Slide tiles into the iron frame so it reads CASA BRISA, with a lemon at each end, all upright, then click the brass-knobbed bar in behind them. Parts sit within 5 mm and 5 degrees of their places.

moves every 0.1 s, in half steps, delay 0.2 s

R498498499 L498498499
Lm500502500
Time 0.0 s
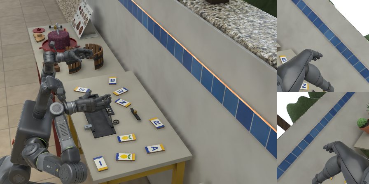C532 R456733613551501586586491450096t515488623i521606624m504606625r487607622l472604602e434781526 L425737725590504456456509411096t515512623i521394624m504394625r487393622l472396602e350798770

Li498500500m500519499r500511501l500502501
R497498497 Li496500500m500544485r500542494l502524507
Li495500500m502554462r502563467l506554496
Lm502539457r503549448l507560467
Li498500500m502515471l504536455
Lm501504488l501509467
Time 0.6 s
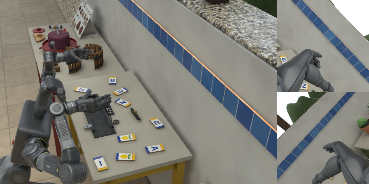C532 R456733613550501586586491450096t515488623i521606624m504606625r487607622l472604602e434781526 L425737725590504456456509411075t515512623i516395624m505449597r489452600l476440604e351798770

Lm500501494l500499488
Lm500500496r500499495l501500495
R497494497 L495494496l501499496
R494484498e497490500 L493484496r500500498l501500498e497488500
R491472498501500498500e494480501 L491474498501500498500r500500499l500499499e500480500
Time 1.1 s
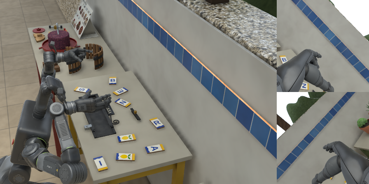C532 R456733613551501586586491450096t515488623i521606624m504606625r487607622l472604602e434781526 L425737725590504456456509411072t515512623i515394624m506457575r490460568l479462561e351798770

R490462497e488472498 L491462498e503470500
R494460498e483466496 L494458498e497462500
R494448498e481458498 L495446496e481446498
R495442496498500499500e481452498 L495440496498500499500e465434495
R497442497e483454499 L497440497e457432493
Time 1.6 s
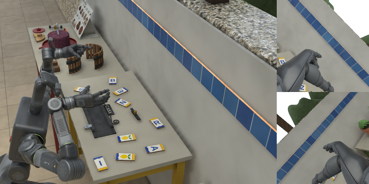C532 R455725613550500586586490450096t515488623i521606624m504606625r487607622l472604602e432775526 L423729725590504456456509411072t515512623i515394624m506456575r490460566l479461560e349792770

R500446497e481454498 L498446499e458434494
R501450498e481456498 L500450497e468440495
R500452497e483458496 L500452497e477444497
R498454499e483458496 L500452497e474442497
R498452499e483456496 L500452500e464436494
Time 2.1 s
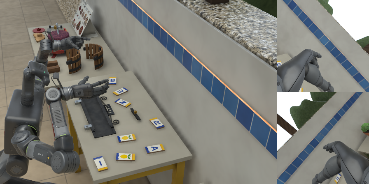C532 R454711613550500586586490450096t515488623i521606624m504606625r487607622l472604602e427763525 L422716725590503456456509411072t515512623i515394624m506456575r490460566l479461560e340776768

R501452498e483454496 L500450500e459432493
R501452498e484456497 L500450497e493452499
R503452497e484456497 L503450497e582486510
R504450498e486454499 L504450498e581486509
R506452499e487456500 L507450495e540464502
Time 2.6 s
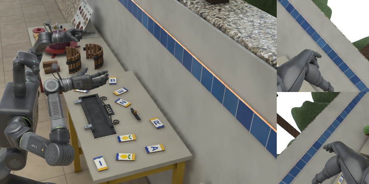C532 R454701613550500586586490450096t515488623i521606624m504606625r487607622l472604602e423752525 L422705725590503456456509411072t515512623i515394624m506456575r490460566l479461560e333761767

R504456498e487458500 L505456497e501454498
R500456497e490460500 L500456497e506460499
R500460497e490464500 L500460497502500501500e514468499
R501466498e493466502 L501464498e513470497
R503466500502500501500e492466501 L503464500e507468498
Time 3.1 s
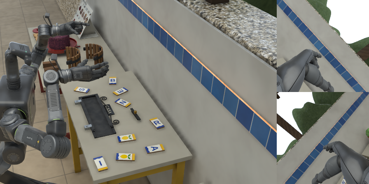C532 R455688613550500586586490450096t515488623i521606624m504606625r487607622l472604602e420741525 L423693725590503456456509411072t515512623i515394624m506456575r490460566l479461560e343754768

R503466500e494466501 L503464500e504468498
R501466498e494468501 L503464500e505468497
R501464498e494466501 L501462498e504466498
R503460497e496464502 L503458497e507464498
R504456498e496460502 L503456497e510460498
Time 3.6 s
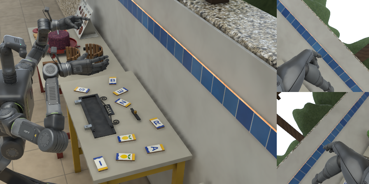C532 R455681613550500586586490450096t515488623i521606624m504606625r487607622l472604602e418734525 L423685725590504456455509411072t515512623i515394624m506456575r490460566l479461560e345746768

R503460497e497464503 L504460498e507464498
R503466497499500502500e497466503 L503464500e504468498
R503472497e497472500 L503472500e500472497
R503480500e497476500 L501478498e497476497
R501490498 L503490497499500502500e501488498
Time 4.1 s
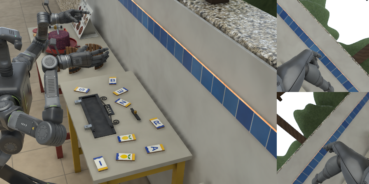C532 R456671613550501586586491450096t515488623i521606624m504606625r487607622l472604602e417725525 L424675725590504456456509411072t515512623i515394624m506456575r490460566l479461560e346737767

Le507496498
hold
hold
hold
L498496499
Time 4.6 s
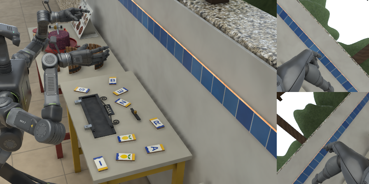C532 R456669613550501586586491450096t515488623i521606624m504606625r487607622l472604602e416722525 L425673725590504456456508411072t515512623i515394624m506456575r490460566l479461560e346735767

hold
L503498500503500500500
L510504498506502502500
L521510496509504505500e515508497
L532518495512506510500e527510496
R501498498 L543524494517508511500e533514494
L553532492523510513500e538516492
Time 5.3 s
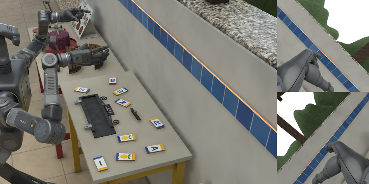C532 R456669613550501586586491450096t515488623i521606624m504606625r487607622l472604602e416722525 L426674725589507455454511412072t515512623i515394624m506456575r490460566l479461560e347735767

L561540488527512514500e546522488
L569550484532514518500e550524486
L575560478535516518500e552528483
L582570472539520519500e556530479
L586578464543524520500e563534474
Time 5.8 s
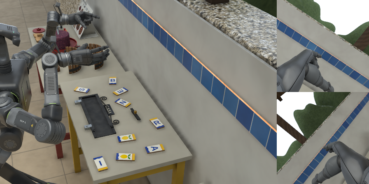C532 R456669613550501586586491450096t515488623i521606624m504606625r487607622l472604602e416722525 L439684723583527450445522419072t515512623i515394624m506456575r490460566l479461560e357740764

L588586456549528519500e564534469
L590598447553530517500e562538465
L589606438554534516500e564536459
L583612431555538514500e564538454
L579618420560542512500e563542448
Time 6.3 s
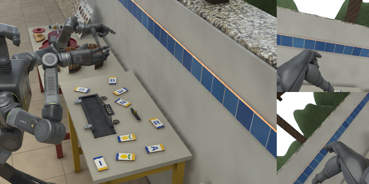C532 R456669613550501586586491450096t515488623i521606624m504606625r487607622l472604602e416722525 L460706714565558451425538445072t515512623i515394624m506456575r490460566l479461560e372748758

L572620412561544508500e562538443
L564622405560546505500e556540440
L555624398560548502500e553540435
L545620395560552500500e550538432
L536614393559552497500e544534433
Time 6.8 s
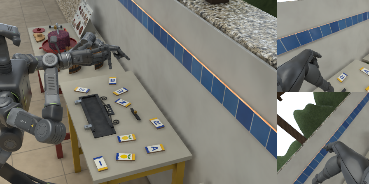C532 R456669613550501586586491450096t515488623i521606624m504606625r487607622l472604602e416722525 L479737694543584468411544496072t515512623i515394624m506456575r490460566l479461560e387758745

L528610393556552494500e540532432
L519602394553552492500e534530433
L512596396550552489500e530528434
L506588401547552490500e526524436
L502578406543550489500e522520438
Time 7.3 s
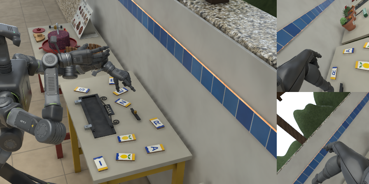C532 R456669613550501586586491450096t515488623i521606624m504606625r487607622l472604602e416722525 L488766669537593495423534555072t515512623i515394624m506456575r490460566l479461560e398766728

L498566413539546488500e518518443
L494558422534540487500e513516449
L492550431529536487500e511514455
L490538443523532491500e508510462
L492532452519526492500e505508468
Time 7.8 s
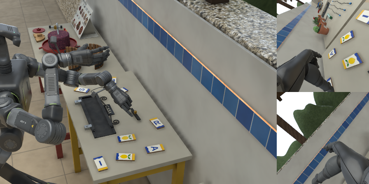C532 R456669613550501586586491450096t515488623i521606624m504606625r487607622l472604602e416722525 L489785647547587511456513589072t515512623i515394624m506456575r490460566l479461560e403771713

L492522465513520493500e505506475
L495514478509512495500
L496506489505508497500
hold
hold
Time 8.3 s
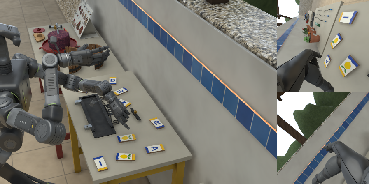C532 R456669613550501586586491450096t515488623i521606624m504606625r487607622l472604602e416722525 L488793635556582513475501597072t515512623i515394624m506456575r490460566l479461560e404773706

hold
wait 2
L496496502
L495494503
hold
hold
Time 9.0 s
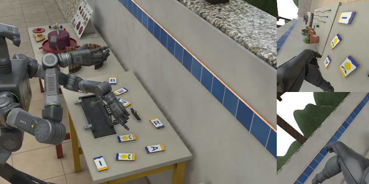C532 R456669613550501586586491450096t515488623i521606624m504606625r487607622l472604602e416722525 L487793635556582513477500597072t515512623i515394624m506456575r490460566l479461560e405773705

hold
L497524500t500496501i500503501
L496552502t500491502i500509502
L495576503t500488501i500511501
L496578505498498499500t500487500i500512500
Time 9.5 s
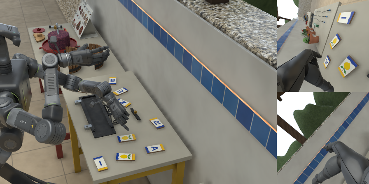C532 R456669613550501586586491450096t515488623i521606624m504606625r487607622l472604602e416722525 L487796635556582513477500597068t515510624i515397624m506456575r490460566l479461560e404774706

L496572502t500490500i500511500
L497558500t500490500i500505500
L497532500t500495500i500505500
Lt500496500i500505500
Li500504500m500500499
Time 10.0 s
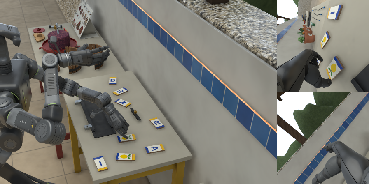C532 R456669613550501586586491450096t515488623i521606624m504606625r487607622l472604602e416722525 L487812635556582513476501597043t515493625i515413625m506456575r490460566l479461560e399781705

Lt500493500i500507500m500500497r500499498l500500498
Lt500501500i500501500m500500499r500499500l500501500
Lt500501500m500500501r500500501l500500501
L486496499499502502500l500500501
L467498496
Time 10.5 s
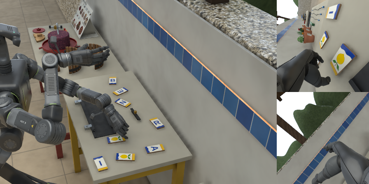C532 R456669613550501586586491450096t515488623i521606624m504606625r487607622l472604602e416722525 L487813635556581513476501597035t515488625i515420625m506456573r490459565l479461559e399782704

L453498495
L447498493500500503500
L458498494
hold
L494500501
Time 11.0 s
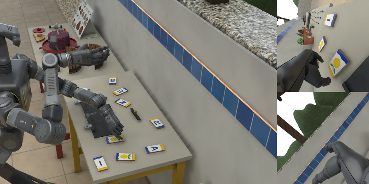C532 R456669613550501586586491450096t515488623i521606624m504606625r487607622l472604602e416722525 L479813634556582512477501597036t515489625i515418625m506456574r490460566l478461560e396784707

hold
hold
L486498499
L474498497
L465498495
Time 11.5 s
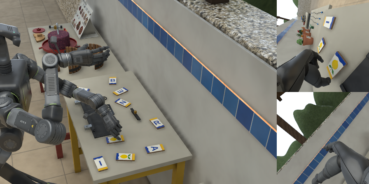C532 R456669613550501586586491450096t515488623i521606624m504606625r487607622l472604602e416722525 L477814634555583513477501597036t515489625i515418625m506456574r490460566l478461560e395785708

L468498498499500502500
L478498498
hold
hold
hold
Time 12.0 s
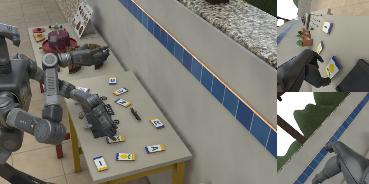C532 R456669613550501586586491450096t515488623i521606624m504606625r487607622l472604602e416722525 L470814633554583512477501597036t515489625i515418625m506456574r490460566l478461560e392787709

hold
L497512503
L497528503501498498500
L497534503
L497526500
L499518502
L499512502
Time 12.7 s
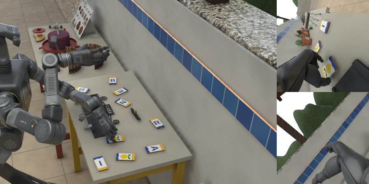C532 R456669613550501586586491450096t515488623i521606624m504606625r487607622l472604602e416722525 L471817633554583513476500597036t515489625i515418625m506456574r490460566l478461560e391789708

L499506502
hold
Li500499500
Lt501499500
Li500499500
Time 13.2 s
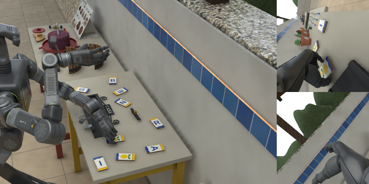C532 R456669613550501586586491450096t515488623i521606624m504606625r487607622l472604602e416722525 L471821632555583513476500597037t514489625i515418625m506456574r490460566l478461560e390790708

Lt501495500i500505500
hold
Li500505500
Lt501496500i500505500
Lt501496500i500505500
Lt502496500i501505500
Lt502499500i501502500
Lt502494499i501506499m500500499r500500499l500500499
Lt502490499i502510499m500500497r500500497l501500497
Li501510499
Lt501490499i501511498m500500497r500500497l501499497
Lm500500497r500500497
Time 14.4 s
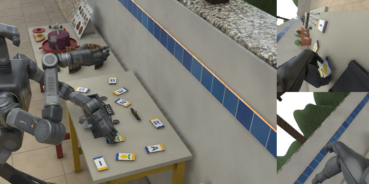C532 R456669613550501586586491450096t515488623i521606624m504606625r487607622l472604602e416722525 L471821632555582513476501597030t514486624i515424625m506456573r490460565l479461558e390790708

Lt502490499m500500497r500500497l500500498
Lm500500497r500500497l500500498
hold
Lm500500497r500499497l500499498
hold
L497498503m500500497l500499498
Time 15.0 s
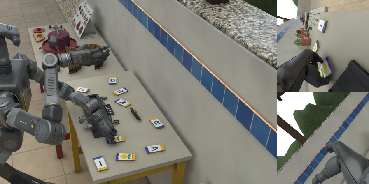C532 R456669613550501586586491450096t515488623i521606624m504606625r487607622l472604602e416722525 L471821632555583513476501597030t513485624i514425625m506456567r490460559l479460554e390790708

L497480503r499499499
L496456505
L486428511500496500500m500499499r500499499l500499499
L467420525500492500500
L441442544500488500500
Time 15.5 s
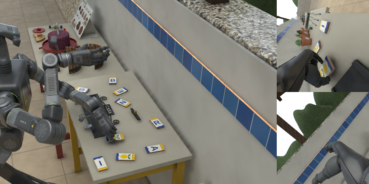C532 R456669613550501586586491450096t515488623i521606624m504606625r487607622l472604602e416722525 L470818633555583513476500597030t515485624i515425625m506456564r490459557l478459552e391789708

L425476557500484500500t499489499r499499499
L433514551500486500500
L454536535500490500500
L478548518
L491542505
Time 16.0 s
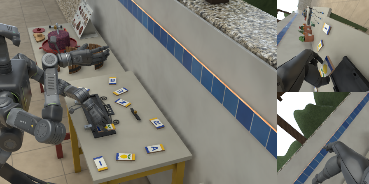C532 R456669613550501587586491450096t515488623i521606624m504606625r487607622l472604602e416722525 L457809643553583519466501594030t514485624i515425625m506455563r490457556l478458551e384790718

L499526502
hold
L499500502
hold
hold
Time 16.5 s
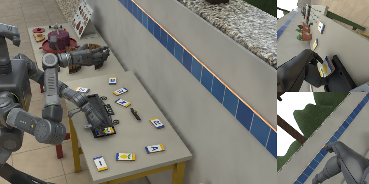C532 R456669613550501586586491450096t515488623i521606624m504606625r487607622l472604602e416722525 L455816645553583520465500594030t514485624i515425625m506455563r489457556l478458551e379793720

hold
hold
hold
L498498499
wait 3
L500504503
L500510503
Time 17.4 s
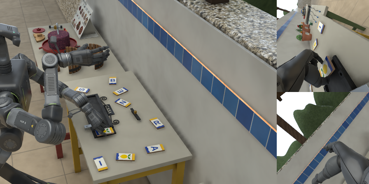C532 R456669613550501586586491450096t515488623i521606624m504606625r487607622l472604602e416722525 L455817644553583520465500594030t514485624i515425625m506455563r489457556l478458551e379793719

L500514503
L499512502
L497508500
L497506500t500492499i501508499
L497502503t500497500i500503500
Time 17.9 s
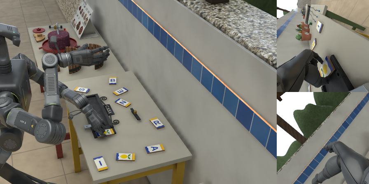C532 R456669613550501586586491450096t515488623i521606624m504606625r487607622l472604602e416722525 L455819645553583520465500594030t514485624i515425625m506455563r489457556l478458551e378793719

L498500506t500501500i500499500
L496498507t501501500i500499500
L496498507t501502500i500498500
L496498507t501503500i500498500
L495498509t501505500i500497500
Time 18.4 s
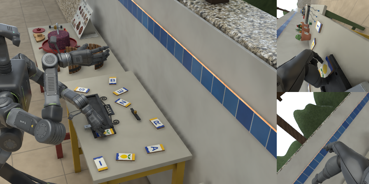C532 R456669613550501586586491450096t515488623i521606624m504606625r487607622l472604602e416722525 L455820645553583520465500594033t513487624i514423625m506455563r489457556l478458551e378794720

L490498525
L482496544t500503500
L477498563t500501500
L473498568t500499500
L472500570
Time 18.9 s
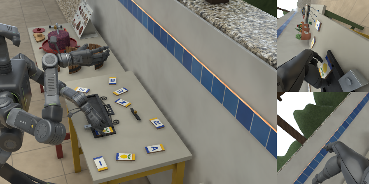C532 R456669613550501586586491450096t515488623i521606624m504606625r487607622l472604602e416722525 L453820651553583520465500594039t514492624i514419625m506455563r489457556l478458551e375793724

L476498561
L484498539t500499500
hold
L499498502
hold
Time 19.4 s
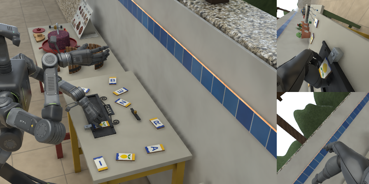C532 R456669613550501586586491450096t515488623i521606624m504606625r487607622l472604602e416722525 L448820665553583519465500594038t514491624i514419625m506455563r489457556l478458551e366788737

Lt500499500i500499500m500501504r500500503l501502502
Lm500502507r500501503l500501503
L499494502t501499500m500502507r500502507l501502506
L499472502m500500506r500501504l500501504
L499448507i501499500m500499504r500500504
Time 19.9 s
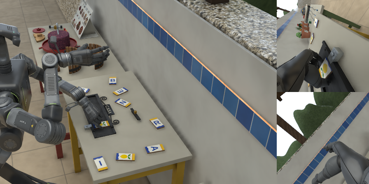C532 R456669613550501586586491450096t515488623i521606624m504606625r487607622l472604602e416722525 L448820665553583520465500594037t514490624i514419625m506457568r490458559l478459553e366788737

L504434537500490500500t500499500m500499503r500500502l500500502
L505440573500480500500r500500502
L507460602500472500500r500500502l501500502
L506482616500468500500
L508496620500466500500r500501501
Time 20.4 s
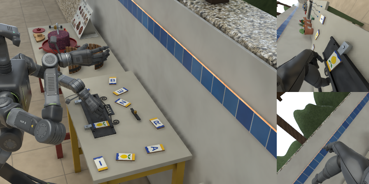C532 R456669613550501586586491450096t515488623i521606624m504606625r487607622l472604602e416722525 L449808674551583524457501590037t515489624i515418625m506456574r490459564l478460558e367783741

L508498620501464498500r500501501
L509498618501466498500
L511500620501466498500
L511498620501466498500l500501501
L509500618501464498500
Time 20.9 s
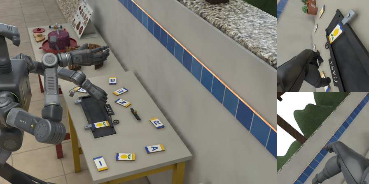C532 R456669613550501586586491450096t515488623i521606624m504606625r487607622l472604602e416722525 L451807704542582537433501574037t515489624i515418625m506456574r490460566l479460559e356776752

L509498618501466498500
L509498618502466501500
L511498620502466501500
L511498620501466498500
L511498620501466498500
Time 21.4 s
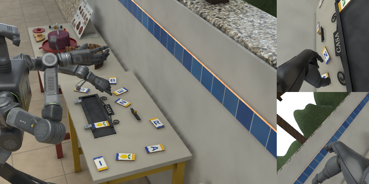C532 R456669613550501586586491450096t515488623i521606624m504606625r487607622l472604602e416722525 L453807734530582549414501551037t515489624i515418625m506456574r490460566l478461560e349769757

L511498620503466500500
L511498620503466500500
L511498620503464500500
L512496618501466498500
L510498617501466498500
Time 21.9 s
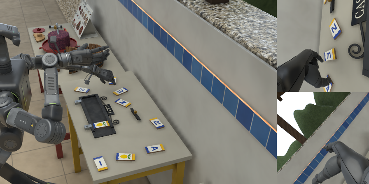C532 R456669613550501586586491450096t515488623i521606624m504606625r487607622l472604602e416722525 L456807765515582556403501524037t515489624i515418625m506456574r490460566l478461560e349766759

L510506611501468498500
L510516598502472501500
L507532568502480501500
L504540537503490500500
L500530510
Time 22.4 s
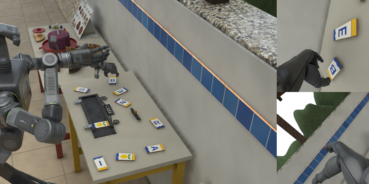C532 R456669613550501586586491450096t515488623i521606624m504606625r487607622l472604602e416722525 L458809793499582558400500498037t515489624i515418625m506456574r490460566l478461560e356768756

L499510502
hold
L500498497500500500500
hold
L500504497
L504518495
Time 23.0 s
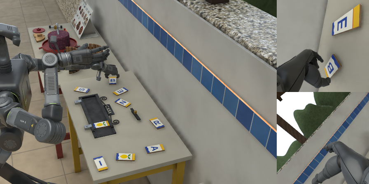C532 R456669613550501586586491450096t515488623i521606624m504606625r487607622l472604602e416722525 L458815796498581558400501495037t515489624i515418625m506456574r490460566l478461560e359770754

L504528495
L504526495
L500518497t500495500i500505500
L498512496
L497508497i500505500
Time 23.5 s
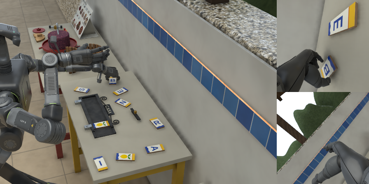C532 R456669613550501586586491450096t515488623i521606624m504606625r487607622l472604602e416722525 L459819795497581558400501495037t515489624i515418625m506456574r490460566l478461560e360772753

L498504499t501501500i500505500
hold
Li500501500
Lt502495500i501503500r500500499l501499499
Lt502490499i501508499m500500497r500500497l501500497
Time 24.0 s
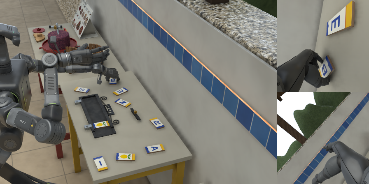C532 R456669613550501586586491450096t515488623i521606624m504606625r487607622l472604602e416722525 L459821795498581558400501495032t513487624i515423625m506456574r490460566l478461560e360773752

Lt502489499i501509499l501500497
L497498500t502490499i501510499m500500497r500500497l501500497
L497476500i501511498m500500497r500500497l501499497
L497450495m500500497r500500497
L498424467500506500500t500490499i501510499m500500497r500500497l500500498
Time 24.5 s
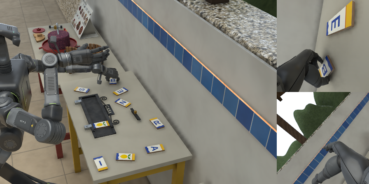C532 R456669613550501586586491450096t515488623i521606624m504606625r487607622l472604602e416722525 L459821795498581558400501495029t514485624i515424625m506456571r490460562l479461556e360773752

L498422433500514500500m500500497r500499497l500500498
L496444401500524500500
L495472383500528500500m500500497r500499498l500499498
L494492374500530500500
L496496373500530500500
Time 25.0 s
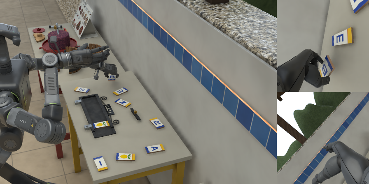C532 R456669613550501586586491450096t515488623i521606624m504606625r487607622l472604602e416722525 L459807781504581558400501506029t514485624i515425626m506456566r490460558l479460553e356769756

L496500373500530500500m500499498r500499499l500499499
L495498370500530500500
L496498373499530502500
L494496374499532502500t499490499r499499499
L497496374500532500500
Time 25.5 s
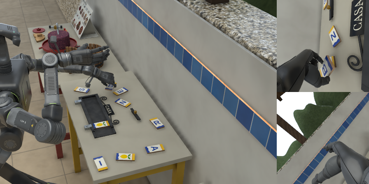C532 R456669613550501586586491450096t515488623i521606624m504606625r487607622l472604602e416722525 L458807750519581556405501531030t514485624i515425626m506455563r490458557l478459551e352771755

L496498373500530500500
L497498374500530500500
L496498375497530500500
L496498375498530499500e534520474
L496496375500530500500e538522469
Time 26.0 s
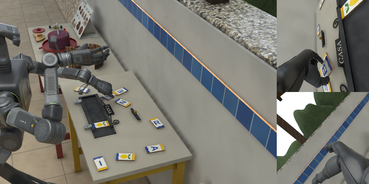C532 R456669613550501586586491450096t515488623i521606624m504606625r487607622l472604602e416722525 L458806722531581550415500553030t513485624i515425626m506455563r490458556l478458551e357777751

L496498375500532500500
L496498375500532500500
L496498375500532500500
L496496375500530500500
L496498375499530502500
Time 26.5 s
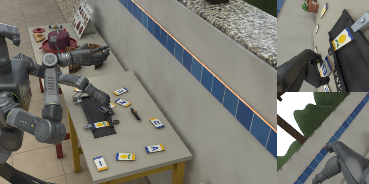C532 R456669613550501586586491450096t515488623i521606624m504606625r487607622l472604602e416722525 L457807688544581539434500575030t513485624i515425626m506455563r490458556l478458551e366783742

L496498375497530500500
L495500380498530499500
L495504385498530499500
L497518405500524500500
L498532429500518500500
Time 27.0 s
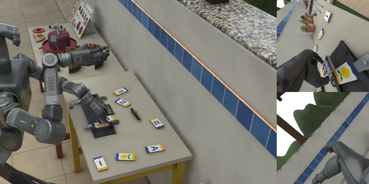C532 R456669613550501586586491450096t515488623i521606624m504606625r487607622l472604602e416722525 L457807660552581527453501588030t513485624i515425626m506455563r490458556l478458551e378788728

L496542463
L497542487
L497528500
hold
hold
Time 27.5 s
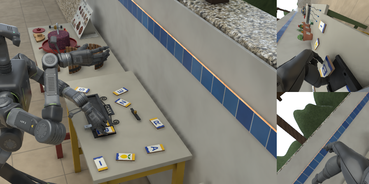C532 R456669613550501586586491450096t515488623i521606624m504606625r487607622l472604602e416722525 L457815644555581521464500593030t513485624i515425626m506455563r490458556l478458551e381791720

L499498502
hold
L495500503500502500500
L491504505500504500500
L489508504
L493510502
L496508502
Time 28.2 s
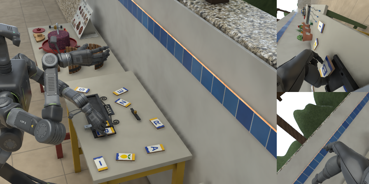C532 R456669613550501586586491450096t515488623i521606624m504606625r487607622l472604602e416722525 L456817644555581520465500594030t513485624i515425626m506455563r490458556l478458551e380792720

L499510502
L499508502
L499508502
Lt501495500i501505500
L497500503t501500500i500500501
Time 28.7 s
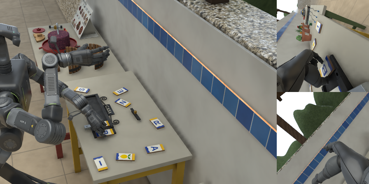C532 R456669613550501586586491450096t515488623i521606624m504606625r487607622l472604602e416722525 L455819645555581520466500594030t513485624i515425626m506455563r490458556l478458551e378793721

L498500506t500501500i500499500
L496500507t500502500i500499500
L496500507t500502500i500499499
L496498507t500503500i500498500
L492498519t501505500i500495500m500501504r500500503l500501503
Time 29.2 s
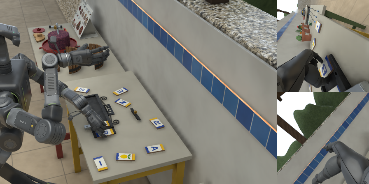C532 R456669613550501586586491450096t515488623i521606624m504606625r487607622l472604602e416722525 L455820645555581520466500594032t513486624i515423626m506455563r490458556l478458551e378793721

L485498537t502504500m500501506r500501504
L479498555t502501500m500500506r501503504l501502506
L474498567m500500506r500501505
L473498571t502498500i501499499m500500506r500500506l501501505
L474500567t501494500i501504500m500500503r500500504l500500502
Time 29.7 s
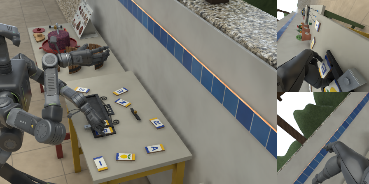C532 R456669613550501586586491450096t515488623i521606624m504606625r487607622l472604602e416722525 L453820651555581520466500594039t514490624i514416626m506456568r490459560l478460555e374791727

L481500552t501490500i501509500m500500498r500499499l500499498
L490500528t501502500i500502500m500500501r500500501l500500501
Lt501506500
Lt501508500i500498500l500500501
Lt501506500i500498500l501500500
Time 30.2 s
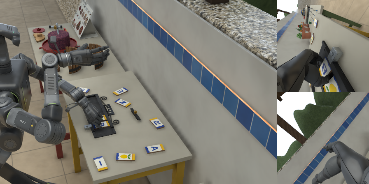C532 R456669613550501586586491450096t515488623i521606624m504606625r487607622l472604602e416722525 L448820665555581520466501594029t515482624i515420626m506456572r490459564l478460558e366786738

hold
hold
Li500499500
hold
L500488500t501500501
L500468500
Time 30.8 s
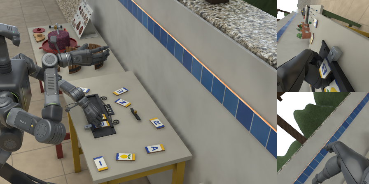C532 R456669613550501586586491450096t515488623i521606624m504606625r487607622l472604602e416722525 L448820665555581520466500594039t515491624i515417625m506456574r490460566l479461559e366786739

L500442500t501499500i500501500
L499424502t500498500
L499422502
L499430502
L498450499
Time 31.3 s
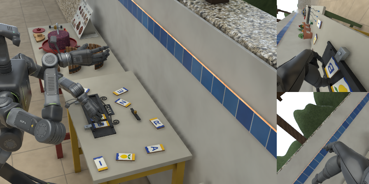C532 R456669613550501586586491450096t515488623i521606624m504606625r487607622l472604602e416722525 L448811665555581520466500594038t516490625i515418625m506456574r490460566l479461559e369784740

hold
hold
L499498502
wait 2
B502495497
B506486493
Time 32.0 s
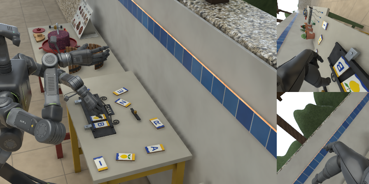C532 R456669613550501586586491450096t515488623i521606624m504606625r487607622l472604602e416722525 L448801665555581520466500594037t515489625i515418625m506456574r490460566l479461559e373780741

B510475488
B513466483
B516457479
B519450476
B521444473
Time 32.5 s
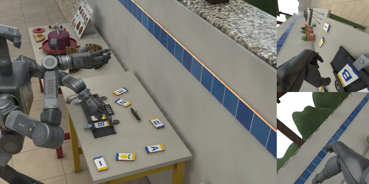C532 R460669602553501585584490447096t515488623i521606624m504606625r487607622l472604602e417722513 L453800654556581517469501595037t515489625i515418625m506456574r490460566l479461559e381780730

B523440470
B523437468
B524436468
B523437469
B522440470
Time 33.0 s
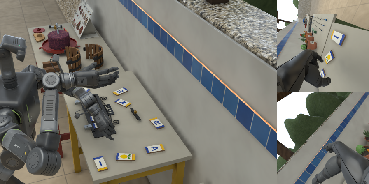C532 R471669560562501579579491439096t515488623i521606624m504606625r487607622l472604602e420722478 L470801613557581512479501598037t515489625i515418625m506456574r490460566l479461559e406780697

B521444472
B519450475
B516458479
B513466483
B510476488
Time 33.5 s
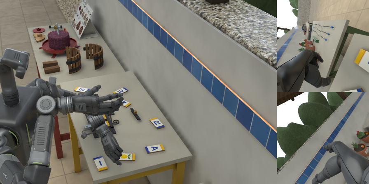C532 R478669515570501572571491431096t515488623i521606624m504606625r487607622l472604602e418721440 L482801568558581506490500599037t515489625i515418625m506456574r490460566l479461559e428780660

B506485493
hold
hold
hold
hold
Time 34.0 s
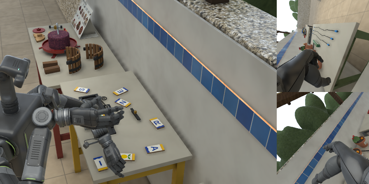C532 R479669499572501569569491428096t515488623i521606624m504606625r487607622l472604602e416721427 L486801552558581504494500600037t515489625i515418625m506456574r490460566l479461559e434780646

hold
hold
hold
hold
hold
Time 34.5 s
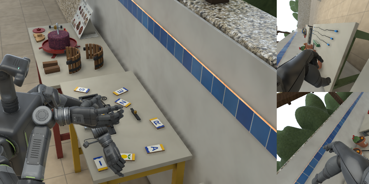C532 R479669500572501569569491428096t515488623i521606624m504606625r487607622l472604602e416722427 L486801553558581504494500600037t515489625i515418625m506456574r490460566l479461559e434780646

L508498522500490500500
L516498544500478500500
L527498568500466500500
L531498582500460500500
L536498592500456500500
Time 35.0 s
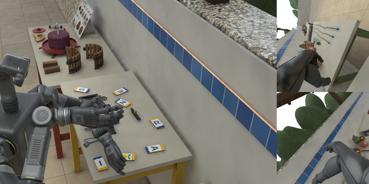C532 R479669500572501569569491428096t515488623i521606624m504606625r487607622l472604602e416722427 L487800555558581506490500599037t515489625i515418625m506456574r490460566l479461559e433780648

L538500593500454500500
L538500593500454500500
L539500594500454500500
L539498591501456498500
L539498594501454498500
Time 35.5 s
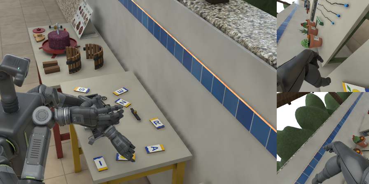C532 R479669500572501569569491428096t515488623i521606624m504606625r487607622l472604602e416722427 L496801579551581527452501588037t515489625i515418625m506456574r490460566l479461559e427778655

L538498593500454500500
L538498593500454500500
L539498591503454500500
L541498593503454500500
L541498593500456500500
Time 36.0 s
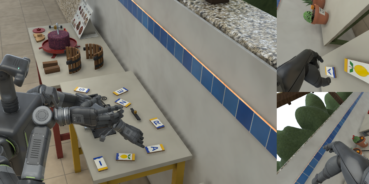C532 R479669500572501569569491428096t515488623i521606624m504606625r487607622l472604602e416722427 L506801602537582544423501563037t515489625i515418625m506456574r490460566l479461559e425777658

L539498594500456500500
L538498593500456500500
L539496594501454498500
L541496595501454498500
L541498593501454498500
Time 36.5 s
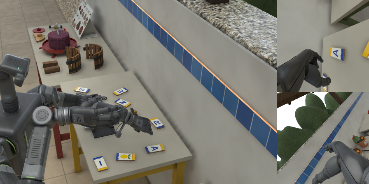C532 R479669500572501569569491428096t515488623i521606624m504606625r487607622l472604602e416722427 L515801626517582555404500530037t515489625i515418625m506456574r490460566l479461559e426776658

L541498593500454500500e532488483
L539498594500456500500
L539496594501456498500
L539498594501456498500
L538506590503458500500
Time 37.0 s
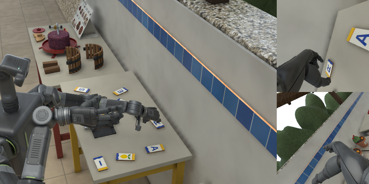C532 R479669500572501569569491428096t515488623i521606624m504606625r487607622l472604602e416722427 L525801650494582557400500490037t515489625i515418625m506456574r490460566l479461559e434774654

L534516585503460500500
L525534561501472498500
L513548534501484498500
L504556511
L500550503
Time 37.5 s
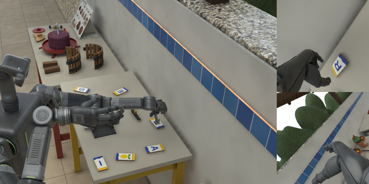C532 R479669500573501569569491428096t515488623i521606624m504606625r487607622l472604602e416722427 L533804669476581553409500459037t515489625i515418625m506456574r490460566l479461559e445769644

L498532499
hold
hold
hold
hold
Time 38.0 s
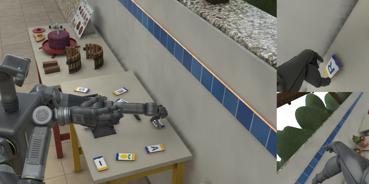C532 R479669501572501569569491428096t515488623i521606624m504606625r487607622l472604602e416722427 L534815672474581552411500455037t515489625i515418625m506456574r490460566l479461559e446771641

hold
hold
L497496497
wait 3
L501510496
L504524493500498500500
L502530491
L499524494t500499500i500503500
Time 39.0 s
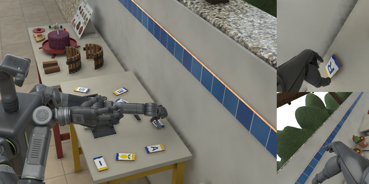C532 R479669500572501569569491428096t515488623i521606624m504606625r487607622l472604602e416722427 L534815672474581552411500455037t515489625i515418625m506456574r490460566l479461559e446771641

L498516499t500497500i500505500
L497510500i500505500
L498504499t500496500i500505500
Li500505500
Lt501496500i500505500
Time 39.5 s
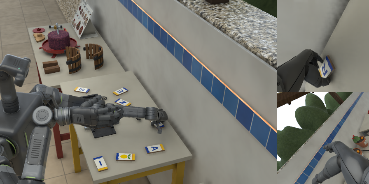C532 R479669500572501569569491428096t515488623i521606624m504606625r487607622l472604602e416722427 L535821671473581552411500454034t514488625i515422625m506456574r490460566l479461559e447772638

Lt502496500i501506500
Lt502498500i501503500
Lt502493499i501507499m500500498r500500498l500500499
Lt502490499i502510498m500500497r500500497l500500497
L496488502m500500497r500500497
L496464502t502489499i502511499m500500497r500500497l501500497
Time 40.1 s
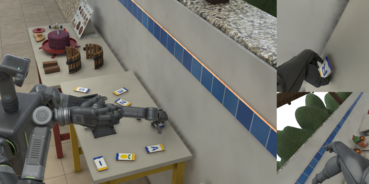C532 R479669500572501569569491428096t515488623i521606624m504606625r487607622l472604602e416722427 L535821671474581552411501454031t513486624i514425625m506456573r490460565l479461559e447772638

L487440497500506497500i501510499m500500497r500500497
L466426488500518497500m500500497r500500497l501499498e453502567
L440434482500532500500m500500497r500500497l500500498
L422456475500544500500
L412480469500550500500m500500497r500499497l500500498
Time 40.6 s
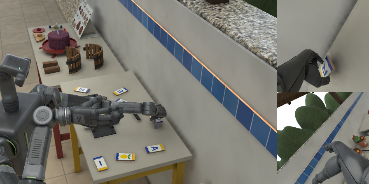C532 R479669500572501569569491428096t515488623i521606624m504606625r487607622l472604602e416722427 L531810670479581554408502461030t515486624i515425626m506456568r490460560l479460554e443772644

L407492468500552503500
L407496468500554503500t500490499m500500497
L407498468499554502500m500499498r499499499l500499499
L407498468500554500500
L410496471500552500500
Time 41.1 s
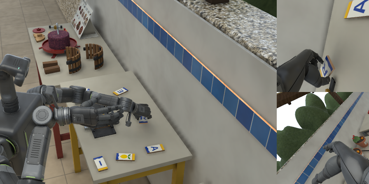C532 R479669501572501569569491428096t515488623i521606624m504606625r487607622l472604602e416722427 L511807663503581559400501503030t515486624i515425626m506456564r490459557l479460552e417769668

L413496470500550500500r500498499l500499499
L421496467499548502500e493280528
L424498464499548502500e516290500
L419498470497550503500e503340484
L412500472497552503500e476392485
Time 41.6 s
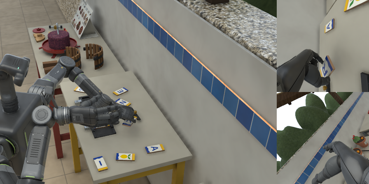C532 R479669501572501569569490428096t515488623i521606624m504606625r487607622l472604602e416722427 L491806656528580553411502545030t515486624i515425626m506455563r490457556l478458551e402734683

L409500475499552502500e455434492
L411500476499550502500e439462499
L418500480500546503500e433482502
L430502482502542501500e432500504
L441506480500536500500
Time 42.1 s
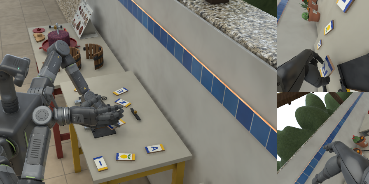C532 R479669501572501569569490428096t515488623i521606624m504606625r487607622l472604602e416722427 L471807649547581536438502578030t515486624i515425626m506455563r490457556l478458551e395708681

L457510486500526500500
L470514489500520500500e457530506
L476518491502516501500e468530505
L478518492502514501500
L484524492502512501500e497518503
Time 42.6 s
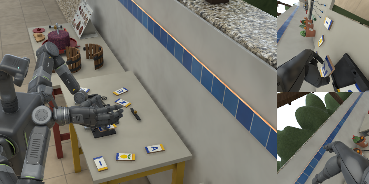C532 R478669501572501569569490428096t515488623i521606624m504606625r487607622l472604602e416722427 L459809645554581524457502590030t515486624i515425626m506455563r490457556l478458551e380711683

L491534495e508522506
L498532496e511526506
Le506518502
hold
hold
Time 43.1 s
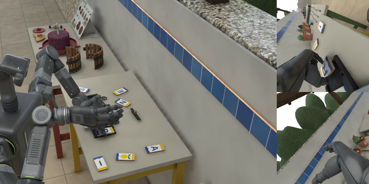C532 R479669501572501569569490428096t515488623i521606624m504606625r487607622l472604602e416722427 L456816644555581520465501594030t515486624i515425626m506455563r490457556l478458551e379717684

hold
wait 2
L503498497
hold
L503500497
hold
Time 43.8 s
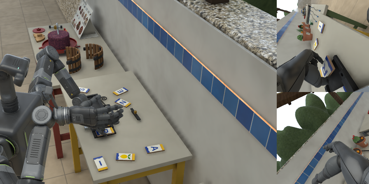C532 R479669501572501569569490428096t515488623i521606624m504606625r487607622l472604602e416722427 L456816644555581520465500594030t515486624i515425626m506455563r490457556l478458551e379718684

L501498498
hold
L501498498
L499504502500502500500
L496510502500504500500
L497514500
L500512497
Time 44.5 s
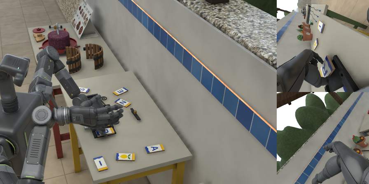C532 R479669501572501569569490428096t515488623i521606624m504606625r487607622l472604602e416722427 L456817644555581520465501594030t515486624i515425626m506455563r490457556l478458551e380718684

L501508498
L500504500t500493499i501507499
L499502502t500498500i500502500
L499500502t500501500i500499500
L497498503t501501500i500499500
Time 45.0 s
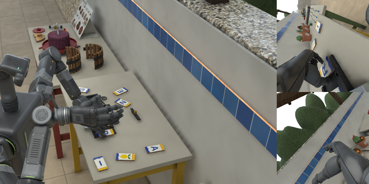C532 R479669501572501569569490428096t515488623i521606624m504606625r487607622l472604602e416722427 L456820644556581519466501594030t514486624i515425626m506455563r490457556l478458551e382719684

L499498504t501502500i500498500
L498498506t500503500i500498500
L497498510t500505500i500494500m500501502r500501502l500501501
L491498526t501504500m500501506r500502504l500501504
L485498544t501500500m500502507r500503505l501502504
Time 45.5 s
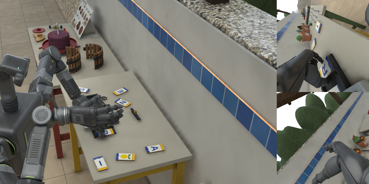C532 R479669501572501569569490428096t515488623i521606624m504606625r487607622l472604602e416722427 L455820646556581519466501594035t514488624i515422626m506455563r490457556l478458551e382718684

L478498559t501498500m500501507r500501506l501500504
L475498565t500497500i500501500m500500505l500500502
L474498567r500499503l500500502e505476494
L478498559m500499502r500500502l500500502e501484496
L487498535r500500502
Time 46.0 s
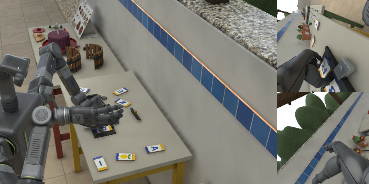C532 R479669501572501569569490428096t515488623i521606624m504606625r487607622l472604602e416722427 L451820657556581519466501594036t515489624i515417626m506457572r490459563l478460556e384711683

L494498513500500500500l500500502
hold
Lt501502500
Ll501501501
L503484497
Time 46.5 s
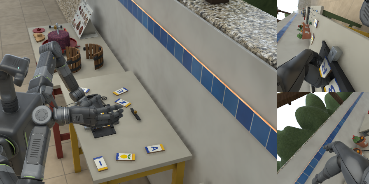C532 R479669501572501569569490428096t515488623i521606624m504606625r487607622l472604602e416722427 L448820665556581519467501594036t515487624i515417626m506456574r490459566l478460559e385709682

L501460498
L501440483500510500500
L504434457500524503500e522436476
L507448431500538503500e549444475
L510472418500546503500e568462480
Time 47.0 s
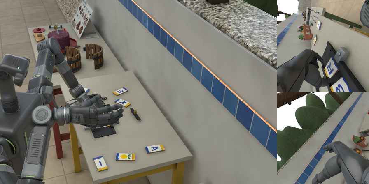C532 R478669501572501569569490428096t515488623i521606624m504606625r487607622l472604602e416722427 L448812663556581517470501595037t515489624i515418626m506456574r490459566l479461560e383703680

L512488412499548502500e575480484
L512496412499550502500e578488484
L510498412499550502500e582492479
L510498412500550503500e584490473
L511496411500550503500e590492465
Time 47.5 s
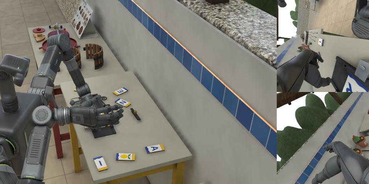C532 R479669501573501569569490428096t515488623i521606624m504606625r487607622l472604602e416721427 L450806644557582497505500600037t515489624i515418626m506456574r490459566l479461560e399694675

L511498411500550503500e598492456
L512498412499550502500e604490443
L512498412500550500500e605490428
L512498409502550501500e601492420
L512498409500550503500
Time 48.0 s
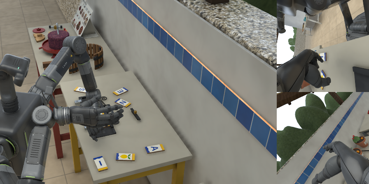C532 R479669501573501569569491428096t515488623i521606624m504606625r487607622l472604602e416721427 L452807620548583472549501587037t515489624i515418626m506456574r490459566l479461560e421692665

L512498409500550503500
L512498409502550501500
L510502412502548501500e558512429
L510512415500546500500e544530459
L509526432500538500500e535548485
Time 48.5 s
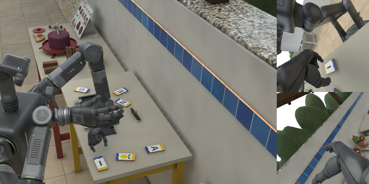C532 R479669500573501569569491428096t515488623i521606624m504606625r487607622l472604602e416721427 L455807599533584457579501561037t515489624i515418626m506456574r490459566l479461560e444691644

L504540460500524500500e532554492
L501534486500510500500e520540501
L498518496e510520500
hold
hold
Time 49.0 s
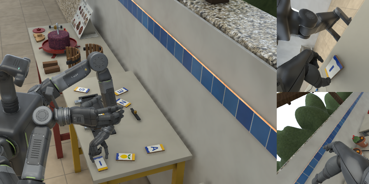C532 R479669500572501569569491428096t515488623i521606624m504606625r487607622l472604602e416722427 L456814585519585451593501538037t515489624i515418626m506456574r490459566l479461560e453700638

hold
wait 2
L499500502
L497498503
L497498503
hold
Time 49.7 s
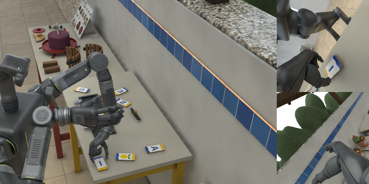C532 R479669500572501569569491428096t515488623i521606624m504606625r487607622l472604602e416721427 L456814585520585451593501538037t515489624i515418626m506456574r490459566l479461560e453701638

hold
L500514500
L500526500
L497532500
L497528500t500497500i500502500
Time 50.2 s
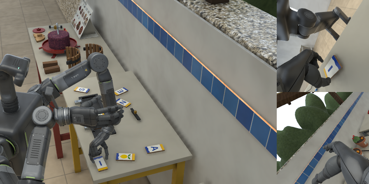C532 R479669500572501569569491428096t515488623i521606624m504606625r487607622l472604602e416721427 L456816585520585451592501538037t515489624i515418626m506456574r490459566l479461560e453701638

L497520500t500495500i500504500
L498512499i500505500
L498506499t500501500i500505500
Li500505500
Li500506500
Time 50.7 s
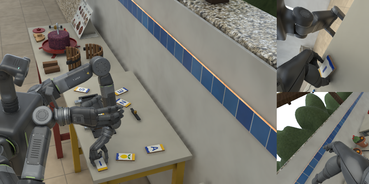C532 R479669500572501569569491428096t515488623i521606624m504606625r487607622l472604602e416721427 L455821585520585451593501538033t514487624i515421626m506456574r490459566l479461560e455707637

Li501506500
Li501507500
Li501507499
Li501508499
L503490503t502498500i501503499
L502464501t502493500i501506499m500500499r500500499l500500499e485468506
L500438513500492500500t501488499i501509498m500500497r500500497l500500497e469446516
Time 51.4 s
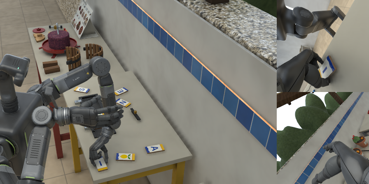C532 R479669500572501569569491428096t515488623i521606624m504606625r487607622l472604602e416722427 L455821585519585450593501538033t513489624i514426625m506456574r490459566l479461560e456707637

L496428533500476500500i501510499l501500497e453428526
L494438555500458500500m500500497r500500497l501499497e443434538
L493460569500446500500t499490499m500500497r500500497l501499497e436456556
L495482576500442500500m500500497e435474563
L495494579500442500500m500500497r500500497l500500498e437490565
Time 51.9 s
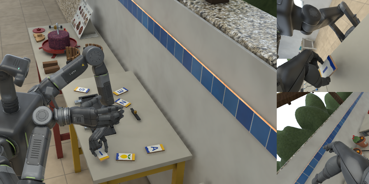C532 R479669500572501569569491428096t515488623i521606624m504606625r487607622l472604602e416721427 L456808592529585456583500555030t515487624i515427626m507456570r490459562l479460556e447695642

L496498577500440500500e438492557
L498500576500440500500m500500497r500499497l500500498e435496558
L498500576500440500500e425502560
L498498576501442498500m500500497l500499498
L496498574501442498500m500499498r499499498
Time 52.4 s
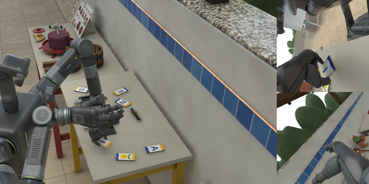C532 R479669501572501569569491428096t515488623i521606624m504606625r487607622l472604602e416722427 L456807611546585473550501587030t514487624i515427626m507456566r490459559l479460553e432691658

L496498574500440500500
L499500574500440500500
L500502572502440501500
L500510570502444501500
L501524562500450500500
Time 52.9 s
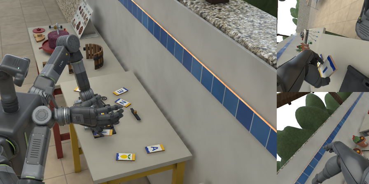C532 R479669501572501569569490428096t515488623i521606624m504606625r487607622l472604602e416722427 L456807632553585501496501600031t514487624i515427626m507455563r490458556l478459551e412692670

L502538545500464500500
L502544523502480501500
L501536506
L500520500
hold
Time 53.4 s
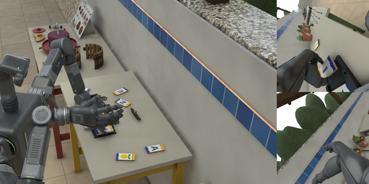C532 R479669501572501569569490428096t515488623i521606624m504606625r487607622l472604602e416722427 L456814644550585517466501594031t514487624i515427626m507455563r490458556l478459551e402701677

hold
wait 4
L503496497
hold
hold
L500498497
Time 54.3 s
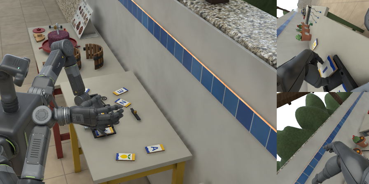C532 R479669501572501569569490428096t515488623i521606624m504606625r487607622l472604602e416722427 L456817645550585518465501594031t514487624i515427626m507455563r490458556l478459551e402704679

hold
hold
L501504498500498500500
L501510498
L501512498500498500500
L501510498
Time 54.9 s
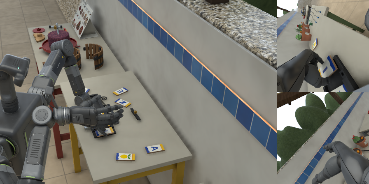C532 R479669501572501569569490428096t515488623i521606624m504606625r487607622l472604602e416722427 L456817644550585518465501594031t514487624i515427626m507455563r490458556l478459551e402704679

L501508498
L501506498t500493500i501508499r500499500l500499500
L500502500t500498500i500503500l500499500
L499500502t500501500i500499500r500501500l500501500
L497498503i500499500r500501500l500501500
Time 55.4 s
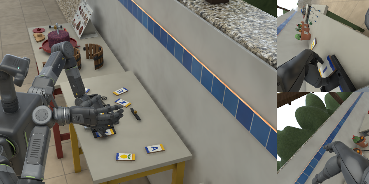C532 R479669501572501569569490428096t515488623i521606624m504606625r487607622l472604602e416722427 L457820644550585518464501593031t514488624i515427626m507455563r490457556l478458551e401707680

L497498503t500502500i500498500
L498498506t500502500i500498500
L497498510t501505500i501494500m500500502r500500501l501500501
L490498525t501502500i500493500m500501505r500502503l501502503
L483498543t501499500m500500506r500501505l501501505
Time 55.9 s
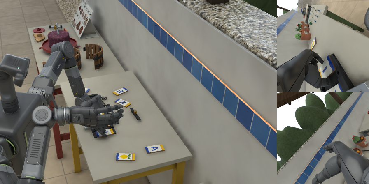C532 R479669501572501569569490428096t515488623i521606624m504606625r487607622l472604602e416722427 L456820646549585518464501593036t513490624i514423626m507455563r490458556l478459551e402707680

L478498559i500499499m500500506
L474498567t501498500m500500505r500500503l500500502
L473498568m500501504r500500502l500500502
L475498562r500500502
L485498537r500500502l501500502
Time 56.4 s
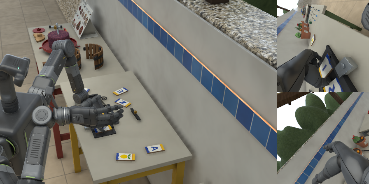C532 R479669501572501569569491428096t515488623i521606624m504606625r487607622l472604602e416722427 L451820658550585518464501593037t515488624i515417625m507456572r490460562l478461556e403703678

L495498516r500500502
Lt500502500r500500502l501500502
Lr500500502
Ll500500501
Lt500502500
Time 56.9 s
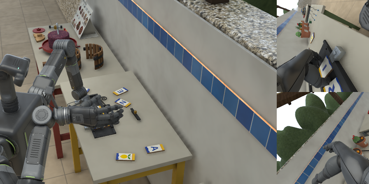C532 R479669501572501569569490428096t515488623i521606624m504606625r487607622l472604602e416722427 L449820665549585518464501593036t515488624i515417625m507457574r490460565l479461559e405702677

Le486504504
Lt500502500e472506508
Le466508511
Lt500502500e463510511
Le464510509
Le467510509
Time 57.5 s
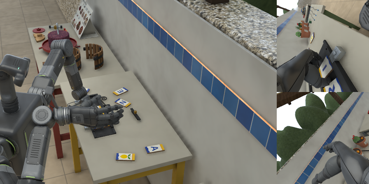C532 R479669501572501569569491428096t515488623i521606624m504606625r487607622l472604602e416722427 L449820665550585518464501593037t515489624i515417625m507457574r490460566l479461560e401703678

Le468510508
Le468512508
Le469512506
L500482497
L500458497500498500500
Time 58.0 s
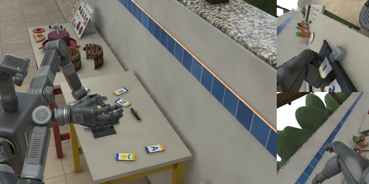C532 R479669501572501569569490428096t515488623i521606624m504606625r487607622l472604602e416722427 L449820665550585518464501593038t515490624i515417625m507457574r490460566l479461560e392705681

L494440513501488498500t500499500
L485436534501472498500
L477452554501458498500
L473472565498448499500t500499500
L470488571501446498500
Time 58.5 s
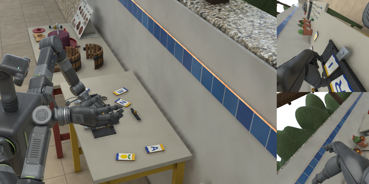C532 R479669501572501569569491428096t515488623i521606624m504606625r487607622l472604602e416722427 L447810668548585523457500590038t515490624i515417625m507457574r490460566l479461560e386697678

L471496574501444498500e439508496
L472498573501444498500
L472498570501444498500
L472496570502444501500
L472498570502446501500
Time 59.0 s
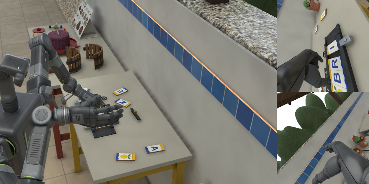C532 R478669501572501569569490428096t515488623i521606624m504606625r487607622l472604602e416722427 L441807685536584540424502565037t515489624i515417625m507457574r490460566l479461560e373696676

L473498574503444500500
L472498575503442500500
L474498577503442500500
L474498577502444501500
L473498574502444501500
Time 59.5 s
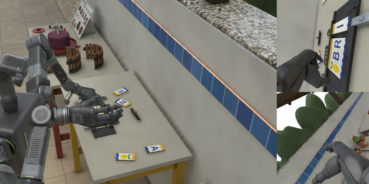C532 R478669501572501569569490428096t515488623i521606624m504606625r487607622l472604602e416722427 L432807705512584554402501519037t515489624i515417625m507457574r490460566l479461560e372695676

L473496574502444501500
L473496574503444500500
L473498574503444500500
L472498575502442501500e561506504
L472498578503444503500e564510503
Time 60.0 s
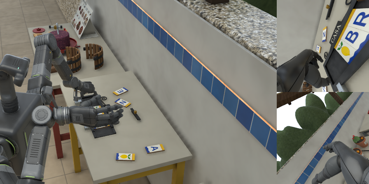C532 R478669501572501569569490428096t515488623i521606624m504606625r487607622l472604602e416722427 L424807725485583554404501472037t515489624i515417625m507457574r490460566l479461560e382694676

L472498578503444503500e567516503
L472498575502444501500
L472496575502444501500
L472496573502446501500
L476502568502450501500
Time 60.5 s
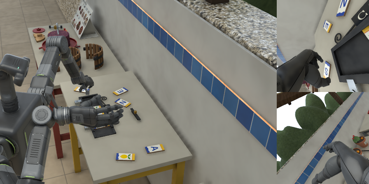C532 R479669501572501569569490428096t515488623i521606624m504606625r487607622l472604602e416722427 L416807744461582541428500430037t515489624i515417625m507457574r490460566l479461560e397697677

L477508566503452500500
L478518559503458500500e501570521
L481532542500468500500e477572525
L488540521498480499500
L494526508500492500500
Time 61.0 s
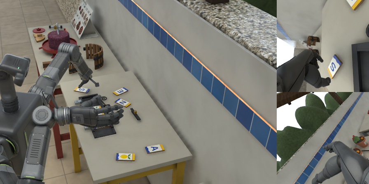C532 R479669501572501569569491428096t515488623i521606624m504606625r487607622l472604602e416722427 L410809761446581523463501407037t515489624i515417625m507457574r490460566l479461560e409710679

L499508502
hold
hold
L500500497
L501512498
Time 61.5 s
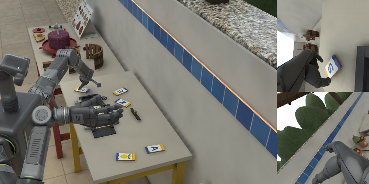C532 R479669501572501569569490428096t515488623i521606624m504606625r487607622l472604602e416722426 L408815764445582517471501404037t515489624i515417625m507457574r490460566l479461560e406718681

L501524498500500503500
L501528498
L501524498t500497500i500503500
L501516498t500495500i500505500
L501510498i500505500
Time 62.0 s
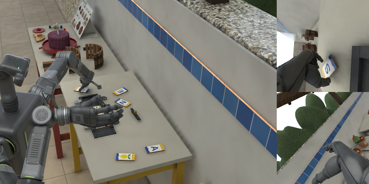C532 R479669501572501569569490428096t515488623i521606624m504606625r487607622l472604602e416722427 L408819764444581517471500404037t515489624i515417625m507457574r490460566l479461560e404722682

Lt500496500i500505500
Lt501501500i500505500
L500502497t501500500i501500500
Lt502495500i501504500r500500499l500500499
Lt502490499i501507499m500500497r500500497l501500497
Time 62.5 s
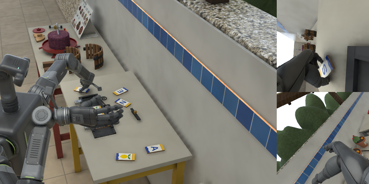C532 R479669500572501569569491428096t515488623i521606624m504606625r487607622l472604602e416722426 L408821764444581517471500404031t514486624i515423625m507457574r490460566l479461560e403725683

Lt502490499i501508499
Lt502489499i501509499m500500497r500500497l501499497
L500486497i501510499m500500497r500500497
L500460497m500500497r500500497l500500498
L507434485501508498500m500500497r500500497l500500498
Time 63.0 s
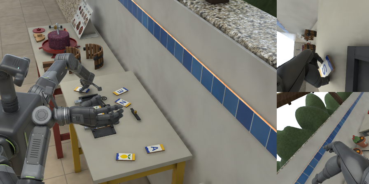C532 R479669501572501569569490428096t515488623i521606624m504606625r487607622l472604602e416722427 L408821764444581518471501404029t513485624i515424625m507457571r490460563l479460557e403725683

L519422458503524500500
L523436434502536501500t500490499m500500497r500499497l500499498
L525462422499540502500e499420476
L525486419497540500500m500500497l500499498e468444489
L530496416497546500500m500499498r500499499
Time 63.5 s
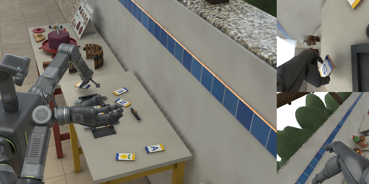C532 R479669501573501569569490428096t515488623i521606624m504606625r487607622l472604602e416722426 L411808758447581526458502409029t515484624i515424625m507456566r490460559l479460553e410707678

L532500413499552502500
L536498405500556500500
L534496404500554500500t499490499m500499499r499499499
L534496404498554499500
L535498407500554500500
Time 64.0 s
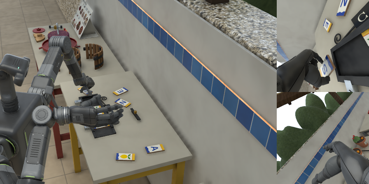C532 R479669501572501569569490428096t515488623i521606624m504606625r487607622l472604602e416722427 L419807738461581544425500433030t515484624i515424625m507456563r490458557l478459552e399696676

L533500408500554500500
L535500407499556502500e478492498
L535498407499556502500e483492496
L533496408500554500500e487494497
L533498408500554500500
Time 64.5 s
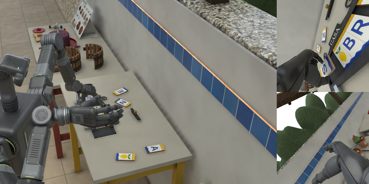C532 R479669501572501569569490428096t515488623i521606624m504606625r487607622l472604602e416722427 L428807715485581557404500474030t514484624i515424625m507455562r490458556l478459551e390692675

L532498410500554500500
L534500411499554502500
L534500411497554500500
L534498411498554499500
L534498411500554500500
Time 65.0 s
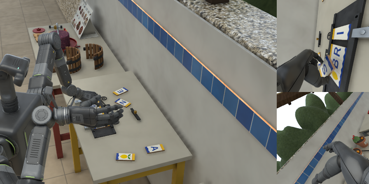C532 R479669501572501569569490428096t515488623i521606624m504606625r487607622l472604602e416722427 L436807693511581558402500519030t514484624i515424625m507455562r490458556l478459551e387692675

L535498410500554500500e505508504
L535498410499556502500e507510504
L534498411499554502500
L535498413500554500500
L535500413498554499500
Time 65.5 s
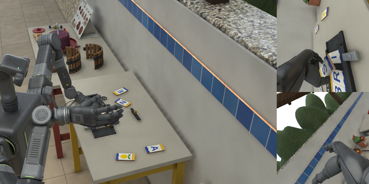C532 R478669501572501569569490428096t515488623i521606624m504606625r487607622l472604602e416722427 L445807671536581546421500562030t514484624i515424625m507455562r490458556l478459551e386693676

L534506414498554499500
L531518424499546502500
L528532437500538500500
L516542461500524500500
L507544482
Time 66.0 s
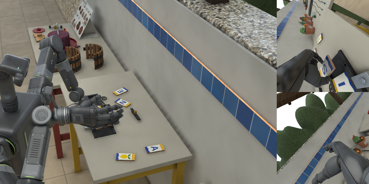C532 R479669501572501569569490428096t515488623i521606624m504606625r487607622l472604602e416722427 L454809649552581526456500590030t514484624i515424625m507455562r490458556l478459551e388700679

L499530494
L500512497
hold
hold
hold
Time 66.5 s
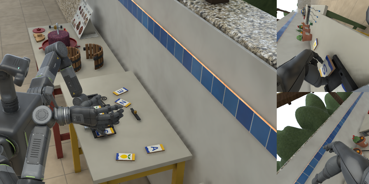C532 R479669501572501569569490428096t515488623i521606624m504606625r487607622l472604602e416722427 L456817644554581520465500594030t514484624i515424625m507455562r490458556l478459551e392710682

L499502502
L499508502
L499512502
L500510500
L501508498
L501506498t500493499i501507499
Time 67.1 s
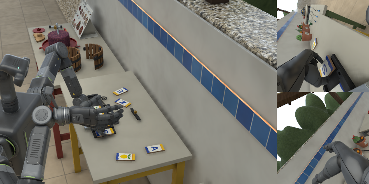C532 R479669501572501569569490428096t515488623i521606624m504606625r487607622l472604602e416722427 L456819645555581520465500594030t514484624i515424625m507455562r490458556l478459551e393711682

L500502500t500498500i500502500
L497500503t500501500i500499500
L497498503t500501500i500499500
L497498503t500502500i500498500
L499498504t500503500i500498500
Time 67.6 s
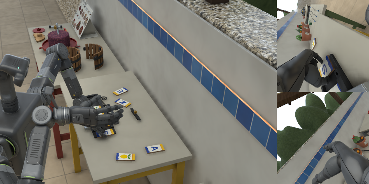C532 R479669501572501569569490428096t515488623i521606624m504606625r487607622l472604602e416722427 L456820645555581520465500594031t513485624i515423625m507455562r490458556l478459551e393712682

L498498509t500504500i500497500
L491498524
L483498543
L476498558
L475498565
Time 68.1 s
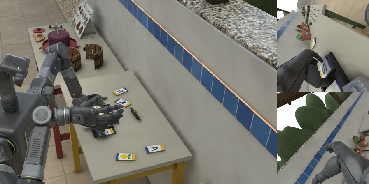C532 R479669501572501569569490428096t515488623i521606624m504606625r487607622l472604602e416722427 L455820647555581520465500594037t513489624i514419625m507455562r490458556l478459551e393711682

L474498567
L476498561
L485498537
Lt501502500
hold
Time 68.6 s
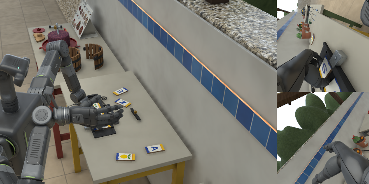C532 R479669501572501569569490428096t515488623i521606624m504606625r487607622l472604602e416722427 L449820663555581520465500594037t513489624i514418625m507455562r490458556l478459551e395705680

hold
hold
L501470498t500502500
L501440498
L501408498t500501500i500499500m500501502r500501501l500501501
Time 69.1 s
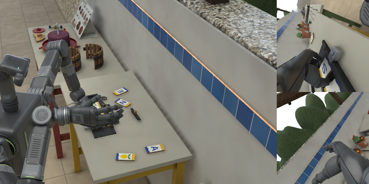C532 R479669501572501569569490428096t515488623i521606624m504606625r487607622l472604602e416722427 L448820665554581520465500594038t514489624i514419625m507455562r490458556l478459551e395705680

L501398496t500499500m500501505r501503503l500501504
L501402498t501498500m500501506r500501506l500501503e491414451
L501420498m500500506r500501504l501502503
L501452498m500500506r500500503l501502503
L501480498m500500505r500500502l501501503
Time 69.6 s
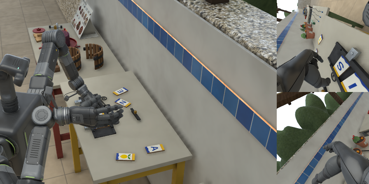C532 R479669500572501569569491428096t515488623i521606624m504606625r487607622l472604602e416722427 L448798665554581520465500594037t514489624i514418625m507456568r490460561l478460555e394686671

Lr500500502
Lr500500502l500500502
Lr500500502
Lr500500502
L505498494498500499500l500499501
L513498490497500495500
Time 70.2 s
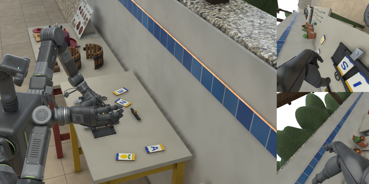C532 R479669501572501569569490428096t515488623i521606624m504606625r487607622l472604602e416722427 L448794665554581520465500594037t515489624i514418625m507456574r490460564l479462559e393681668

L524500483496500489500
L533500478495502483500e499524517
L542498470492502478500e502530520
L553494466490502474500e501536524
L563490461491500470500e500546528
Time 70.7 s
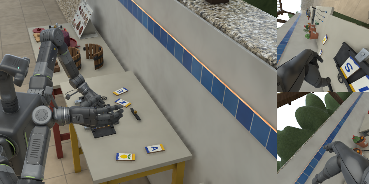C532 R479669501572501569569490428096t515488623i521606624m504606625r487607622l472604602e416722427 L452794663558579518465504594037t515489624i514418625m507456574r490460566l478461560e392684670

L568486458491498467500e502552530
L574482457490496461500e503560531
L578478461493496458500e504566529
L581474468499494458500e507566526
L581468473504492457500e509566523
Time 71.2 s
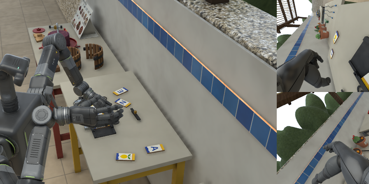C532 R479669501572501569569490428096t515488623i521606624m504606625r487607622l472604602e416721427 L469791653578561512469522593037t515489624i514418625m507456574r490460566l478461560e393695677

L578466481510488456500e515566520
L577464485513484456500
L574462491514480457500
L573458495514474460500
L570460503515468463500
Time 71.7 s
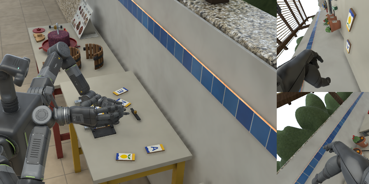C532 R479669501572501569569490428096t515488623i521606624m504606625r487607622l472604602e416722427 L489783647594529521471529591037t515489624i514418625m507456574r490460566l478461560e396712682

L565462506515464466500
L560464512516460471500
L554470516515456479500
L546478519514452486500e526586487
L539486522512450494500e524594481
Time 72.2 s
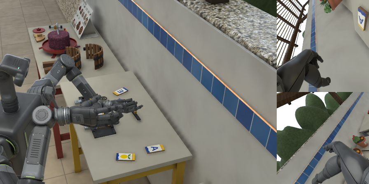C532 R479669501572501569569491428096t515488623i521606624m504606625r487607622l472604602e416722427 L506772650588496547456530585037t515489624i514418625m507456574r490460566l478461560e401733684

L532496524512450504500e522590476
L528506523510450513500e524588471
L522516518508454522500e526584465
L518526512504458529500e526584459
L515534504504464537500e527580455
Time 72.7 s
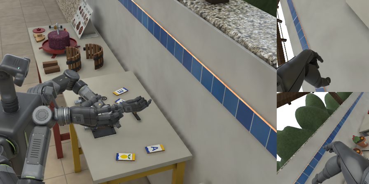C532 R479669501572501569569491428096t515488623i521606624m504606625r487607622l472604602e416722427 L515770657561488578425523562037t515489624i514418625m507456574r490460566l478461560e407754679

L513542497501472542500e525576451
L509546489500480547500e525570448
L508550481497486552500e526566443
L509548476491492552500e527562439
L513542477480496550500e532556433
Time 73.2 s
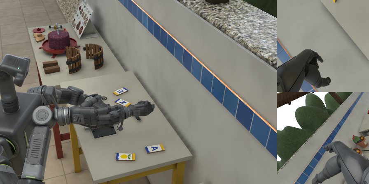C532 R479669501572501569569491428096t515488623i521606624m504606625r487607622l472604602e416722427 L518780659538502592408495538037t515489624i514418625m507456574r490460566l478461560e413774667

L516534477466500547500e537550429
L517530470456508544500e541542428
L517528457453516539500e540534429
L516522446454526535500e538526431
L515518435453532529500e537522429
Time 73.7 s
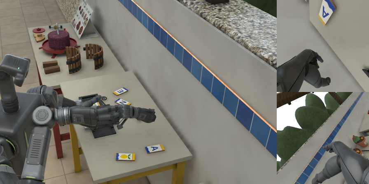C532 R479669500572501569569491428096t515488623i521606624m504606625r487607622l472604602e416722427 L520791653529530591415466539037t515489624i514418625m507456574r490460566l478461560e421787650

L513510428455536520500e533518434
L512504425457538514500e529512439
L511496426461540507500e526508443
L510492431465538502500e523506446
L506488435470534499500e521506452
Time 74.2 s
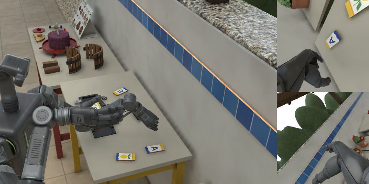C532 R479669500572501569569491428096t515488623i521606624m504606625r487607622l472604602e416722427 L525798635537572559440470574037t515489624i514418625m507456574r490460566l478461560e430793634

L506486443473532496500e519502458
L504484451475528495500e513500465
L500486462479522494500e510500472
L500488469485516496500e506500479
L500490482490510497500e506500487
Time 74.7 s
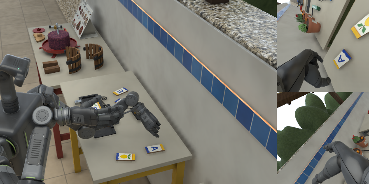C532 R479669500572501569569491428096t515488623i521606624m504606625r487607622l472604602e416721427 L528796619550583525465492594037t515489624i514418625m507456574r490460566l478461560e434793622

L499492489494506498500
hold
hold
hold
L499498502
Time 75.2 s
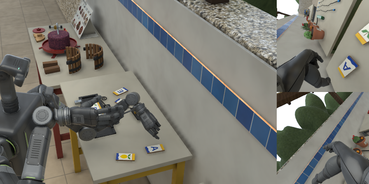C532 R479669500572501569569491428096t515488623i521606624m504606625r487607622l472604602e416722427 L528794613554583514474501596037t515489624i514418625m507456574r490460566l478461560e436794619

L499500502
L499518502
L497542503
L496564502
L496574502
L496570502
L496558502e480516489
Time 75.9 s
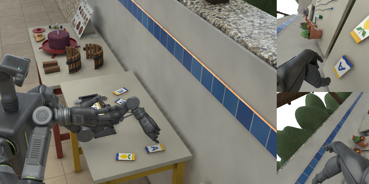C532 R479669500572501569569491428096t515488623i521606624m504606625r487607622l472604602e416722427 L528804614554583514474501596037t515489624i514418625m507456574r490460566l478461560e433796619

L497534500
hold
hold
hold
hold
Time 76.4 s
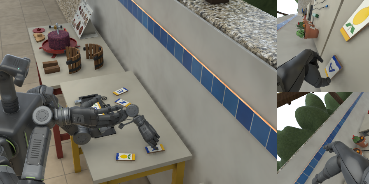C532 R479669500572501569569491428096t515488623i521606624m504606625r487607622l472604602e416722427 L528814614554583514474501596037t515489624i514418625m507456574r490460566l478461560e428799618

hold
L497496503
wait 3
L498514499
L500530497500498500500
L498536496
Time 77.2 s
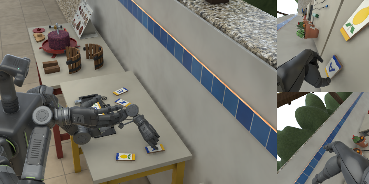C532 R479669500572501569569491428096t515488623i521606624m504606625r487607622l472604602e416722427 L527814614554583514474501596037t515489624i514418625m507456574r490460566l478461560e428799618

L498528499t500498500i500503500
L497518500t500495500i500505500
L498512499i500505500
Lt500501500i500505500
Lt501501500i500505500
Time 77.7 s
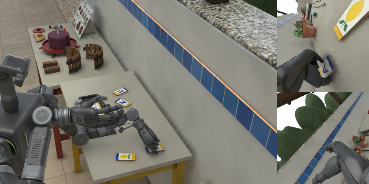C532 R479669500572501569569491428096t515488623i521606624m504606625r487607622l472604602e416722427 L527821614554583515473501596033t514487624i514421625m507456574r490460566l478461560e426801617

Li501505500
Li501506500
Lt502495500i501504500
L497504503502500501500t502490500i502508499m500500497r500500498l501500498
Lt502489499i502509498r500500497
Lt501489499i501511498m500500497r500500497l501500497
L499490502m500500497r500500497
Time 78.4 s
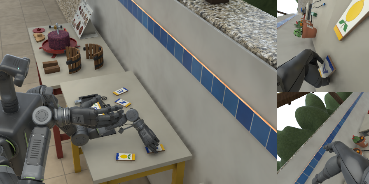C532 R479669500572501569569491428096t515488623i521606624m504606625r487607622l472604602e416722427 L528821614554583515473501596031t514487624i515425626m507456573r490460566l478461559e426801617

L499464502m500500497r500500497l501500498
L487436507m500500497r500500497l501500498
L458424517e490502512
L423436530500498500500m500500497r500499497l500500498e463516517
L396460542500496500500e437528521
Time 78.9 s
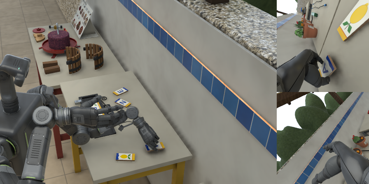C532 R479669500572501569569491428096t515488623i521606624m504606625r487607622l472604602e416722427 L527815614554583515473500596030t514486624i514425625m507456568r490460561l479461555e427800618

L380484549500496500500m500500497r500499498l500500498e416534524
L376496551500496500500e405532521
L376500551499496502500m500499498r499499498l500499499e404526517
L377500552499496502500e405522515
L376500551499496502500e403518511
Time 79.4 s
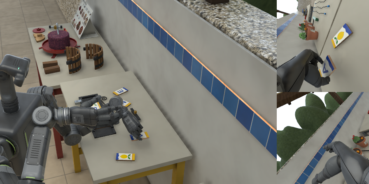C532 R479669500572501569569491428096t515488623i521606624m504606625r487607622l472604602e416722427 L503806624554582517470500595030t514486624i514425625m507456564r490459558l479461553e411806623

L376500551500496500500r500498499l500499499e403512508
L379500551502496501500e391502517
L383502549502496501500e383492523
L398512543500496503500e393488514
L421528534499496502500e400486506
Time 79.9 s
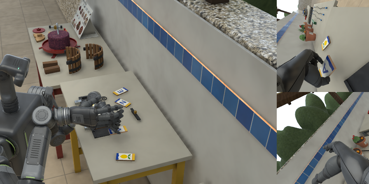C532 R479669500572501569569491428096t515488623i521606624m504606625r487607622l472604602e416722427 L476806636554582518467501595030t514486624i514425625m507455563r490458556l478459551e387810626

L450540521e420486500
L477546509e442488499
L495538503e466492501
L500522500
hold
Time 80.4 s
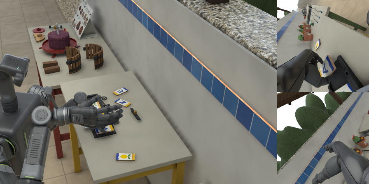C532 R478669500572501569569490428096t515488623i521606624m504606625r487607622l472604602e416722427 L456813644553583519465501594030t514486624i514426625m507455563r490457556l478459551e365806628

hold
hold
Lt499490499i502511499l500499500
L503498500
L504500498
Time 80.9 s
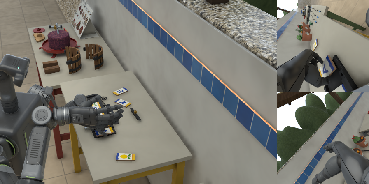C532 R478669500572501569569491428096t515488623i521606624m504606625r487607622l472604602e416722427 L455816644553583519465501594030t514486624i514426625m507455563r490457556l478459551e363806628

L504500498
hold
hold
L503504503500496500500e493498502
L505510504500494500500e487494503
L503514503e484492507
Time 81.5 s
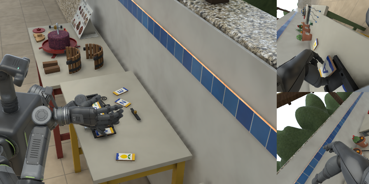C532 R479669500572501569569491428096t515488623i521606624m504606625r487607622l472604602e416722427 L456817644552583519465500594030t513486624i515426626m507455563r490457556l478458551e363806628

L500512500t502489499i501510498e482492509
L500510500e488496506
L500506500t501492499i501508498
L502502501t499497500i500503500
L500500503t499500500i500499500
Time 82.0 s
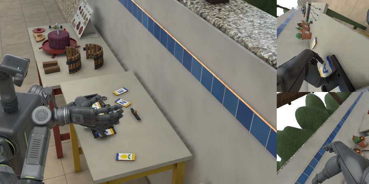C532 R478669500572501569569491428096t515488623i521606624m504606625r487607622l472604602e416722427 L456820645552583521462501593030t514486624i515426626m507455563r490457556l478458551e360805630

L499500504t500501500i500499500
L498498506t500502500i500498500
L498498506t500503500i500498500
L498498509t500505500i500494500m500501502r500501501l500501501
L493498525t501502500m500501506r500501502l500500503
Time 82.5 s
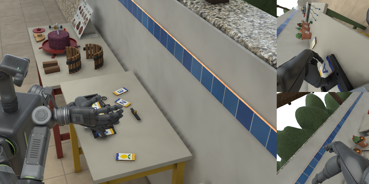C532 R478669500572501569569491428096t515488623i521606624m504606625r487607622l472604602e416722427 L456820645552583521462501593033t513487624i515423626m507455563r490457556l478458551e360804630

L485498544t501499500m500502507r500502506l500501504
L479498560t501498500m500501507r500501504l501502505
L476500568m500500505r500501507l501501503
L474498569t501499500i500501500m500499504
L478500562t501502500r500501503l500500502
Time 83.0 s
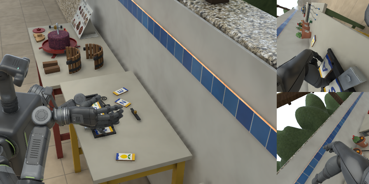C532 R478669500572501569569491428096t515488623i521606624m504606625r487607622l472604602e416722427 L453820653552583521462501593037t514489625i515417626m507457570r490459561l478459555e359802634

L487498538r500500501
L495500516t500503500
hold
Lt500503500l501501501
hold
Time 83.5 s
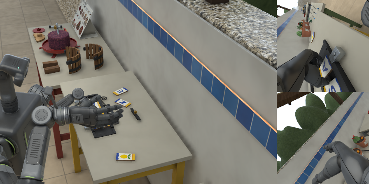C532 R478669501572501569569490428096t515488623i521606624m504606625r487607622l472604602e416722427 L449820665552583520463501593035t515487624i515417626m507456574r490460566l478460558e357799639

L501492498t500503500
L501468498
L506442489e510496516
L526434459500506500500t500501500
L546442424500514500500t500499500
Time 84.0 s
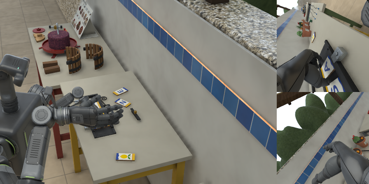C532 R478669501572501569569490428096t515488623i521606624m504606625r487607622l472604602e416722427 L449816665552583521462500593038t515490624i515418626m507456574r490460566l479461559e357799640

L562466398500518503500
L567486387500520503500
L570496382499522502500t500499500e563516502
L570498382497522500500e572516497
L572498380499522502500e581514496
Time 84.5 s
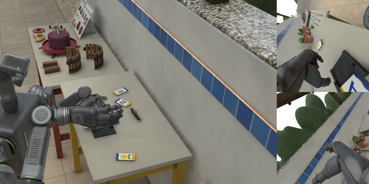C532 R479669501572501569569491428096t515488623i521606624m504606625r487607622l472604602e416722427 L461807644553584515474500597037t515489624i515418626m507456574r490460566l479461559e366800644

L570498382499520502500e586512493
L572498380499522502500e591510487
L570502382499522502500e593510478
L564508393500520500500e587508470
L556520406500516500500
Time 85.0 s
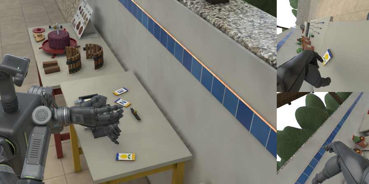C532 R479669500573501569569491428096t515488623i521606624m504606625r487607622l472604602e416722427 L476807617553585505490500600037t515489624i515418626m507456574r490460566l479461559e386803643

L537534435498512499500
L521542465
L506532487
hold
hold
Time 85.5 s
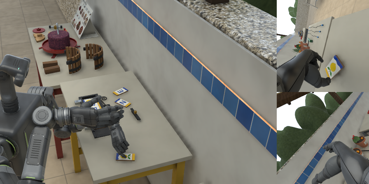C532 R479669500572501569569491428096t515488623i521606624m504606625r487607622l472604602e416722427 L488814597553585499502500600037t515489624i515418626m507456574r490460566l479461559e400805636

hold
L500500500
L499512502499502502500
L499524502
L499528502
L499526502t500498500i500502500
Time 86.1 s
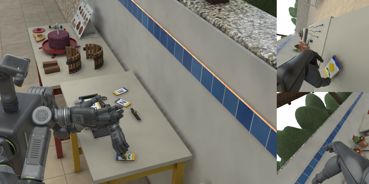C532 R479669500572501569569491428096t515488623i521606624m504606625r487607622l472604602e416722427 L488815597553585498503500600037t515489624i515418626m507456574r490460566l479461559e399805635

L500520500t500495500i500505500
L500514500
Lt500501500i500505500
Lt501501500i500505500
L500504500i500506500
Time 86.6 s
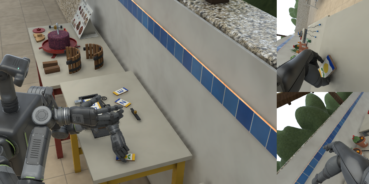C532 R479669500572501569569491428096t515488623i521606624m504606625r487607622l472604602e416722427 L488821597553585498503501600033t514487624i515421626m507456574r490460566l479461559e397806635

Li500506500
Li500506500
L500504503t501498500i501503499
Lt502493500i502507499m500500499r500500499l500500499
L500492503t502489499i502511498m500500497r500500497l500500497
L500468503l501500497e514498499
L496442512499498502500t501489499m500500497r500500497
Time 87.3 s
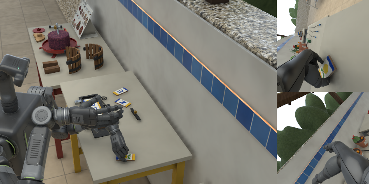C532 R479669500572501569569491428096t515488623i521606624m504606625r487607622l472604602e416722427 L488821597553585498503501600032t514488624i514426625m507456574r490460566l479461559e396806635

L480424530500492500500t500490499m500500497r500500497l501499498
L463434555500486500500
L444458578500482500500m500500497r500500497l500500498e445492533
L435482592500480500500m500500497l500500498e421494524
L432494599500478500500m500500497r500499497l500500498e411494518
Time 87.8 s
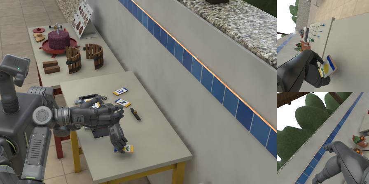C532 R479669500572501569569491428096t515488623i521606624m504606625r487607622l472604602e416722427 L485809603553585500498501600030t515487624i515426625m507456569r490460561l479460555e397804639

L433498598500476500500e412492510
L434500596502476501500m500500497r500499498l500499498e417492504
L437500593502478501500e422490498
L440504593502478501500
L447516581502480501500m500499499r499499499l500499499
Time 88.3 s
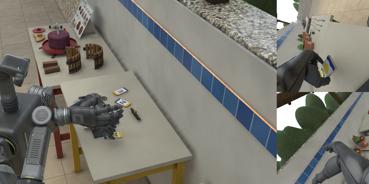C532 R479669501572501569569491428096t515488623i521606624m504606625r487607622l472604602e416722427 L468806627552585510480501598030t515487624i515426625m507456565r490459557l479460552e376802643

L462530559500486500500
L477540535500492500500
L490544515
L497536503502498501500
L501518498
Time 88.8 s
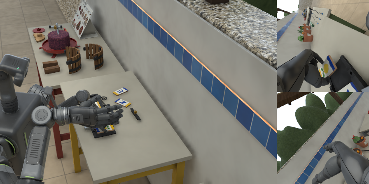C532 R478669501572501569569490428096t515488623i521606624m504606625r487607622l472604602e416722427 L457812644550585517466501594031t515487624i515426625m507455563r490458556l478458551e362801640

hold
hold
L501506498
L503512497
L503514497
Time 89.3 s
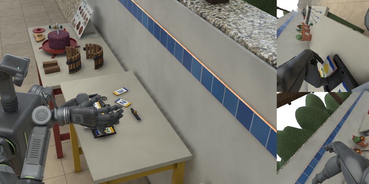C532 R479669500572501569569491428096t515488623i521606624m504606625r487607622l472604602e416722427 L456816645550585517466501594031t515487624i515426625m507455563r490458556l478458551e360801638

L503512497
L501510498
L500506500t499492499i501508499r500499500
L500502503t500497500i500503500
Lt501501500i500499500r500501500
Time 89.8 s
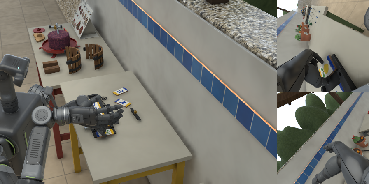C532 R479669500572501569569490428096t515488623i521606624m504606625r487607622l472604602e416722427 L457820645550585518466501594031t515487624i515426625m507455563r490458556l478458551e360801636

L499500504t501502500i500499500r500501500
L499500504t501502500i500498500
L499500507t501503500i500498500
L498498509502500501500t501505500i500496500e503502500
L494496521507500504500t501505500i500497500
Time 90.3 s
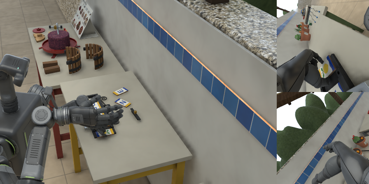C532 R478669500572501569569491428096t515488623i521606624m504606625r487607622l472604602e416722427 L456820645550585518466501594034t514488624i515424626m507455563r490458556l478458551e359801637

L489492532516500505500
L486490543524500509500t500499500
L483488546528500510500
L483492546522500508500
L483494543513500506500t500498500
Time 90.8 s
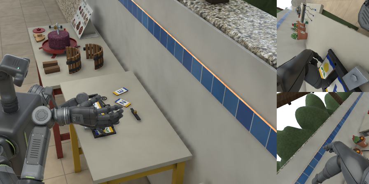C532 R479669500572501569569491428096t515488623i521606624m504606625r487607622l472604602e416722427 L454819652547585525466491594040t515493624i515420626m507455563r490458556l478458551e359799640

L487498538
L489498532
L493500525i501504500
L496496517
L500488503i501505499
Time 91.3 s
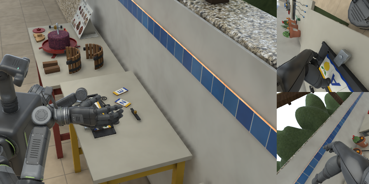C532 R478669500572501569569491428096t515488623i521606624m504606625r487607622l472604602e416722427 L450818662543583534467479592039t515490624i514418626m507455563r490458556l478458551e357796645

L503476490
L505466484e511500506
L507462482t500499500i499497500m500501504r500501502l501502502
L507474488i499496501m500501506r500501506l501502505
Lm500500506r500501505l500501504
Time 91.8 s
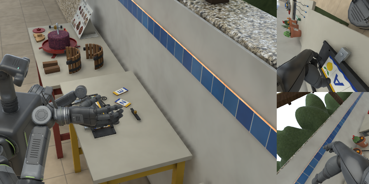C532 R478669501572501569569490428096t515488623i521606624m504606625r487607622l472604602e416722427 L450814663543583535467479592036t515490624i516422625m507455563r490458556l478458551e358795646

Li500498500m500500506l500501502
Lm499500505r500500502l500501504
Lm499501504r500500502
Li501499500l500500503
Lt500505501i502493501m500499512l501500501
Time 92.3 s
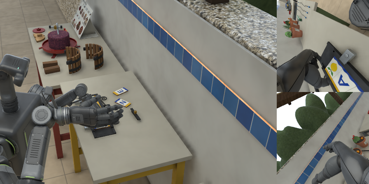C532 R478669501572501569569490428096t515488623i521606624m504606625r487607622l472604602e416722427 L450811661543583535466479592037t515489624i515418625m506456572r490460562l478461556e359795647

Lt500513501i505485501m499486535r500500501
Lt500519499i506484500m499463546r500500502
Lt500517498i506485498m501443535r500500502l500500501
Li504491498m502454515r500500502
Lm501473502
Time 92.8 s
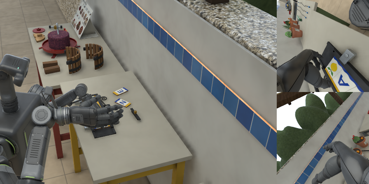C532 R478669501572501569569490428096t515488623i521606624m504606625r487607622l472604602e416722427 L450811661543583535466479592065t515502625i520403626m505442611r490460564l479461559e359795647

hold
hold
L509482505499496502500t500490501i500505501m500506499
L520470511496490505500t500485501i500511501m500512500
L544472523491478508500t500485501i500512501m500512500
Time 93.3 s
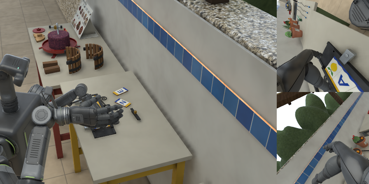C532 R478669501572501569569490428096t515488623i521606624m504606625r487607622l472604602e416722427 L450811661543583535466479592096t515512623i524394624m506394626r490460566l479461560e359795647

L565486535486468514500t500488500i500511500m500512500
L578494543482462516500t500487500i500511500m500512500
L583496547480462515500t500487500i500511500m500512500
L581496546479460514500t500488500i500511500m500512500
L580496547480460512500t500490500i500511500m500512500
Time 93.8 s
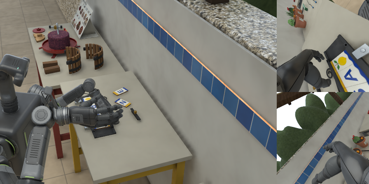C532 R478669501572501569569490428096t515488623i521606624m504606625r487607622l472604602e416722427 L461807668529590534450484585063t515491624i523412626m506412625r490460566l479461560e373792656

L580496547478460511500t500491500i500512500m500512500e587478520
L582496549477462509500t500495500i500509500
L582496549475462508500t501497499i500503499m500502499r500500499l500500499
L580496550475462505500t501500500i500503500m500502500r499500500l501500500
L577498548475462503500t500501500i500501500m500501500r500500501
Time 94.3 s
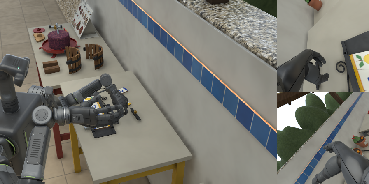C532 R479669501572501569569490428096t515488623i521606624m504606625r487607622l472604602e416722427 L478807678510597524428490569031t515476624i524429626m506430625r490460566l479461560e395786663

L573500547476464501500t500496499i500503499m500503499r500500499l500500499
L559508535482472500500t500499500i500502500m500502500r501500500l500499500
L541512523488480498500t500499500i500501500m501500500
L522510511t500496500i500502500m500502500r500500499l500500499
L506504502498496499500t500501500i501500500m500499500r499500500l500501500
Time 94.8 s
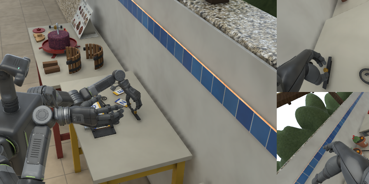C532 R479669501572501569569491428096t515488623i521606624m504606625r487607622l472604602e416722427 L497807690500600504410499544024t515473624i523433625m506433624r490460566l479461559e414777665

Lt500496500i500502500m500502500l500500499
Lt500500501i500500501m500500501r500500501l500500501
Lt500497500i499501500m500501500
Lt500501500i500499500
hold
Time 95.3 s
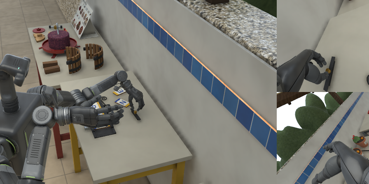C532 R479669501572501569569491428096t515488623i521606624m504606625r487607622l472604602e416722427 L501809692501600500408501538020t515470624i524435626m506435625r490460566l478461560e416776664

L498496496
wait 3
L500512500
L500526500t500498500i500503500m500502500
L500532497500502500500t500495500i500505500m500504500
L500526497i500505500
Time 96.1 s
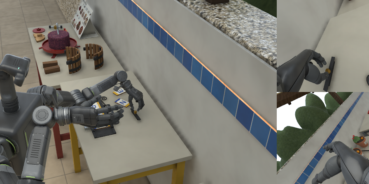C532 R479669501572501569569491428096t515488623i521606624m504606625r487607622l472604602e416722427 L501810692501600500408501538022t515471624i524434625m506435625r490460566l478461560e416776664

L498516499t500501500i500506500m500504500
Li500506500m500504501
Li500506500m500504500
Li500506500m500505500
Lt500498500i500504500m500501500
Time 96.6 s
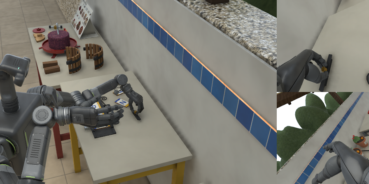C532 R479669501572501569569491428096t515488623i521606624m504606625r487607622l472604602e416722427 L501816692501600500408501539014t516470624i524442626m506440625r490460566l478461560e416778663

Lt500493499i499502499m500502499r500500499l501500499
Lt501487497i499503498m500504498r500500497l501500497
Lm500505497
Lt501491497m500504498r500500497l501500497
Lr500500497
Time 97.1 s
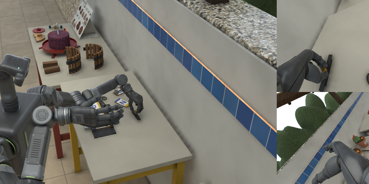C532 R479669501572501569569491428096t515488623i521606624m504606625r487607622l472604602e416722427 L501816692501600500408501539010t515469624i524446626m506443626r490460564l479461558e416778663

Lr500500497l501500498
L500482497t500491498m499505498r500500497l500500498
L500456497i498504498r500500497l500500498
L489436491500510500500l500500498
L469432478500528500500t500490497i499505498r500499498l500499498
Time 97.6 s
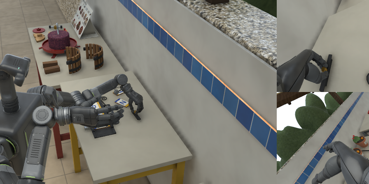C532 R479669501572501569569491428096t515488623i521606624m504606625r487607622l472604602e416722427 L501815692501600500408501539010t516469624i524445626m506442625r490460560l479461555e416778663

L451448462500546500500t501489497m500506497
L441466455500556500500t501488496i499506498l500499499
L437484451500560500500r499499499l500499499
L437494451499562502500
L438498452499562502500t500489497r500499499l500499499e470494514
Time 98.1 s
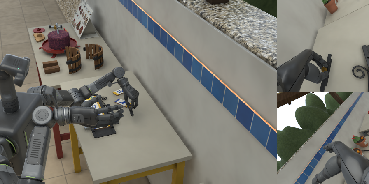C532 R479669501572501569569491428096t515488623i521606624m504606625r487607622l472604602e416722427 L492802685501600500424501565009t516468624i524445625m506442625r490459557l479460552e413775666

L440498451499560502500e461482525
L437496451500560500500e456474531
L435498450499562502500r499498499e456468531
L437498451499562502500e462462531
L438498449499562502500e463458529
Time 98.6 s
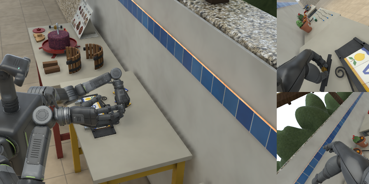C532 R479669501572501569569491428096t515488623i521606624m504606625r487607622l472604602e416722427 L477802673501600500466500594009t516468624i524446625m506442625r490458556l478458551e404773671

L440498451499560502500e467454527
L440498451499560502500e471452526
L438504452499560502500e475450524
L441514452499558502500e479450522
L450526460499548502500e486456517
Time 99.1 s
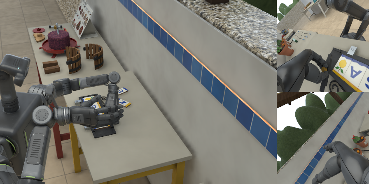C532 R479669501572501569569490428096t515488623i521606624m504606625r487607622l472604602e416722427 L462802662500600500517500598009t516468624i524446625m506442625r490457556l478458551e396763678

L467538473499530502500e496464512
L485534487497514500500e499474507
hold
hold
hold
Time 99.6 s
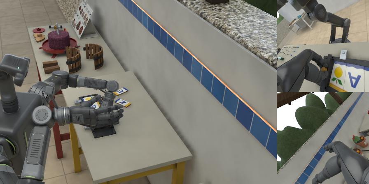C532 R479669501572501569569490428096t515488623i521606624m504606625r487607622l472604602e416721427 L453810655500600499545501589009t516468624i524446625m506442625r490457556l478458551e393754681

hold
L498504496501506498500
L498510496503512500500
L500512497
L501510498500504500500
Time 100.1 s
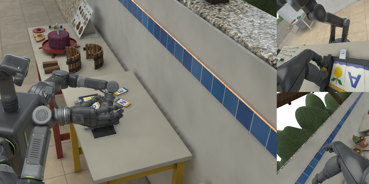C532 R479669501572501569569490428096t515488623i521606624m504606625r487607622l472604602e416722427 L453811655500600499547500588009t516468624i524446625m506442625r490457556l478458551e393753682

L500510497
L500508497
hold
hold
hold
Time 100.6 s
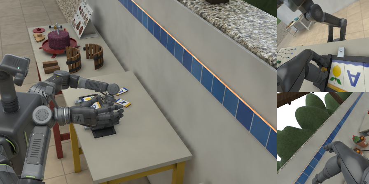C532 R479669501572501569569490428096t515488623i521606624m504606625r487607622l472604602e416721427 L453814655500600500550500587009t516468624i524446625m506442625r490457556l478458551e394753681

L500504497
L500512497
L501516498
L501522498
L501528498
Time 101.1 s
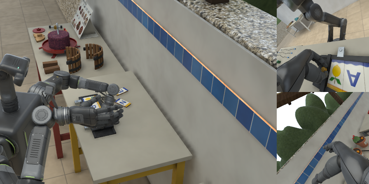C532 R479669501572501569569490428096t515488623i521606624m504606625r487607622l472604602e416722427 L453815655500600500550500587009t516469624i524446625m506443625r490457556l478458551e394754681

L500530500
L501530498
hold
hold
hold
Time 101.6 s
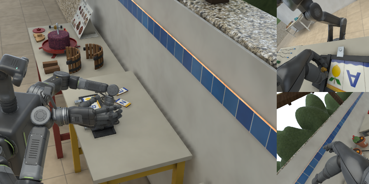C532 R478669500572501569569490428096t515488623i521606624m504606625r487607622l472604602e416722427 L453815655500600500550500587009t516470624i524447625m506445624r490457556l478458551e395755681

hold
L502522501
L502512501
L501504498
L501496498
L501494498
hold
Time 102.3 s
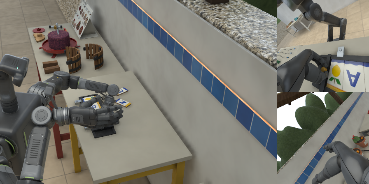C532 R479669500572501569569491428096t515488623i521606624m504606625r487607622l472604602e416722427 L453815655500600500550500587009t516469624i524446625m506444624r490457556l478458551e395754681

hold
L501498496t500491497i499505498m500504498
Lt500497499i500502499m500501499e503492503
Lt500501500i500499500m500499500
L501498498i500498500m500498500
Lt500501500i500498500m500498500
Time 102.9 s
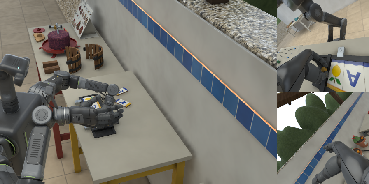C532 R479669501572501569569490428096t515488623i521606624m504606625r487607622l472604602e416722427 L453815655500600500550500587010t516470624i524446625m506443624r490457556l478458551e395754681

Lt500502500i500497500m500497500
Lt500505500i500493500m500493500r500501501l500501501
Lt499504500i499490500r500501502
Lt499501500i499493500m500496501r500502506l500501504
Lt499498500m500498501r500501504
L500494497r500501507l501501506
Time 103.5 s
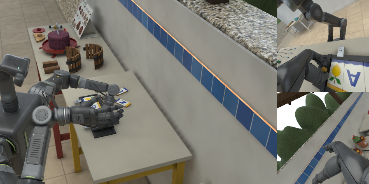C532 R479669501572501569569490428096t515488623i521606624m504606625r487607622l472604602e416722427 L453815655500600500550500587023t516475624i524437625m506436624r490458557l478459551e395753681

L500476497
L500452497t500502500i500497500m500497500r500501503l501501504
L495430493508500496500t500508500i500491500m500491500r500500501
L487420487516500493500t500512500i500488500m500488500r500500501
L476414478527500486500
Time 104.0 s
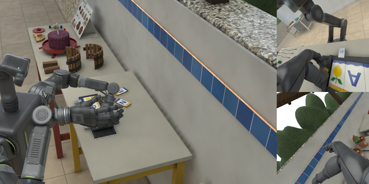C532 R479669501572501569569490428096t515488623i521606624m504606625r487607622l472604602e416722427 L453811655500600500550500587025t515473624i523433625m506433625r490460565l479461559e394752682

L472414474536500481500i500495500m500495500e464510499
L469414472542500477500e473498501
L472420472542500477500e482482506
L476436475534500481500e492476506
L482452480524500486500e498476506
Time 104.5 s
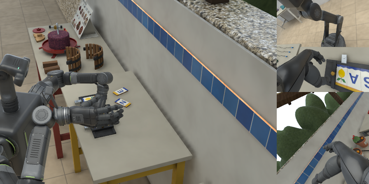C532 R479669501572501569569490428096t515488623i521606624m504606625r487607622l472604602e416722427 L449792652511597520549477584049t515485624i524421625m506421625r490460566l479461560e387753682

L490474490513500493500e504488501
hold
hold
hold
hold
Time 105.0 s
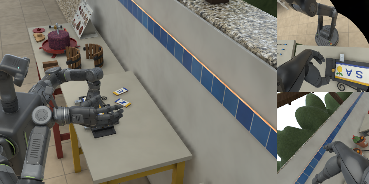C532 R479669501572501569569490428096t515488623i521606624m504606625r487607622l472604602e416722427 L444780649524588541544453576049t515485624i524421625m506421625r490460566l479461560e386749683

hold
hold
hold
hold
hold
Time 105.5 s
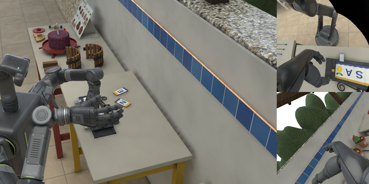C532 R479669501572501569569490428096t515488623i521606624m504606625r487607622l472604602e416722427 L445780649523588540544453577049t515485624i524421625m506421625r490460566l479461560e386749683

hold
hold
hold
hold
hold
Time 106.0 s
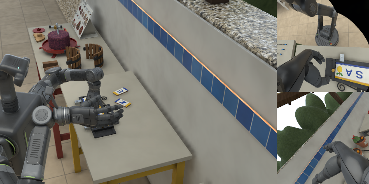C532 R479669501572501569569490428096t515488623i521606624m504606625r487607622l472604602e416722427 L445780649523588540544453577049t515485624i524421625m506421625r490460566l479461560e386749683

done
